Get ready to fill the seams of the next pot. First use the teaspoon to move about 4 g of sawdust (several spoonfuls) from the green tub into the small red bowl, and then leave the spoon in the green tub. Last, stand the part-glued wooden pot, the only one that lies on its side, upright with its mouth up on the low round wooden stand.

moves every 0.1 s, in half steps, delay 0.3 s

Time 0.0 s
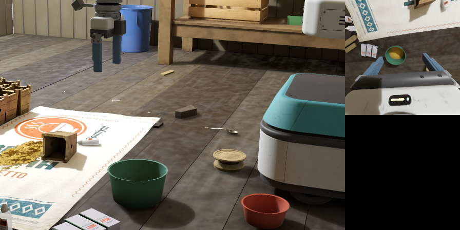C516 R460576618500600500529500596110e527453628

hold
R500504500
R500516500e500518500
R500534500e500534500
R500546500e498544499
R500548500e498546499
R500546500e500546500
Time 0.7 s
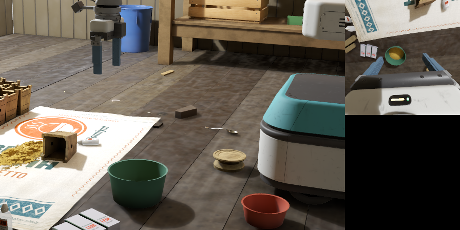C516 R460580618500600500529500596110e527457628

R500542500e500542500
R500536500e500538500
R500538500e500538500
R500536500e500538500
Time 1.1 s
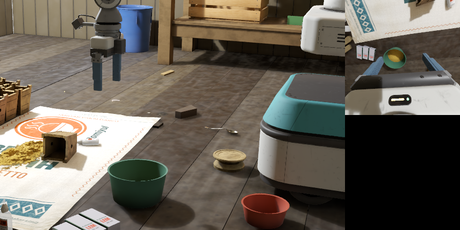C516 R460590618500600500529500596110e526467628

R500532500e503534499
R500522500e504526501
hold
hold
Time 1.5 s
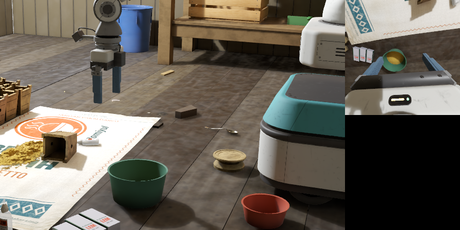C516 R460598618500600500529500596110e527475628

hold
hold
hold
R510504511501500498500
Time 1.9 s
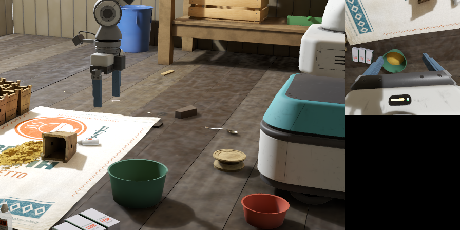C516 R460599618500600500529500596110e527476628

R519508526501500496492
R531514551501500491500
R543520573502502487487
R554524585501502484500
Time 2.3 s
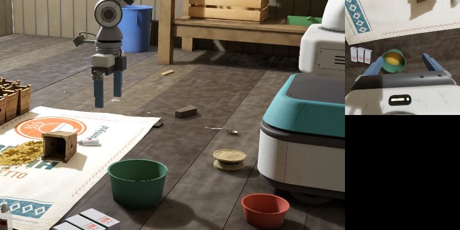C516 R462600620501600500529499596106e527476629

R557526592501502484493
R558526595501502484500
R559528596500504486493
R559528596500504486500
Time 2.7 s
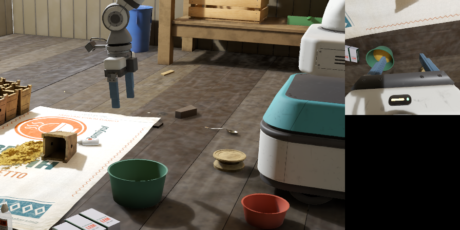C516 R473605638512599501530496595086e526476639

R560528594497504486492
R560526594497506486500
R560526594498508489493
R558526595498508489500
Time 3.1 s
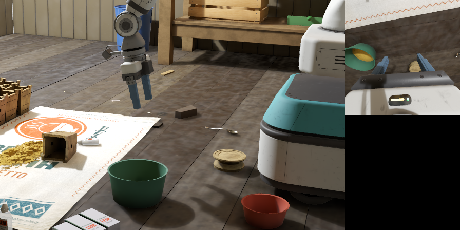C516 R485611659522597499532493595071e526478653

R559528596495508490492
R559528596495508492500
R558526595495508492493
R559526593494510494500
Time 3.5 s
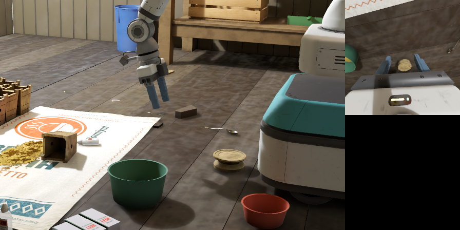C516 R498617679530595495537494593056e528483669

R559526593496510495492
R560528594497510498500
R558526595497510498496
R559526596497510498500
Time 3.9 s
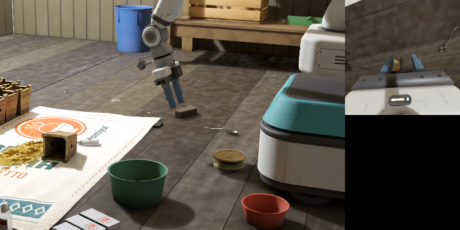C516 R511623700534593488543495590041e533488686

R558526595497510501500
R558528595499510502500
R558528595499510502500
R559528593501508503500
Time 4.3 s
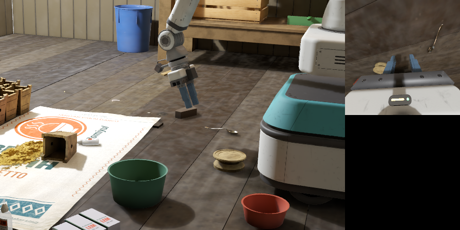C516 R523629721533593483550498586037e542495702

R558528590501508506500
R549534579502506504500
R539542561501506503500
R523550539
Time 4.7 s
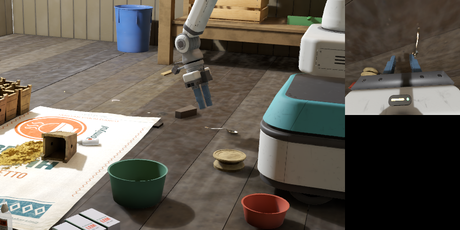C516 R535635741530593480556500583037e553502715

R511552519
R504544505
R502528501
R500512500
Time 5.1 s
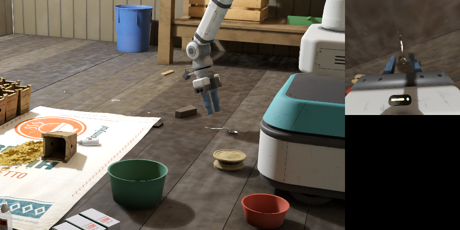C516 R541645750528594479558501581037e559515720

hold
hold
hold
hold
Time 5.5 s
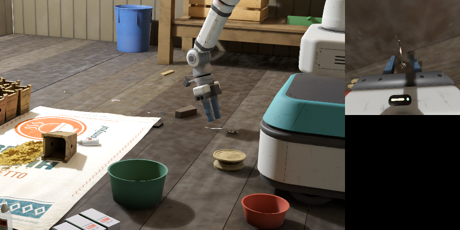C516 R541649750528594480558500581037e559518720

R498502499
R498506499
R499510497
R498510496
R498510496
R498508496
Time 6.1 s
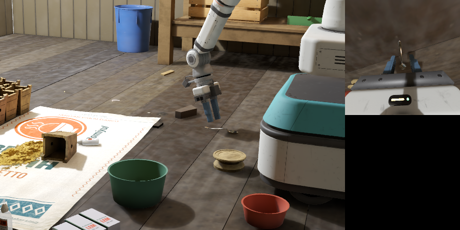C516 R541650750528594480558500581037e559520719

R499508494
R498510496502498501500
R499510497
R499510497
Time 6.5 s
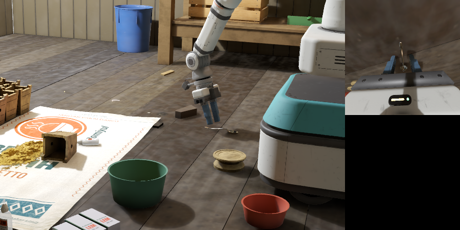C516 R541652749528594480558500581037e559521719

R499508497
R498510499
R500510500
R501510498
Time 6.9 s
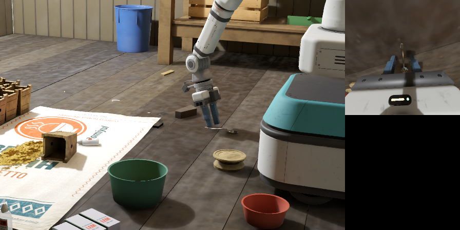C516 R541654749528594480557500582037e559523718

R500510500
R499510502
R500510500
R500500500
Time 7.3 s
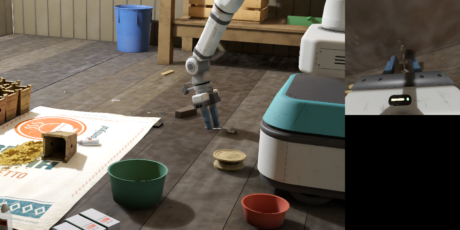C516 R541656748528594480557500582037e559526718

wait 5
R500498500498500499479
R500498500498500499462
hold
hold
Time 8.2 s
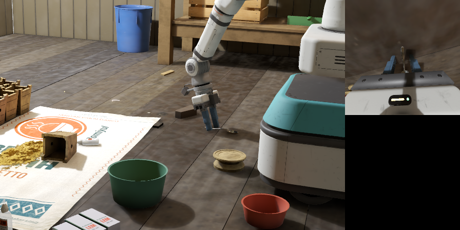C516 R541657749528594480557500582037e559526718

hold
hold
hold
hold
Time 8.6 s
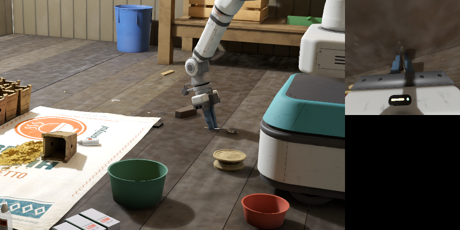C516 R541657749528594480557500582007e559526718

hold
R500486500
R499470497
R496450495
R490438486500498500500
R474440471500492500500
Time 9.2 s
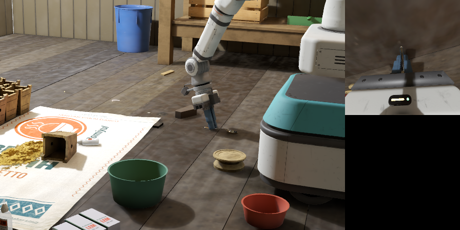C516 R541655748528594480557500582007e558523718

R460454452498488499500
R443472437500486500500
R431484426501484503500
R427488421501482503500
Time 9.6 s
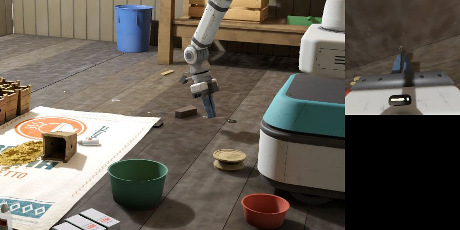C516 R537643744529594481554500584007e553510715

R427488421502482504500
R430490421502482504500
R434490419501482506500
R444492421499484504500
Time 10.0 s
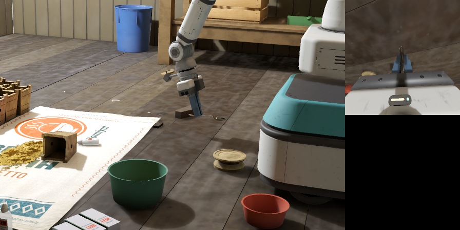C516 R522639728530594486543500590007e542505703

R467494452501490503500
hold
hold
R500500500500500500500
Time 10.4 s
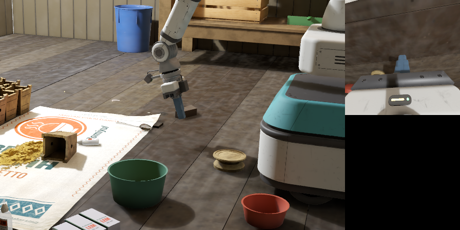C516 R509637711528595491532500595000e535502692

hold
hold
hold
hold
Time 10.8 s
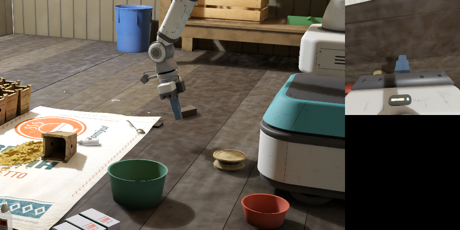C516 R509637710528596491531500595000e534502692

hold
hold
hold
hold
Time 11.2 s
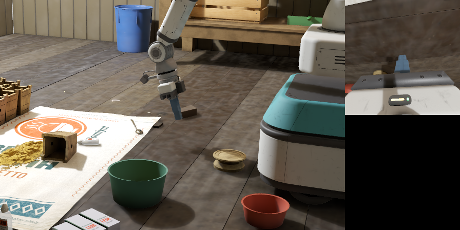C516 R509637710528596491531500595000e534502692

hold
R495500504502494501500
R492500509502486501510
R485500516502472504507
R476502522503460507509
R470504528506452506500
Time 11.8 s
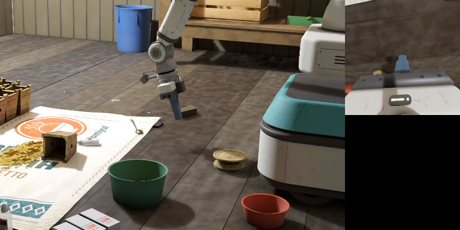C516 R508637711528596493528499596000e534502691

R468504531506448506504
R467502533506446506500
R467504533505444503505
R467506533506444502500
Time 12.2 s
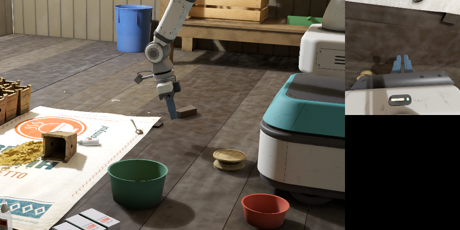C516 R503638716525597503498497600012e533504690

R465504535508446503504
R465502535509446501500
R465504532507446500504
R467504533508446498500
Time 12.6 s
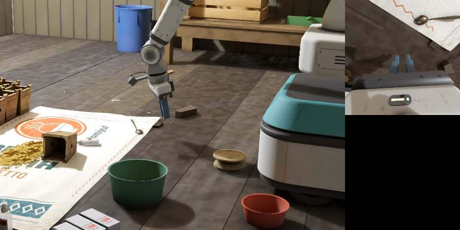C516 R496639723519597516458493590021e533507689

R465504535509446497504
R465504532509448497500
R465504532509448497504
R465504535512448496500
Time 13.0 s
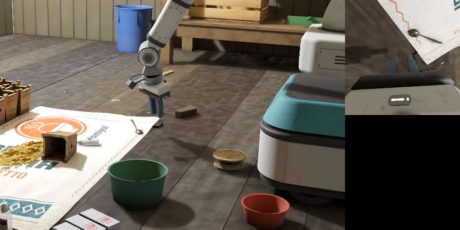C516 R488640731510595528426489566029e532511688

R465504535513448494500
R467504533512450493500
R467502533513450494500
R467504533514450493500
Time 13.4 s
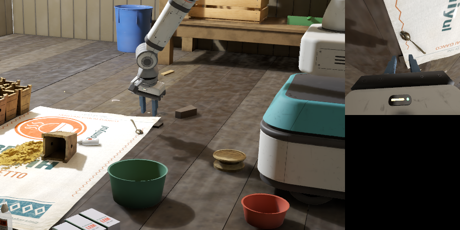C516 R481641738501593538406488531033e533515688

R467506533515450491503
R468508531515454491500
R473514527514460493500
R480526520510472495500
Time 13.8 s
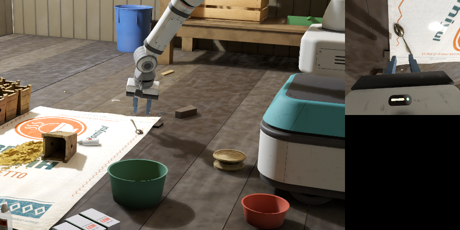C516 R473642745490589545401493493033e534521689

R487534513507484497500
R492530505503492499500
R497522501
R500512500
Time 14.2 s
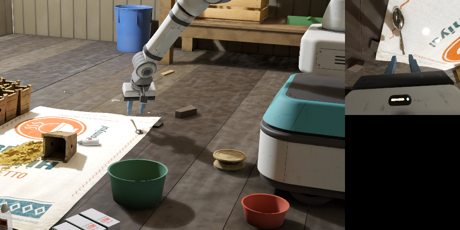C516 R468646750483585549405500467035e536532689

hold
hold
hold
R500500500
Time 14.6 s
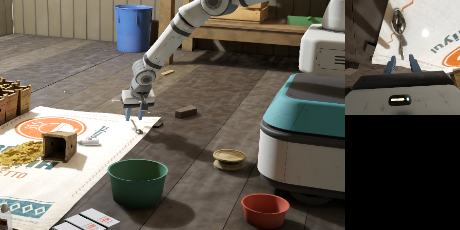C516 R468650750482585549406500465036e537536689

R500504500
R500508500
R502510501
R499508502
R499506502
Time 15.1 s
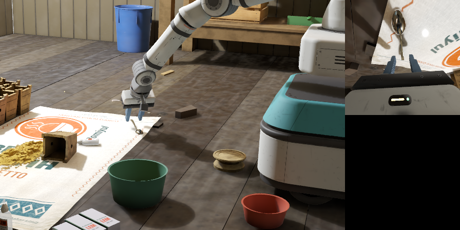C516 R468651750482585549406500465036e537537689

R500508500
R502508501
R502510501
R500508500
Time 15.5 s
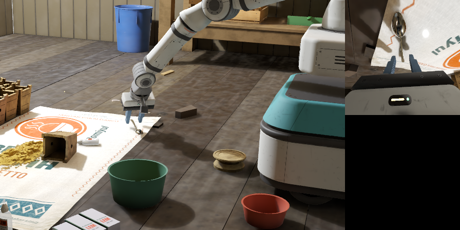C516 R468653751482585549406500465036e538540688

R500510500
R500510500
R500510500
R500510500
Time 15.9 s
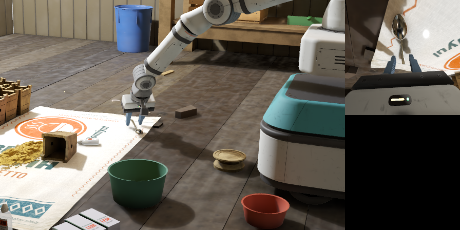C516 R468655751482585549406500465036e539543688

R500500500
hold
hold
hold
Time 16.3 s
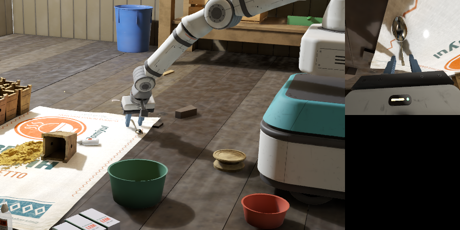C516 R468656751482585549406500465036e539544688

R501500498500500500497
R501500498500500500509
hold
R500500500500500500490
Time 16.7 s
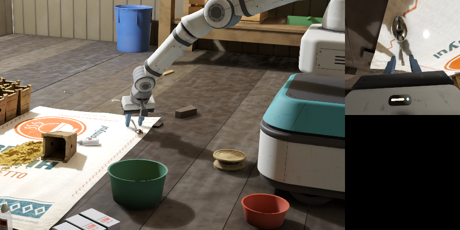C516 R468656751482585550406500465036e539544688

R500498500500498500490
R500498500501498498490
R500498500500500500490
R500498500500500500475
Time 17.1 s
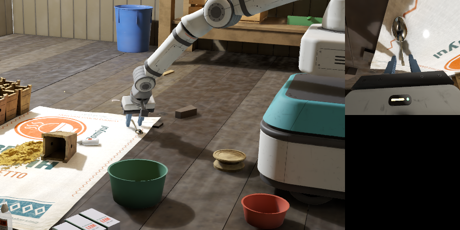C516 R468656751481585549406500465025e539544688

hold
hold
hold
hold
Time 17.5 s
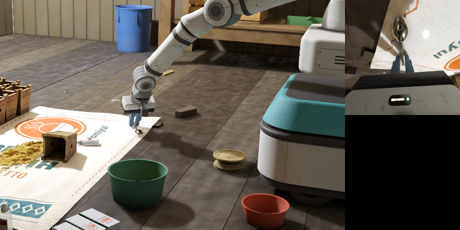C516 R468656751482585550406500465007e539544688

hold
R500492500
R501482496
R505468484500504500500
R514462468500506500500
R522462445500510500500
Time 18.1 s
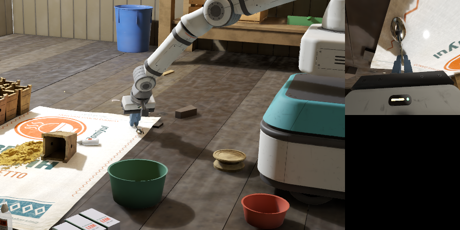C516 R468655751481585550406500465007e538541688

R531470423500514500500
R538482405500518500500
R542492399500522500500
R546498396498522499500
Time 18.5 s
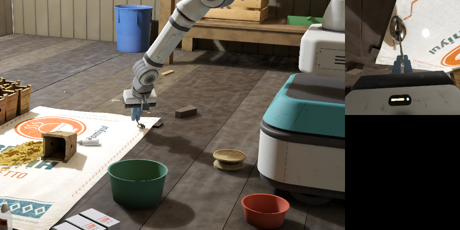C516 R471647742484585551405500470007e532523685

R545500394498522499500
R544502392501522498500
R545504391501522498500
R542510396498520499500
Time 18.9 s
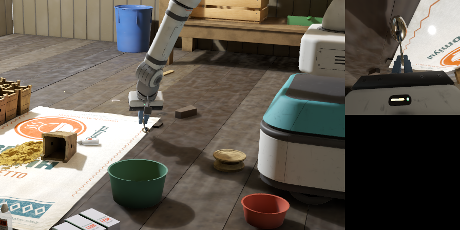C516 R480645720491585552401500484007e526513673

R537516403498516499500
R529526419500510500500
R521534435500506500500
R513536458
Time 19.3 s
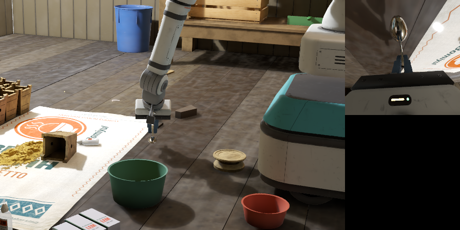C516 R489647697499585553400500499007e522511658

R505530477
R501520491
R499510497
R500504500
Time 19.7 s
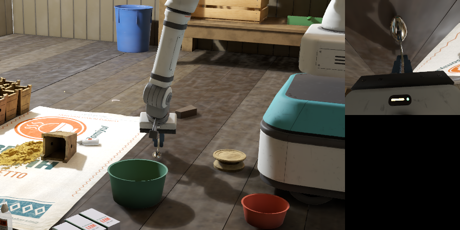C516 R493654685502585553400500503007e521517651

hold
hold
R500500500500500500522
hold
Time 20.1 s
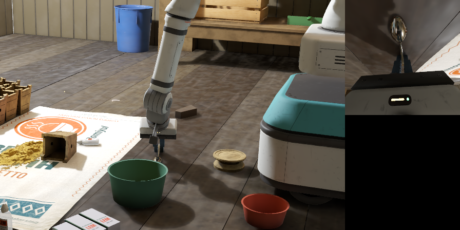C516 R493656684502585553400500503007e521518651

hold
hold
hold
hold
hold
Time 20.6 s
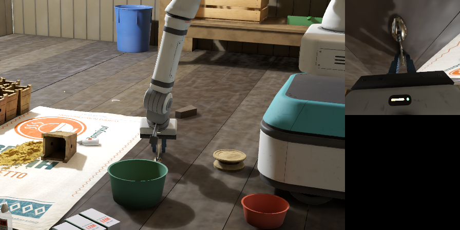C516 R494656684502585553400500503027e521518651

hold
R500498500497500498500
R500498500491500496500
R501498503481502492500
R502498501474502488500
R502498501470502488500
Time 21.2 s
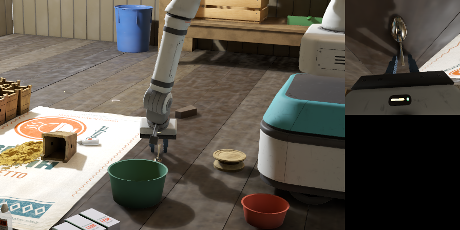C516 R493656684502586552400501503029e521517652

R500498500467504488500
R499498502466504490500
R500500500464504493500
R500502500462504497500
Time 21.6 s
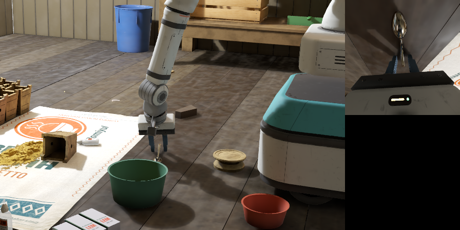C516 R494656685511593534401510503029e522515660

R502502501461506498500
R503500499458506502500
R500498500455506507500
R498498499453504510500
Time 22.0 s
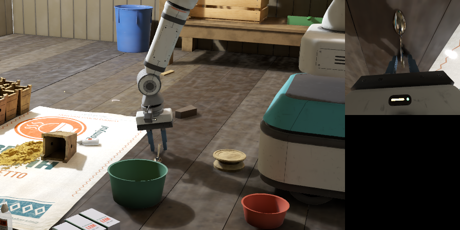C516 R494656685516598508401515503029e525515671

R498498499454504513500
R500500500455504514500
R500500500455504514500
R500500500455502514500
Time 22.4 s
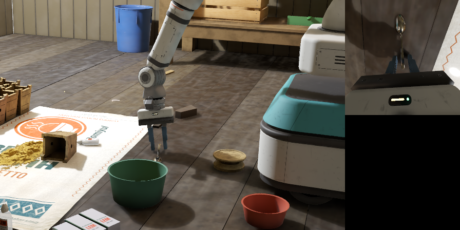C516 R494656685511596475401512502029e530519683

R500498500454502513500
R500498500456502509500
R500500500461502505500
R500500500470500502500
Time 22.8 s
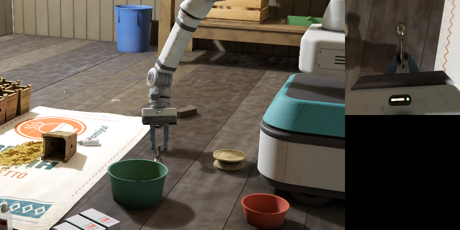C516 R494655685501583445400503502029e538531693

R501500498480500501500
hold
R500500500
hold
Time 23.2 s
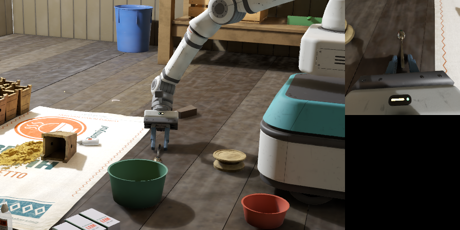C516 R494655685498566425400500503029e545547695

hold
R500500500500500500471
hold
hold
R500500500
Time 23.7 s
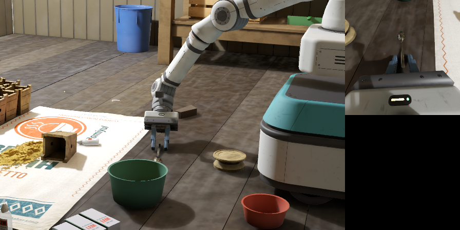C516 R494655685498565424400500503029e545548695

hold
hold
hold
hold
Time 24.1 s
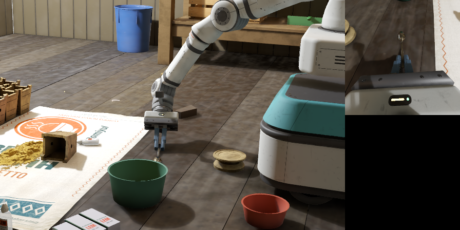C516 R494655685498565424400500503008e545548695

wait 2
R500492500
R500480500
R498458496498502496500
R497442491498506489500
R495434478498514477500
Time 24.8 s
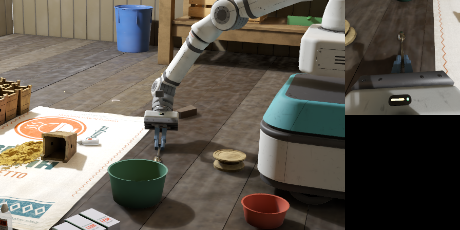C516 R494654685498565424400500503008e544545695

R494432465496522466500
R492434457495528456500
R489440450495532449500
R488446445494532446500
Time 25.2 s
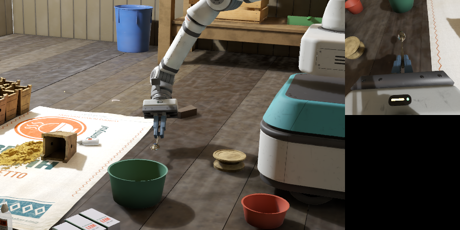C516 R493640681500564423402516513008e539528696

R489448447496532445500
R489452447497532446500
R490454446499532447500
R490458446501532448500
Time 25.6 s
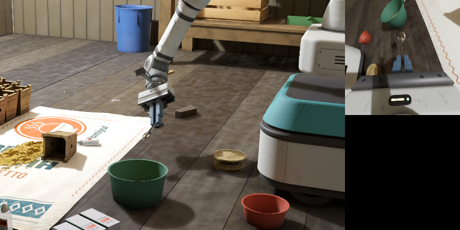C516 R490629670505560420421552534008e534517691

R489458447502532446500
R489462447502532446500
R488464445503530447500
R490468446505530448500
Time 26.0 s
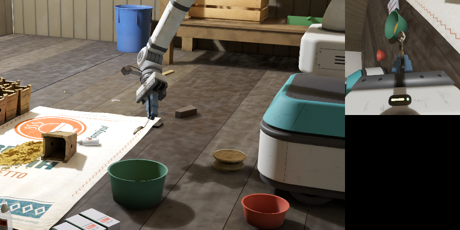C516 R488619658509558419458576550008e530508684

R489468447505530448500
R489472447505530448500
R489474447505530448500
R490476446507530449500
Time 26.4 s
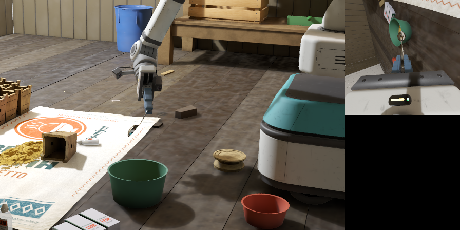C516 R486612646513557419501582557008e527502676

R490478446508530448500
R487480446508530448500
R489484447507528449500
R490486446508528451500
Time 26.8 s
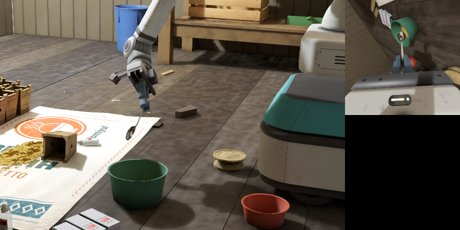C516 R484607634517555418544570556008e525498668

R490488446511530450500
R489490447511530450500
R489494447508528451500
R489504450509526453500
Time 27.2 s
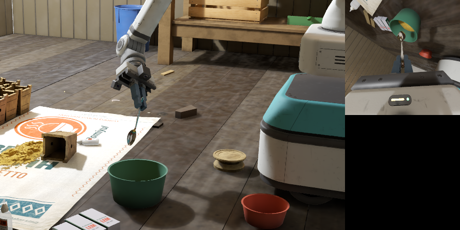C516 R482604623520554418577543547008e523497661

R491516456508524458500
R494534470506518468500
R496548481506512480500
R497556493504506491500
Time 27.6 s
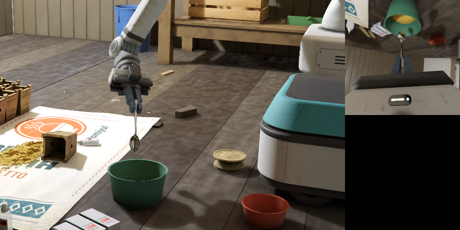C516 R479605612522553418594510532008e522500654

R499556502
R501544503
R499526502
R499512502
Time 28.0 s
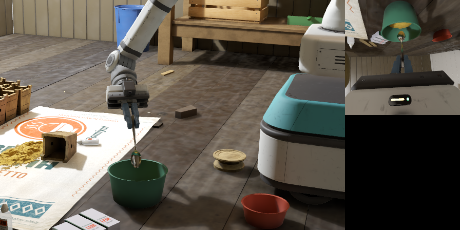C516 R479616610523553418596500527008e521511652

hold
hold
hold
hold
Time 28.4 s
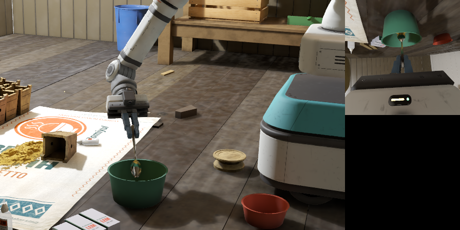C516 R479620610523553418596500527008e521515652

R499504502
R498512506
R498522511
R496530514
R496532514
R498530511
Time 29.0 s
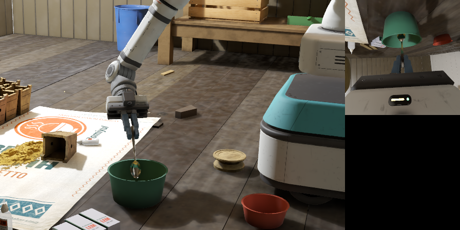C516 R478622611523553418596500527008e522518653

R498526506
R499520504
R501512503
R499508502
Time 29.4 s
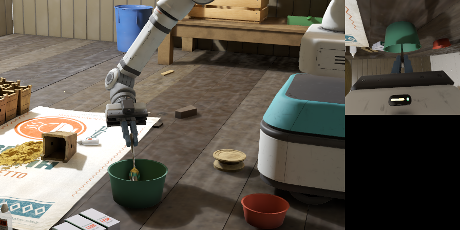C516 R478628614523553418596500527008e523527654

hold
hold
hold
hold
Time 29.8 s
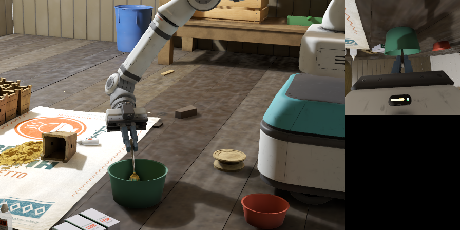C516 R477631614523553418596500527008e523529655

R500500500500500500516
hold
hold
hold
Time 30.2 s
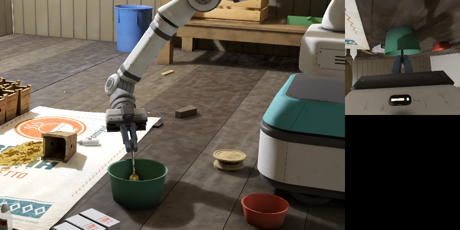C516 R477631614523553418596500527008e523529655

hold
hold
hold
hold
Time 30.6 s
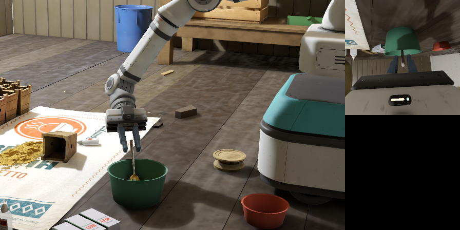C516 R477631614523553418596500527024e523529655

hold
hold
hold
hold
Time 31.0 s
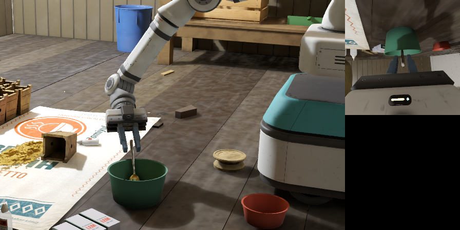C516 R477631614523553418596500527024e523529655

R502500501506500502500
R502502501512500503500
R502500501524500506500
R503502502534500510500
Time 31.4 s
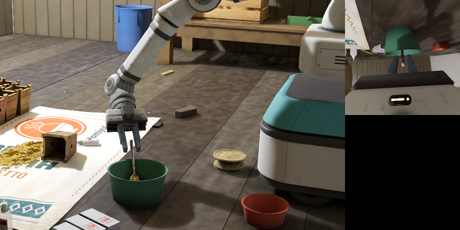C516 R478631614523554419596500527024e523528654

R501498503540500512500
R502502501543500511500
R499500502545500512500
R500500500546498511500
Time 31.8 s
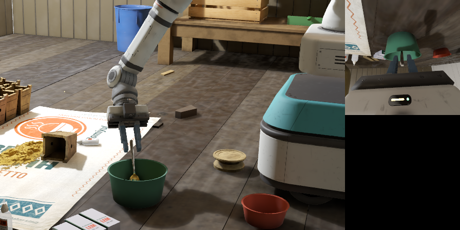C516 R478632615518572433596500527024e521514650

R500500500546498511500
R500500500545500512500
R500500500543500511500
R500500500543500511500
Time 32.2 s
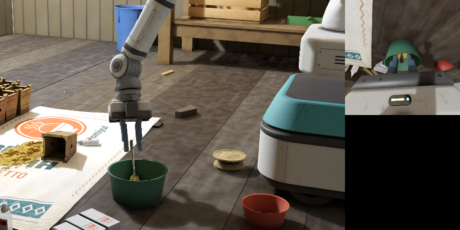C516 R478632615512591461596500527024e521500639

R499500502540500512500
R500500500538500511500
R502500501537500510500
R500500500537500510500
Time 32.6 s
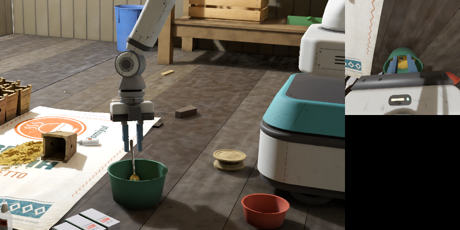C516 R478632615503600490596500527024e523494627

R499502502538500511500
R500502500541500510500
R499502502543500511500
R499502502545500512500
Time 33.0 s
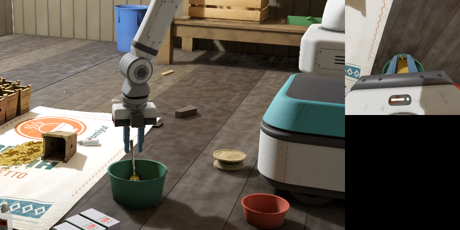C516 R478632615496598517596500527024e525494616

R499504502546500513500
R498502499548500514500
R498502499545500515500
R498500499540500512500
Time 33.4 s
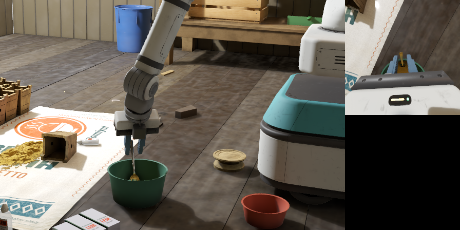C516 R478633615487587548596499527024e528501604

R500500500531500508500
R501500498520500506500
hold
hold
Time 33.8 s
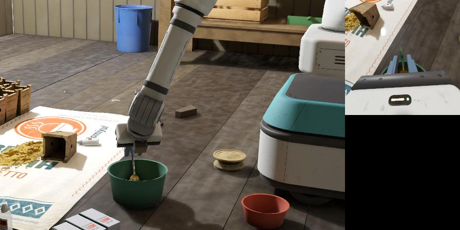C516 R478633615481568571596500527024e531514595

hold
hold
hold
R502500501500500500476
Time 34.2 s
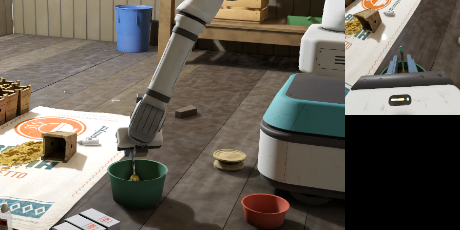C516 R478633614480565573596500527024e532516594

hold
R500500500
hold
hold
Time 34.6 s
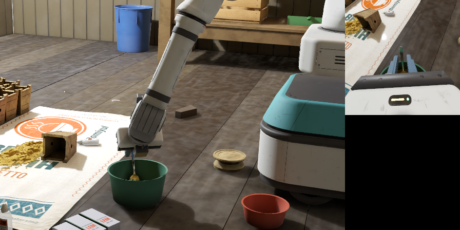C516 R478634615480565573596500527013e532516594

hold
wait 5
R499500497
R500500493
R498502489494500498500
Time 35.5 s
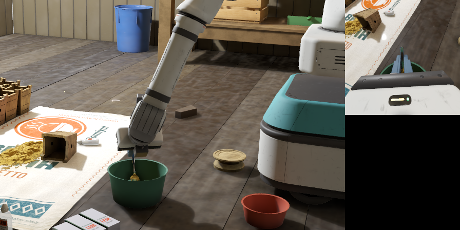C516 R478634614480565573596500527007e532516594

R497504486488500497500
R499508487479500496500
R500512488471500493500
R503516488468500491500
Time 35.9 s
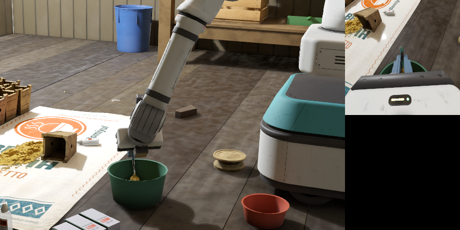C516 R478634613480567571596500527007e532515594

R505518482466500490500
R506520476466500490500
R507520474466500490500
R507518474468500491500
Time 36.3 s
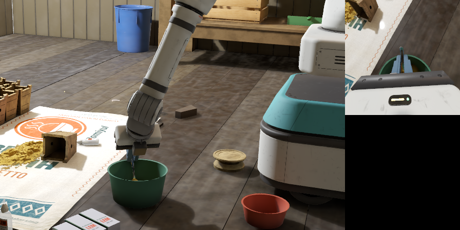C516 R478637610484582556596500527007e530509599

R507510478469500492500
R503498488472500491500
R499484497474500493500
R497468508476500494500
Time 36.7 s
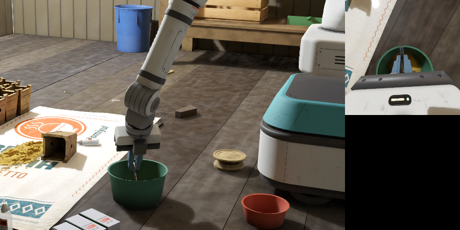C516 R480641604491593534596500527007e528505603

R496452514476500494500
R496440521480500494500
R495436523486500496500
R495446518492500497500
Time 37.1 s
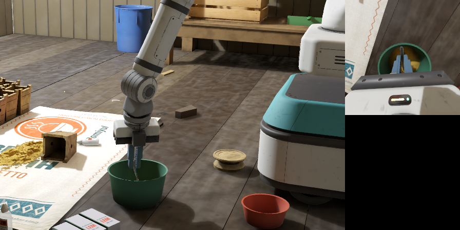C516 R479636604495599516596500527007e526496611

R497464512
R498482506
hold
R500500500
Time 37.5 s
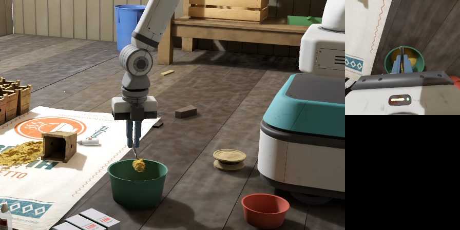C516 R478624608498600507596500527007e526486617

hold
hold
hold
R504500501500496500500
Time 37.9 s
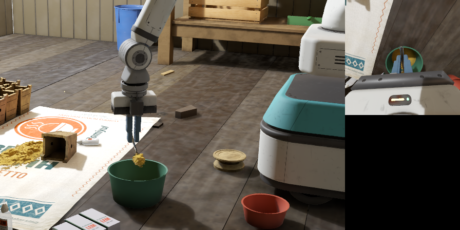C516 R478623609498600507596500527007e526485617

R509500501498490499500
R515498503498480499500
R522498503497472498500
R528498497496466499500
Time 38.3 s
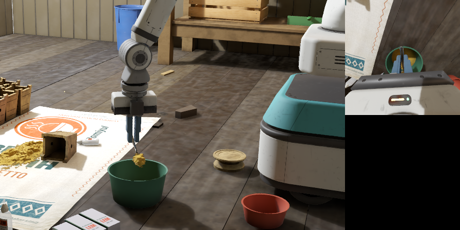C516 R479623609498600507596500529007e526485617

R532500492496464499500
R535502482497464498500
R536506474497464498500
R536506466494464498500
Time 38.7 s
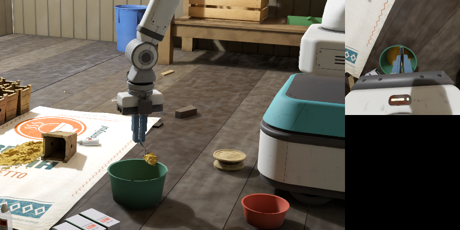C516 R484623609497600504587500549007e527482617

R537508462494464498500
R537508457496464499500
R538508456496464499500
R538504456494462501500
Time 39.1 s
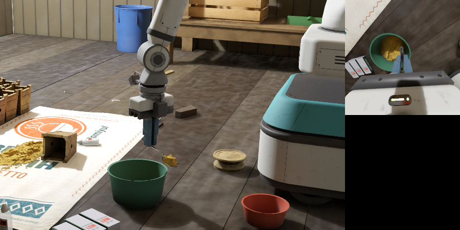C516 R492624603498600500571501571007e529480613

R538502456493462503500
R543502456495464504500
R545502453497464505500
R545502453498464503500
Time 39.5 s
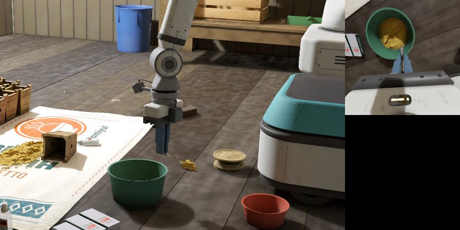C516 R500626594498600496548505587007e531480607

R548502452498464503500
R552502450499464502500
R556502451501466503500
R563504450506470509500
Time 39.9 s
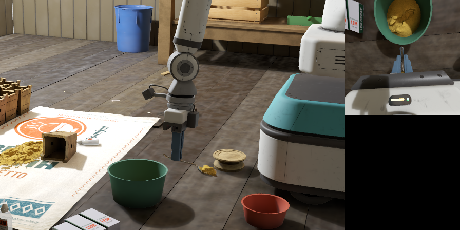C516 R510626584496600493523508597007e535478598

R572502451508474517500
R576502456511482524500
R572502466510490528500
R558502480510496533500
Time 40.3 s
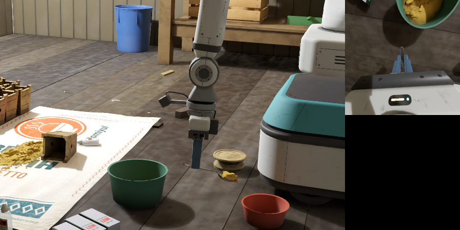C516 R523627573492600495499505600007e544477585

R540502490506502535500
R528502497506504535500
R523500501505506537500
R522496503502506537500
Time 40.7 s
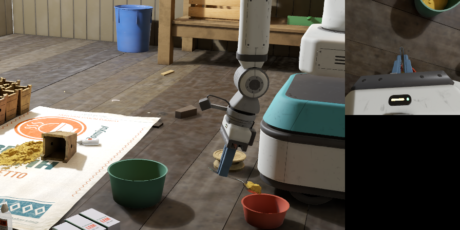C516 R537628567471596501492497600007e558479569

R522494503500506536500
R524492504499506538500
R524490504499504538500
R525490502499504538500
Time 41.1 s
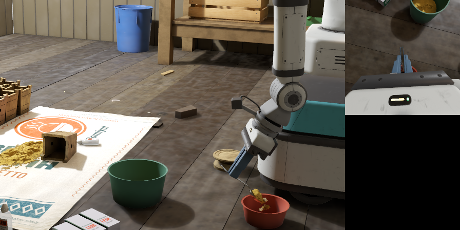C516 R542627567446584504498494600007e570486557

R524488504499504535500
R517480504499502528500
R505470503499500516500
R481458507499500502500
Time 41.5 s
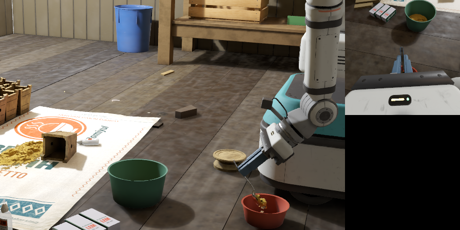C516 R547625568425566506503495600007e586496548

R456452512500498488500
R431458517501496484500
R416470522499494483500
R407480525500492486500
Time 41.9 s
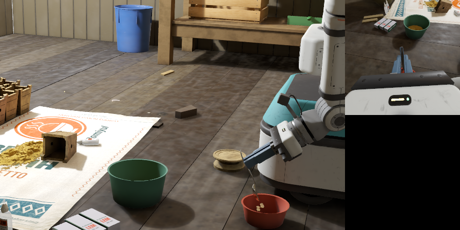C516 R546618569420560506504496600007e583489550

R403486528499488490500
R402490529496486495500
R402492529495486497500
R403494528497486498500
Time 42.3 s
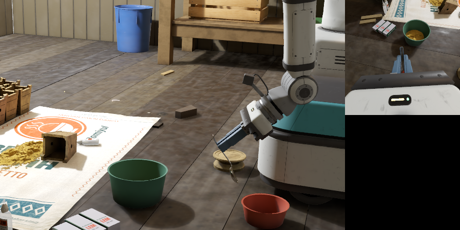C516 R527612574428569502498495600007e560478567

R402494529497484498500
R399494530497484498500
R398494529498484496500
R399502530499484497500
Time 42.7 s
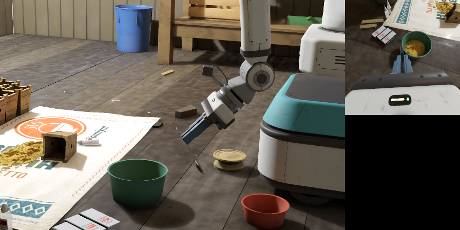C516 R506611580430571492487498599007e544476586

R401510531498484499500
R406526534498488499500
R413538534500492500500
R431552529502494501500
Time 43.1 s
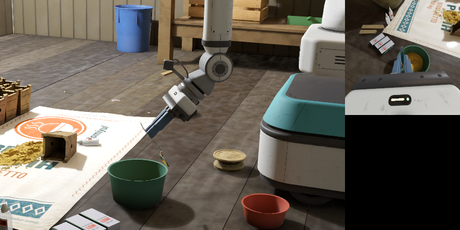C516 R484611587433572483475500597007e533477604

R451562523501496503500
R476570515498498503500
R493570507
R503558502502500497500
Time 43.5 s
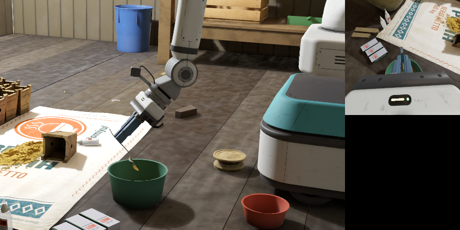C516 R467620593434572479469499595007e526489613

R506540502505500489500
R512524503507500478500
R518518505509500472500
R522518507510500470500
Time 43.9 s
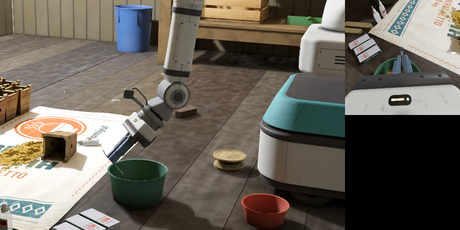C516 R465633595435573479468500595007e525501614

R522518507511500469500
R517514506512500467500
R512508503511502469500
R504500501511502469500
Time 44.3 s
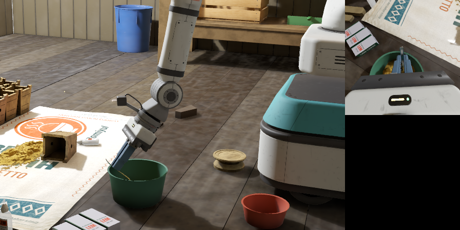C516 R469638596451586484468500595007e525499614

R497488498511500469500
R490472493510500470500
R487458487509500472500
R482446484508500477500
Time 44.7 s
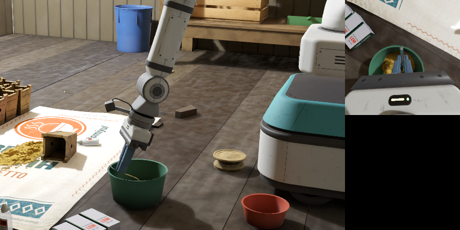C516 R471639596472596492469499595007e525499613

R480440482505500484500
R485448486503500492500
R490464489501500496500
R494482494
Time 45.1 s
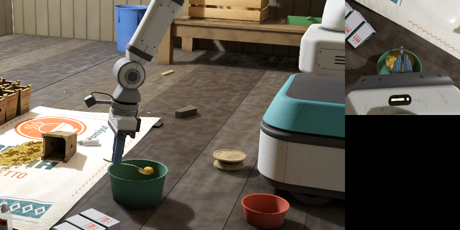C516 R468630594490600498469499595007e526495612

hold
hold
hold
hold
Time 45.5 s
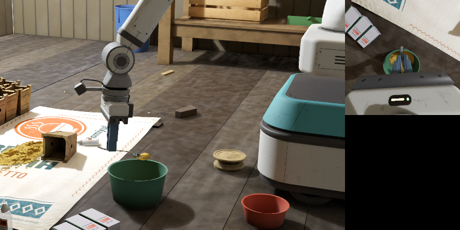C516 R466623592493600498469499595007e526493611

hold
R509498494
R521498483497502498500
R537496469494506498500
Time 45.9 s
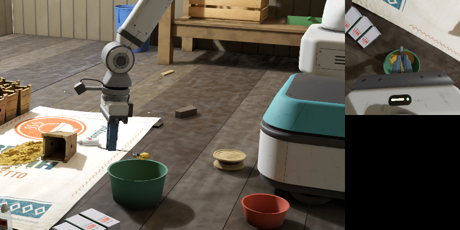C516 R466623592493600498469499595007e526493611

R555498459491508499500
R573498457491510499500
R587500461492510497500
R596502467494510498500
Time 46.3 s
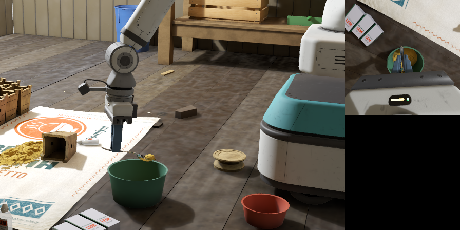C516 R472623587494600496471502596007e528489608

R600506472497510501500
R601506473499508502500
R601506473499508502500
R601506473501508503500
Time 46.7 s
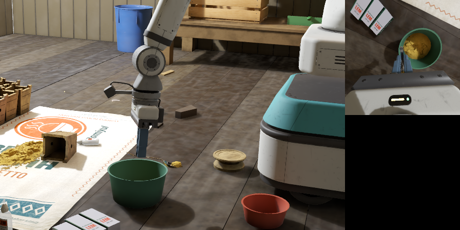C516 R491623579494599491479507597007e533481601

R601506470502508504500
R597508468505508508500
R595512471507506512500
R583512475508506517500
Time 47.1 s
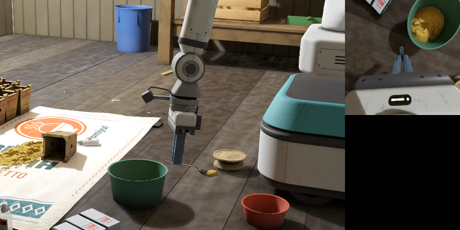C516 R513625574491599492485507599007e541477590

R572510478507506522500
R554508483506506528500
R538504489505508532500
R527502491504508534500
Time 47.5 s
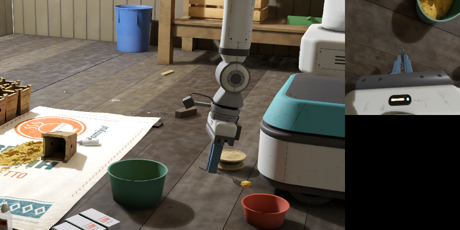C516 R532627568480598497490500599007e553477574

R523500494505506537500
R524496496502504537500
R523492498500504536500
R523490501499504538500
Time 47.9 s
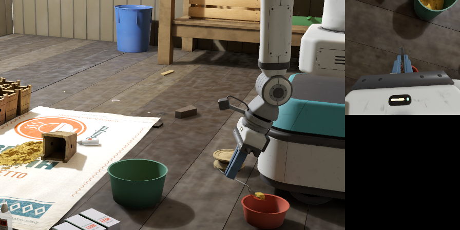C516 R540628565457590503495495600007e566483561

R524490504499504538500
R525490502498504537500
R522488503497504534500
R515478507498502525500
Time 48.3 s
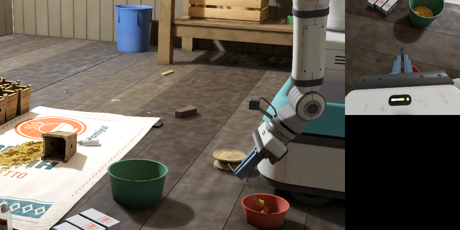C516 R545626565434575504500494600007e580491551

R501468513500502514500
R477456516500502500500
R453452522502500487500
R430460526502496482500
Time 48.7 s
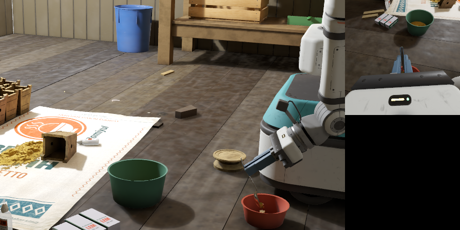C516 R549622567420559505503496600007e590496546

R415472528501494484500
R408482528499490487500
R403488528497488491500
R403492528496488495500
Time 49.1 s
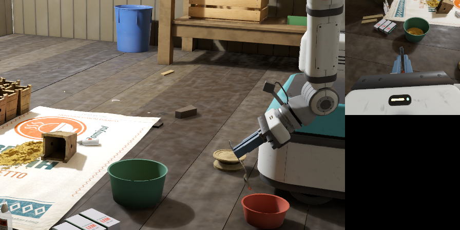C516 R537614571425566505502495600007e571482558

R405492529498488496500
R403492528497486498500
R402494529497484498500
R400494528497482498500
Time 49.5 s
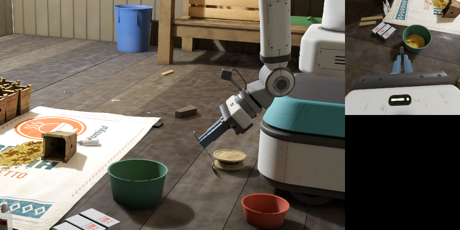C516 R517611577429570497493497600007e551477576

R400494528497482498500
R399502527498484496500
R401512524501486496500
R407528518502488494500
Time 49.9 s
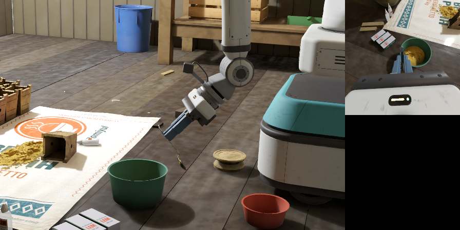C516 R495610583431571487481499598007e538475596

R415542514502490494500
R433556511501494496500
R454566508501496498500
R476570504
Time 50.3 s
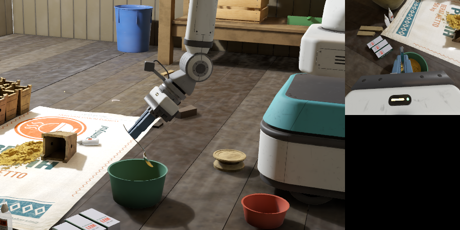C516 R474614588436574481471500596007e530482608

R494568501
R504554501501500496500
R509538504503500488500
R514524504506500480500
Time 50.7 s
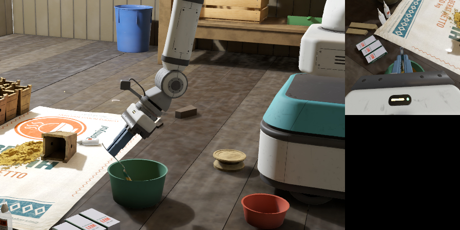C516 R465628589437575479468500595007e526497610

R518518505510500473500
R522518507511500469500
R525518509509500468500
R527516510511500469500
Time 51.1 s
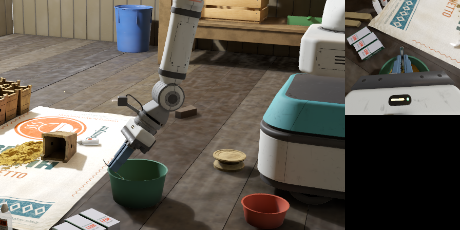C516 R468636590446582482468500595007e526499610

R522510507510500470500
R512500503509500472500
R502490501509500475500
R492472497508500477500
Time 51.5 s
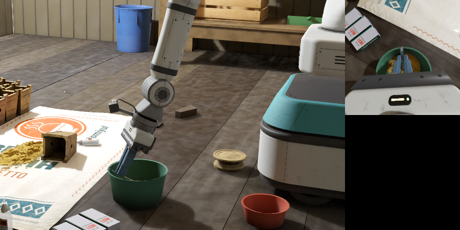C516 R473640592466593489468500595007e526499610

R487456494508500477500
R481442492505500482500
R479436491504500486500
R483446494503500492500
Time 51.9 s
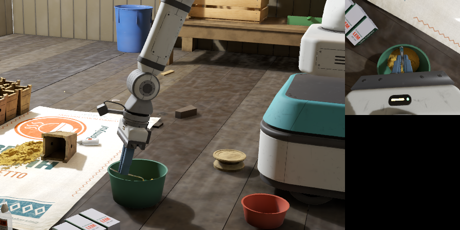C516 R473636592484599495468500595007e526498610

R489462495
R492482497501500498500
hold
R500500500
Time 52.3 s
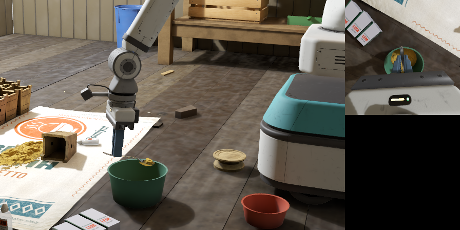C516 R469625590493600498468500595007e527492610

hold
hold
hold
R510500492498502499500
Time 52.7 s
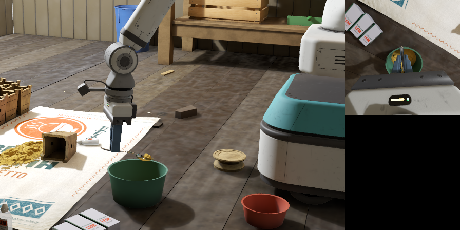C516 R468623590493600498468500595007e527492610

R521498483496504499500
R540496471493508500500
R560496463491510499500
R577498462492510497500
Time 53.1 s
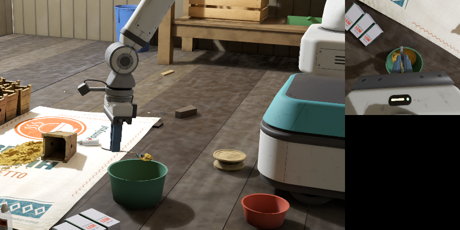C516 R470623589494600497469501595007e527491609

R588502467494510498500
R598504471494510501500
R602506471496510502500
R601506473499508502500
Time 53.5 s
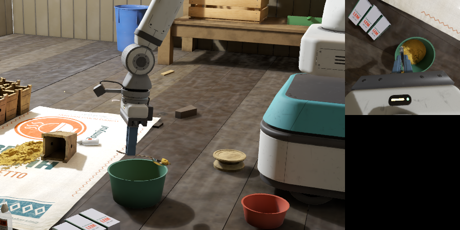C516 R483623581494600492476506597007e531483604

R600506472502508501500
R594506473503508502500
R590508472504506505500
R587510473505506508500
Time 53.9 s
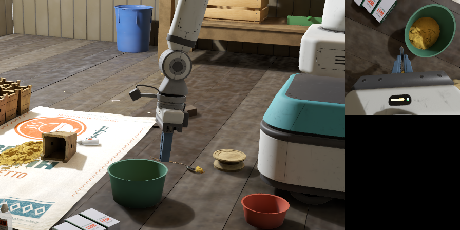C516 R505624576491599491483508598007e538478594

R588510474508506513500
R582510477510508518500
R569510483508508524500
R548506488505506529500
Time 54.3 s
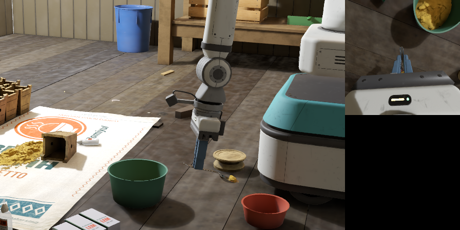C516 R525626570486599494487504599007e547476581

R533502493504506534500
R524500496505508537500
R523500498504508538500
R522496500502506537500
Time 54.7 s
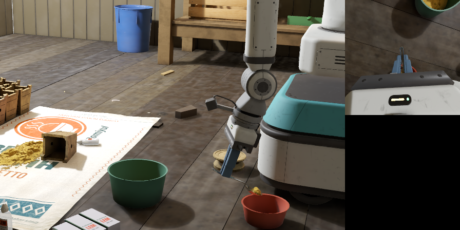C516 R538628567467594501493497600007e560480567

R523492501500504536500
R523490501498502537500
R523490501498502537500
R524488504499504535500
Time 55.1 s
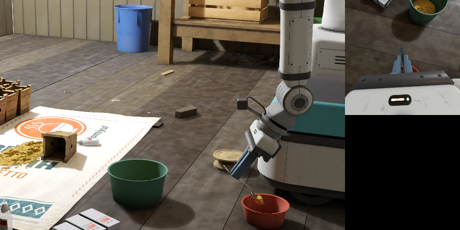C516 R543627566443582505499493600007e574488555

R521484504498504532500
R510476507500502522500
R493462510
R467454514501500496500
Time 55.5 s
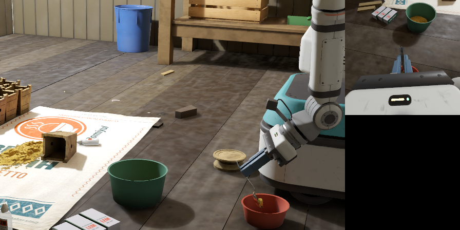C516 R548624567423564505503495600007e588497547

R442454520501498484500
R423464524500496481500
R409476527498492484500
R403486528498490489500
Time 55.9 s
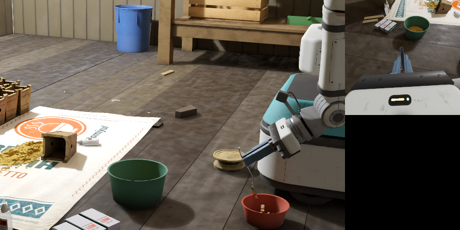C516 R544617569421561506503495600007e580487552

R403490528497488493500
R405492529498486496500
R404492530498486496500
R402492529497484498500
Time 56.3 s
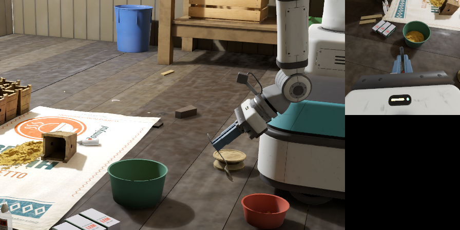C516 R524612575428569501497496600007e558478569

R400494528497484498500
R400496528498484496500
R400498528498484496500
R402508527499484494500
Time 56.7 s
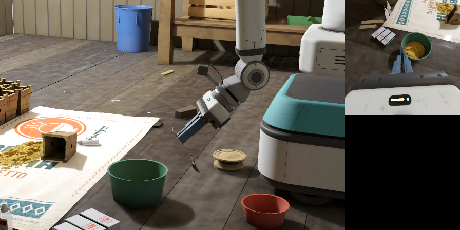C516 R503610581430571491486498599007e542476589

R405524522502486489500
R417542518504488483500
R434558514507492478500
R459570512508494477500
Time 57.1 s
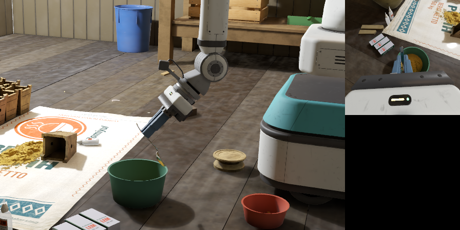C516 R482612587435574483474500597007e533477605

R485576509508496477500
R502574508507500478500
R509566504506500480500
R511552502505500482500
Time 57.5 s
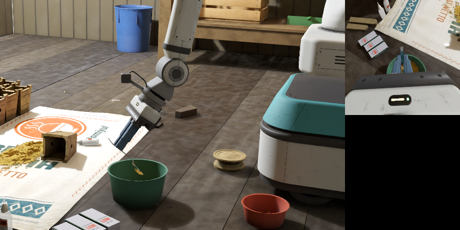C516 R469625590448584483468499595007e527489610

R506536502505500484500
R502522501503500488500
R502514501503500492500
R500506500
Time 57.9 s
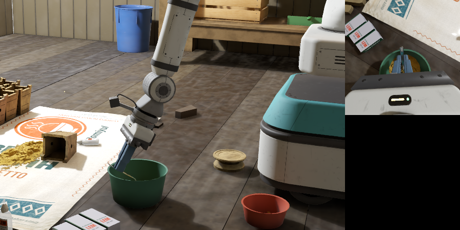C516 R471638590461591487468500595007e526499609

R500502500501500498500
hold
R500500500
hold
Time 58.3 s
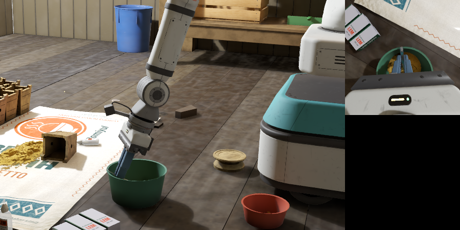C516 R471641591466593489468500595007e526501609

hold
hold
hold
hold
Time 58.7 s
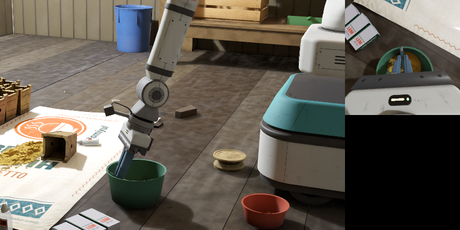C516 R471641591466593489468500595007e526501609

hold
hold
hold
hold
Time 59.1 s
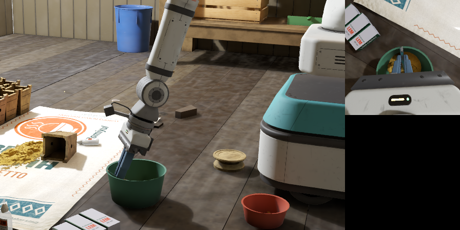C516 R471641591466593489468500595007e526501609

hold
hold
hold
hold
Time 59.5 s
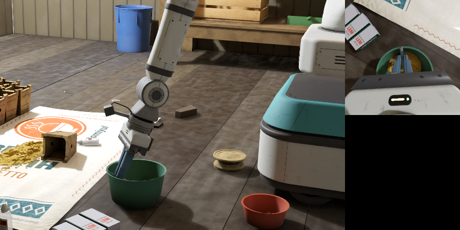C516 R471641591466593489468500595007e526501609

hold
hold
hold
hold
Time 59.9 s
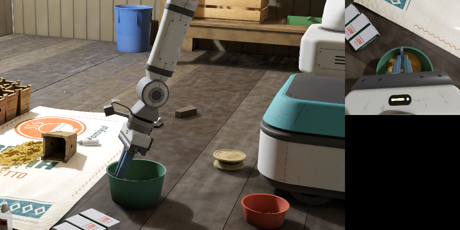C516 R471641591466593489468500595007e526501609

hold
hold
hold
hold
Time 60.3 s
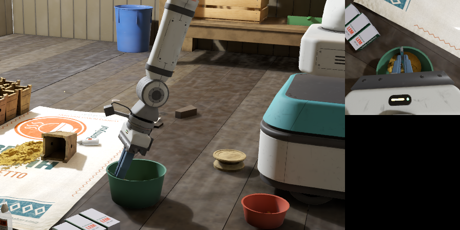C516 R471641591466593489468500595007e526501609

hold
hold
hold
hold
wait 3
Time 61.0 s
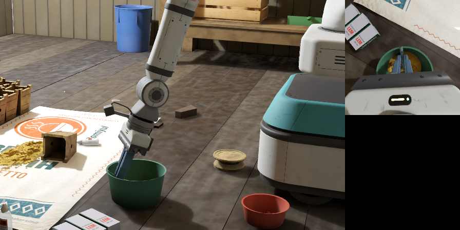C516 R471641591466593489468500595007e526501609

hold
hold
hold
hold
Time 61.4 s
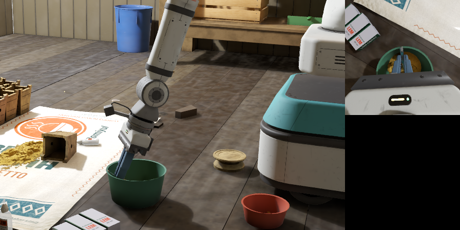C516 R471641591466593489468500595007e526501609

hold
hold
hold
hold
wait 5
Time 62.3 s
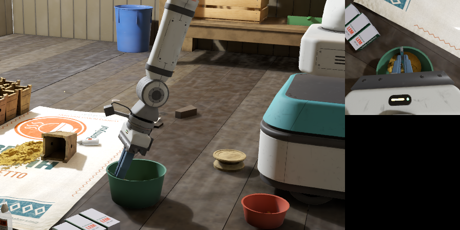C516 R471641591466593489468500595007e526501609

hold
hold
hold
hold
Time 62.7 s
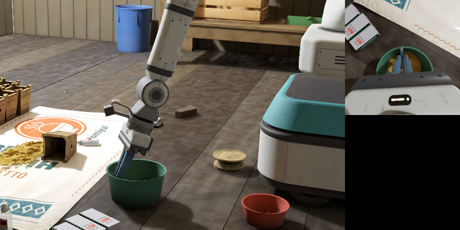C516 R471641591466593489468500595007e526501609

hold
hold
hold
hold
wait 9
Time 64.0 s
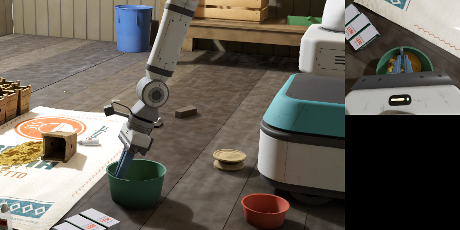C516 R471641591466593489468500595007e526501609

hold
hold
hold
hold
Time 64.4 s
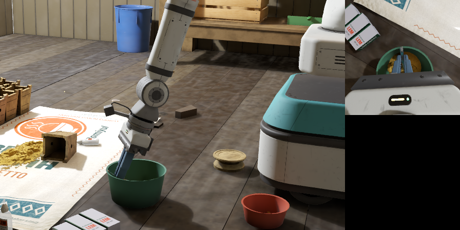C516 R471641591466593489468500595007e526501609

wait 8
R500500500500500500513
hold
hold
hold
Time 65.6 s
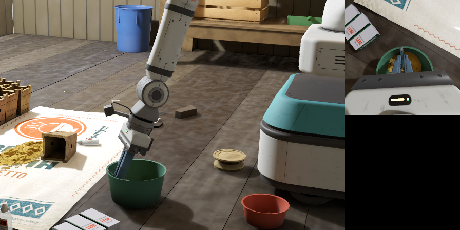C516 R471641591466593489468500595007e526501609

hold
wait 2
R504490501
R506480502
R509462504
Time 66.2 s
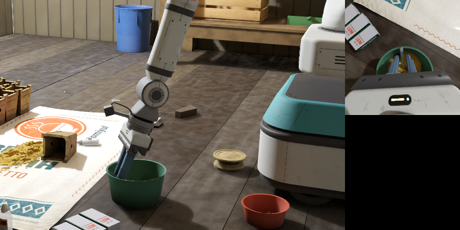C516 R471641591466593489468500595020e526501609

R513448506
R512434508
R506430513499502502511
R493442529498508503500
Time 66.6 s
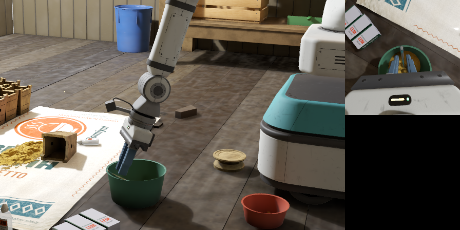C516 R473635591466593489468500595020e527493610

R480464549496514507525
R466492574495518511500
R456510593496522514526
R452522603495524516500
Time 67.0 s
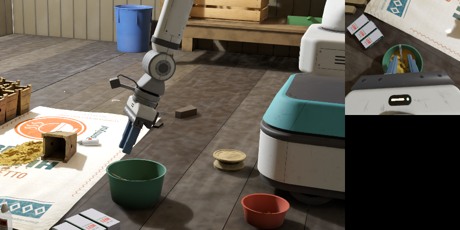C516 R473622596464592489471500596035e528482614

R451524604495526518527
R451524604496526521500
R450522606495524523525
R450522606495522523500
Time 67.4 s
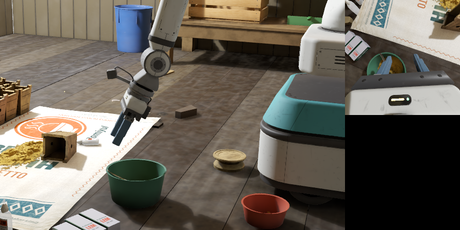C516 R463625616453588492487502599070e524488628

R450522603496522524517
R451524604498522525500
R452524603499522528500
R451526594499518528500
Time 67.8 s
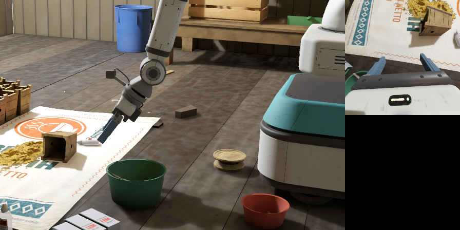C516 R452629638438579498504506600103e521498642

R453528584499516523500
R457532563501512517500
R463532538501508513500
R474526519
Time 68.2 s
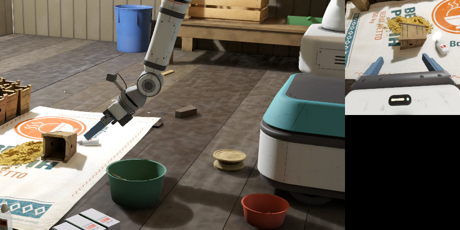C516 R442635660425566507517509598109e521513653

R482518505
R491508499
hold
hold
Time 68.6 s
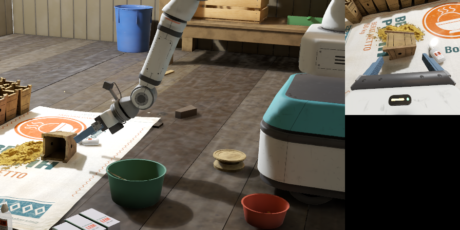C516 R434641667421560511522511597109e523524655

hold
R496504499
R487508501
R477516502500502500500
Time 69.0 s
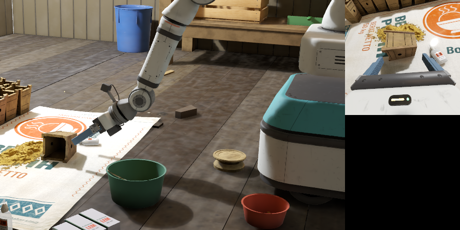C516 R434642667421560511522511597109e523524655

R469522504
R463532505
R460530507
R465526506
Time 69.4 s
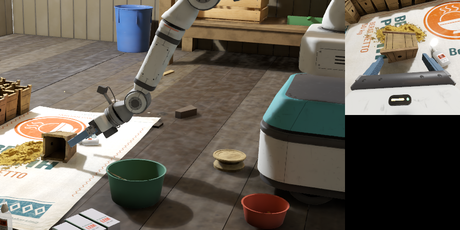C516 R429646668421560512522511597109e524531655

R473520504
R483514504
R490506501
hold
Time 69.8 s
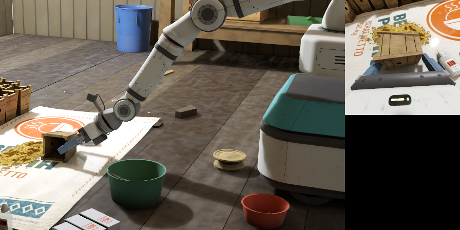C516 R422651669421560512522511597109e528545654

hold
hold
hold
R500500500500502500494
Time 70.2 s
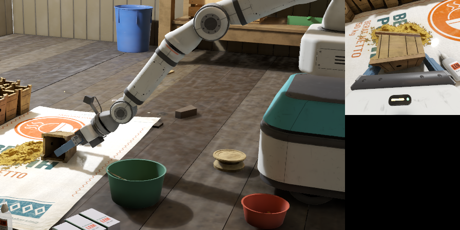C516 R421652669421560512522511597109e529548654

hold
R500500500
R499498502500500500494
hold
R500500500500500500494
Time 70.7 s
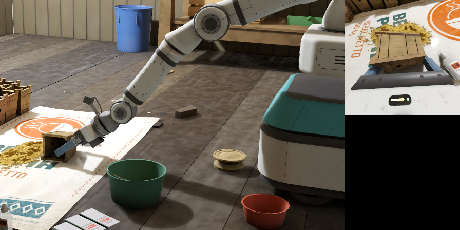C516 R421652669421560512523511597103e529549654

hold
R500500500500500500494
hold
hold
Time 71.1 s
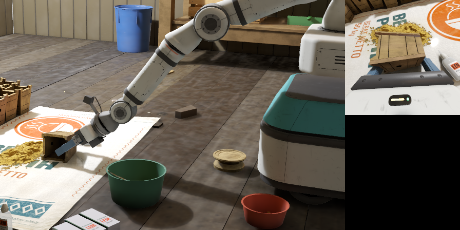C516 R420652669421560513523511597094e529549654

hold
hold
hold
R503492499
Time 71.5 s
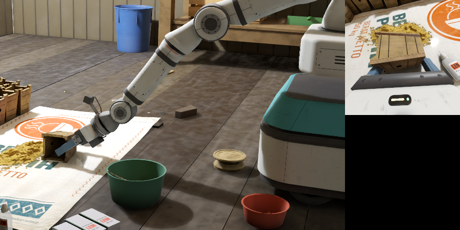C516 R420652669421560513523510597094e529549654

R506484499
R508468498
R514458497
R516450498
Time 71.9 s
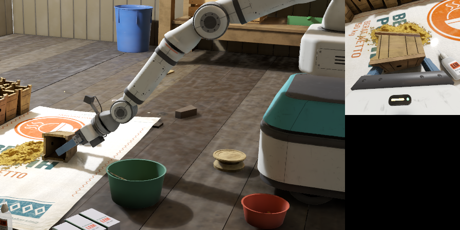C516 R421651669421560512523511597094e528545654

R516452498
R513462499
R508478498
R503490499
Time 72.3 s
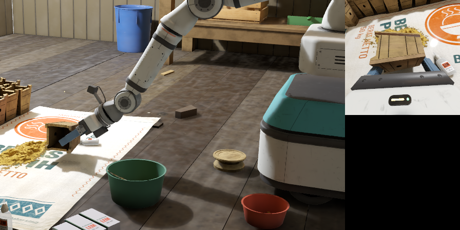C516 R424641668421560512523511597094e523530654

hold
hold
hold
R510496499500496500500
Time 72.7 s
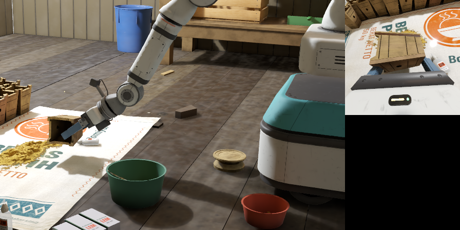C516 R425639668421560512523511597094e523526654

R525494497503492499500
R544492495503486499500
R563496491503482499500
R578504491501478498500
R585516491498476499500
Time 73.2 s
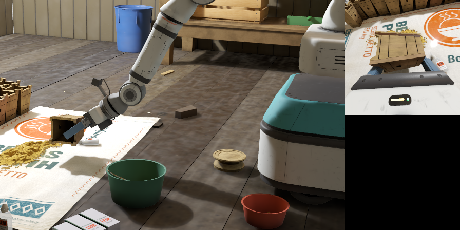C516 R429638668421560510519509598094e522521656

R573530490497480501500
R557542494496484502500
R534544496497490501500
R517538499
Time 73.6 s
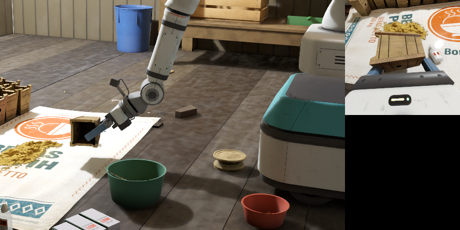C516 R446640666420561497503509600094e523517662

R506528499500498500500
R502518501
hold
hold
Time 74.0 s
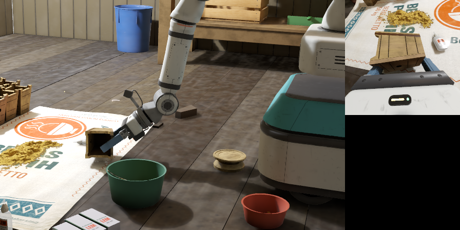C516 R452649665421560491497510599094e524525665

hold
R500500500
hold
R500504500
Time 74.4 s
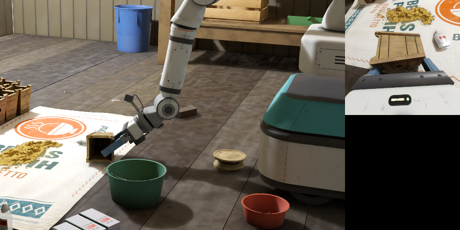C516 R452650665421560491497510599094e525526665

R500508500
R500510500
R500508500
R500508500
R500510500
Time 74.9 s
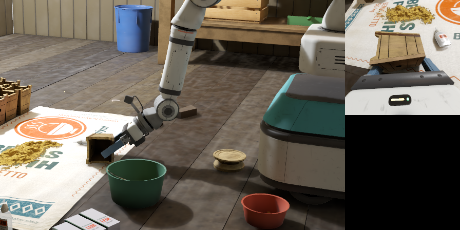C516 R452652665421560491497510599094e525528665

R500500500
hold
hold
hold
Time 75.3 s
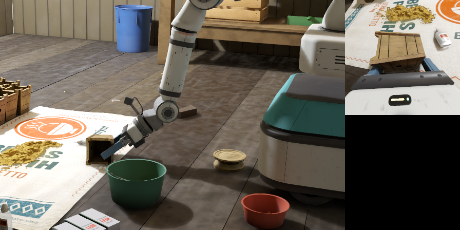C516 R452652665420560491497510599094e525528665

hold
hold
hold
R501500498500500500516
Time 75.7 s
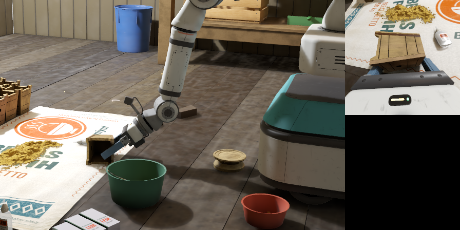C516 R452652665420560491497510599094e525528665

hold
R500500500
hold
hold
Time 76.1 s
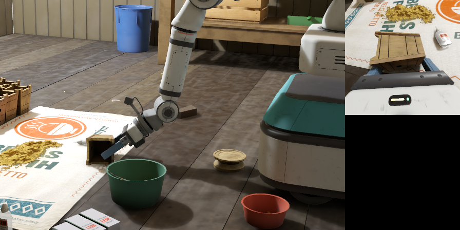C516 R452652665420560491497510599104e525528664

hold
hold
hold
hold
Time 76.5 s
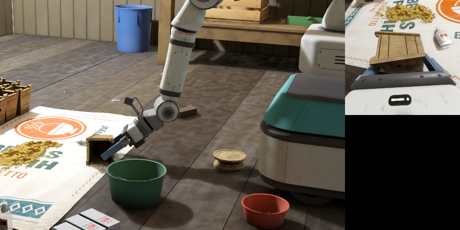C516 R452652665420560491497510599110e525528665

R507494500
R515488503
R527478503
R537472502
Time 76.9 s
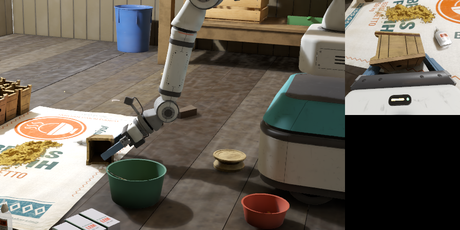C516 R453652665420560491497510599110e525528665

R543462504
R544456505498502499500
R536454504494506494500
R522458500490510486500
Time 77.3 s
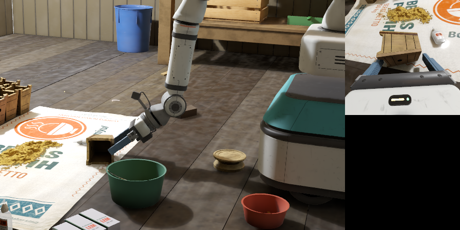C516 R460646666420560491497510599110e524520667

R505466496485518476500
R493476493479524470497
R484484492477532466500
R481488492478536464495
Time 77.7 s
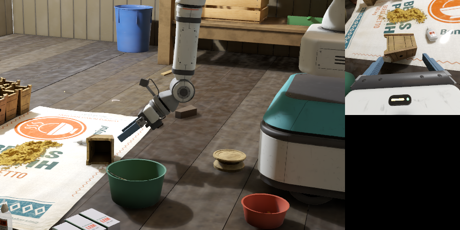C516 R465637666426567493507517598110e524506667

R479486491481540464500
R479486491484542466500
R482486491489542469500
R483488494491542473500
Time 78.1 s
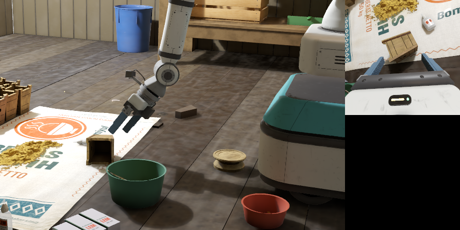C516 R461634665445583498537527589105e523497660

R488490490493532478500
R493494493496520488497
R493496500500516493497
R494498501502516494497
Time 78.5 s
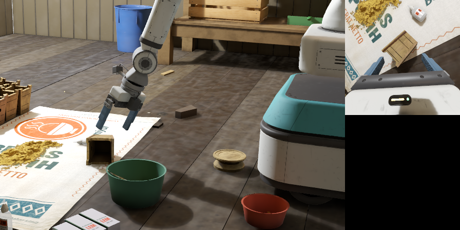C516 R458632662463593505566523572105e522495654

R494496498502514494500
R497496498500514493500
R492494497500520493500
R487492494500532488500
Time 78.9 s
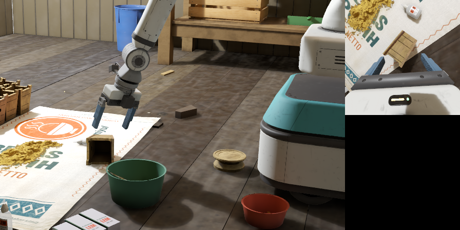C516 R456631662469595509575519564102e522496652

R484488492502544482500
R484486492504552483500
R484488492507552485500
R484496495508548488500
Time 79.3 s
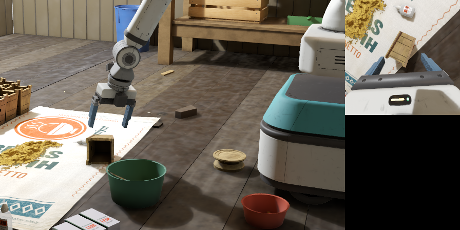C516 R454629661480597515589511545102e521498649

R485506497508542491500
R490522501506528494500
R495532504504516498500
R498530506
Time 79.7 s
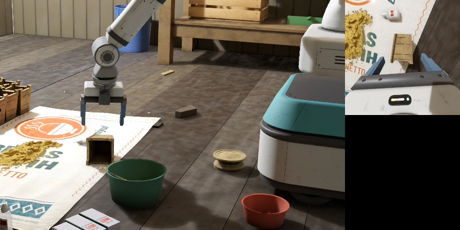C516 R451628660496597524599501510102e520508644

R498522506500502500500
hold
R500504500
hold
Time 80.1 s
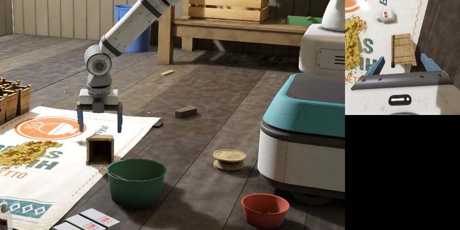C516 R450634661500597526600500503102e521517644

hold
R500504500
R501512503500498500500
R503528507
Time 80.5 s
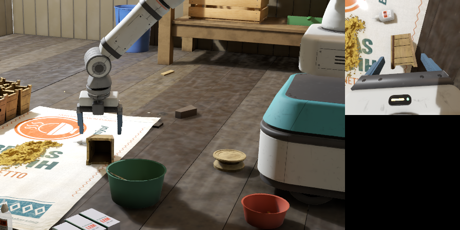C516 R450635661500597526600500503102e521518644

R501538510
R502548511500498500500
R500548512
R501544510
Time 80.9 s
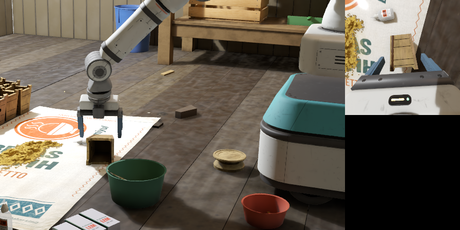C516 R450641662500597526600499504102e522524645

R499534509
R500522507
R499512504
hold
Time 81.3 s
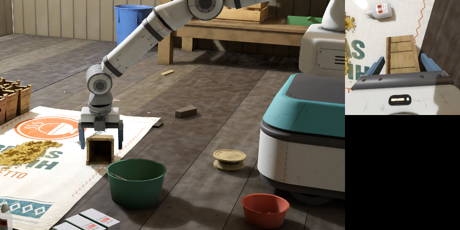C516 R450650664499597526600499505102e524536646

hold
hold
R500500500500500500494
hold
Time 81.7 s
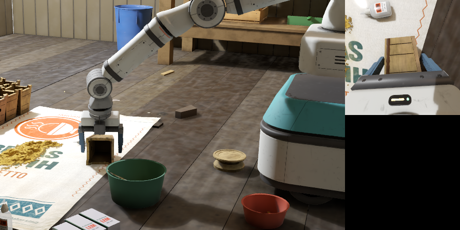C516 R450651665499597526600500505102e525539646

hold
R500500500500500500494
R500500500500500500494
R501500498500500500494
R501498498500500500494
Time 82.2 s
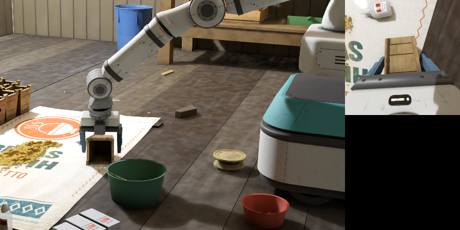C516 R450651665499597526600500505092e525539646

R500498500500500500494
R499500502500500500494
R500500500500500500494
R500500500500500500494
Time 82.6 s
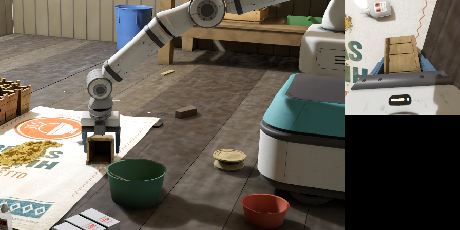C516 R450651665499597526600500505080e525539646

hold
R500498500500500500494
hold
hold
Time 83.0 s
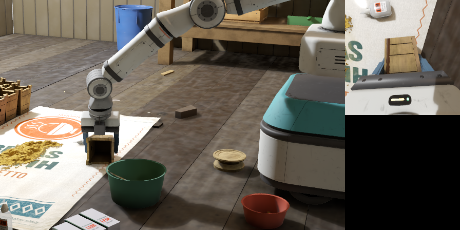C516 R450651665499597526600500505076e525539646

hold
hold
R500492500
R500484500
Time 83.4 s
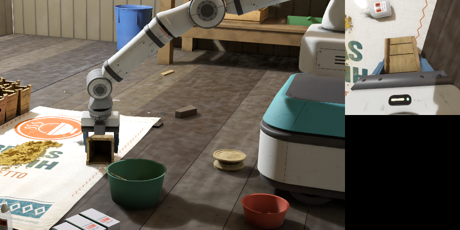C516 R450651665499597526600500505076e525539646

R500468500
R500456500
R500450500
R500454500
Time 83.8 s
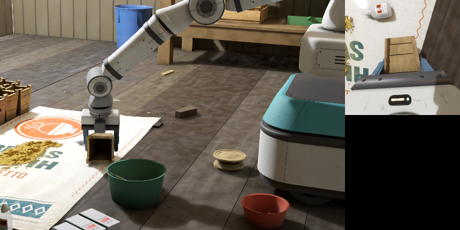C516 R450648665499597526600500505076e524534646

R500464500
R500476500
R500488500
hold
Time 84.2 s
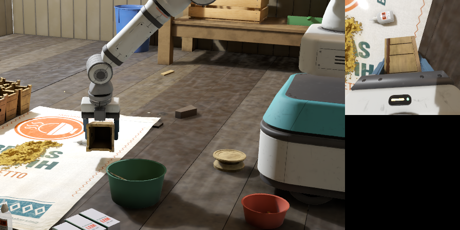C516 R450639665499597526600500505076e521522646

hold
R513496499498498496500
R528492497495494490500
R554484494490488479500
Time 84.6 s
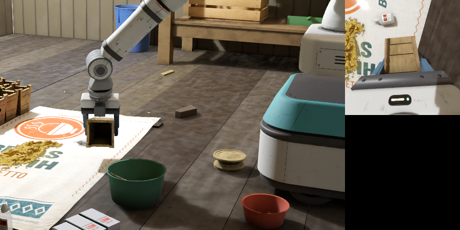C516 R450638665499597526600500505076e521520646

R576480492485484471500
R592476491480480465500
R600476489476478463500
R603478488472480465500
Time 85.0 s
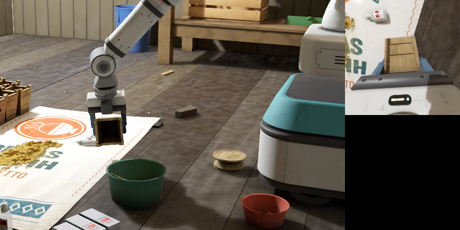C516 R461635664511598520598487513076e521512648

R605480489470482466500
R603482488466482468500
R604484487462484470500
R603484488460488474500
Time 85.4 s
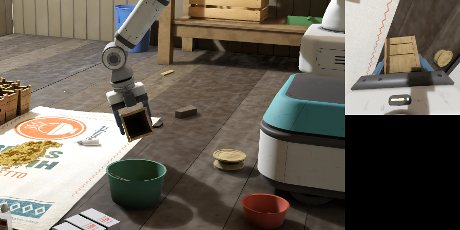C516 R483631661533594504589467532076e521503653

R603486488459490475500
R601486487455492478500
R599488488453496481500
R594490487454500487500
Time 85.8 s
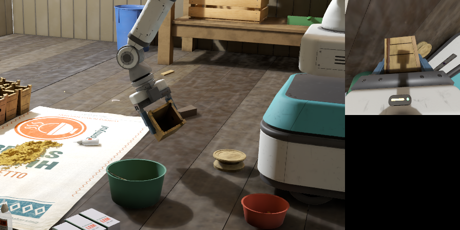C516 R505628659551584483578463551076e523499660

R591490488454504489500
R586490489453508491500
R583492490454512494500
R579496489456514495500
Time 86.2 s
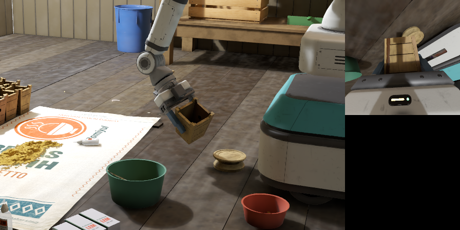C516 R525625656560568457574475562076e526500671

R573500490459516497500
R560508492465516499500
R547518494474514500500
R528528497484510499500
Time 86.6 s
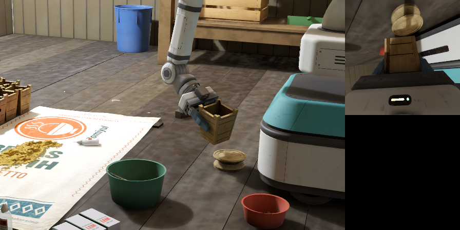C516 R542625654556547432580493560076e531507685

R513534499493504500500
R506530499
R503520499500500500500
R499510502
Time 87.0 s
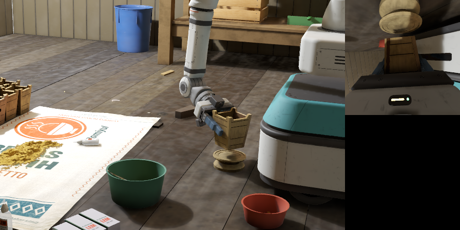C516 R549630653550537422584500554076e534517691

hold
hold
hold
R500500500
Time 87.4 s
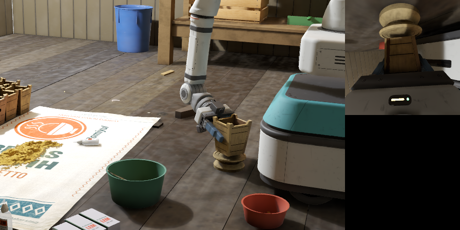C516 R549633654550537422584500554076e535520691

R500506500
R500510500
R500510500
R499508502
R500508500
R500510500
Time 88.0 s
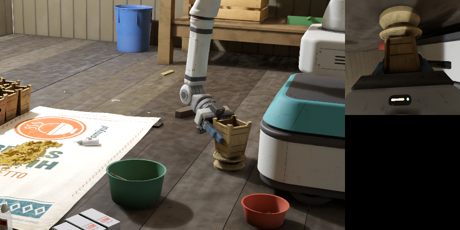C516 R549635654550537422584500554076e535522691

R500500500
hold
hold
hold
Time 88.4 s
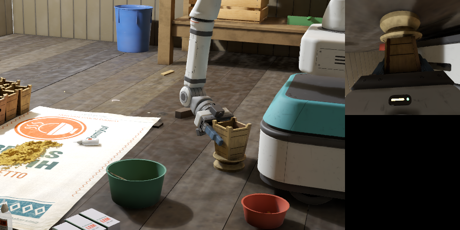C516 R549636654550537422584500554076e535523691

R500498500
hold
R500498500500500500532
hold
R500500500
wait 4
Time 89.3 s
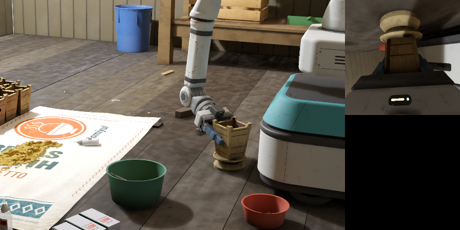C516 R549636654550537422584500554076e535523691

hold
hold
hold
hold
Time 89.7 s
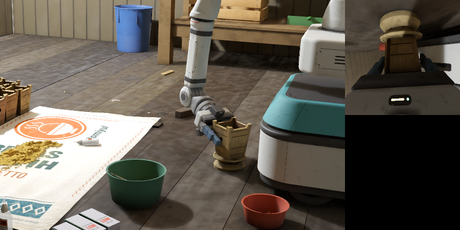C516 R549636654550537422584500554104e535523691

hold
R496496507
R491490513
R483482527
R476474537
R472466544
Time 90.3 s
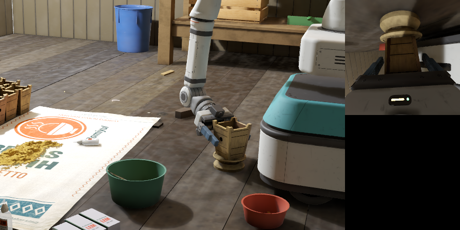C516 R548635655550537422584500554108e535522692

R472458546
R474444543
R476434537
R480430530
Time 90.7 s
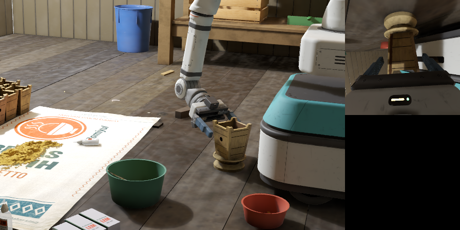C516 R543629662550537422584500554108e537518695

R484434525
R489450517
R493468510
hold
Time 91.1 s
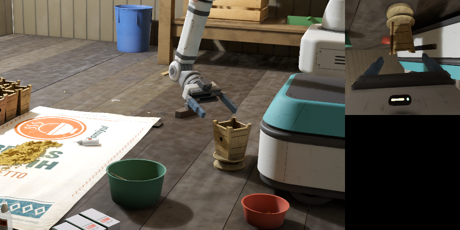C516 R539615670550537422584500554108e538506697

R499496502
R500500500
hold
hold
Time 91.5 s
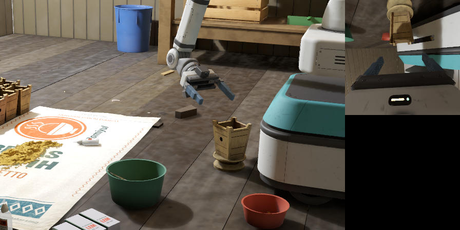C516 R537609672550537422584500554108e538502698

hold
hold
hold
hold
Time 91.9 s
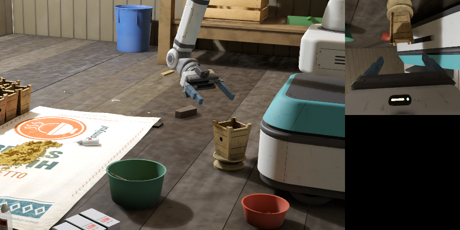C516 R537609672550537422584500554108e538503698

hold
hold
hold
hold
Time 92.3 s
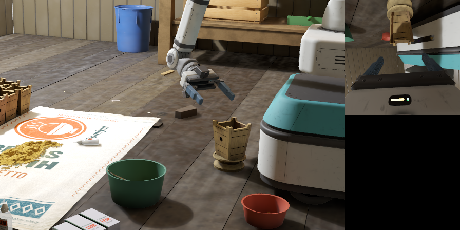C516 R537609672550537422584500554108e538503698

done
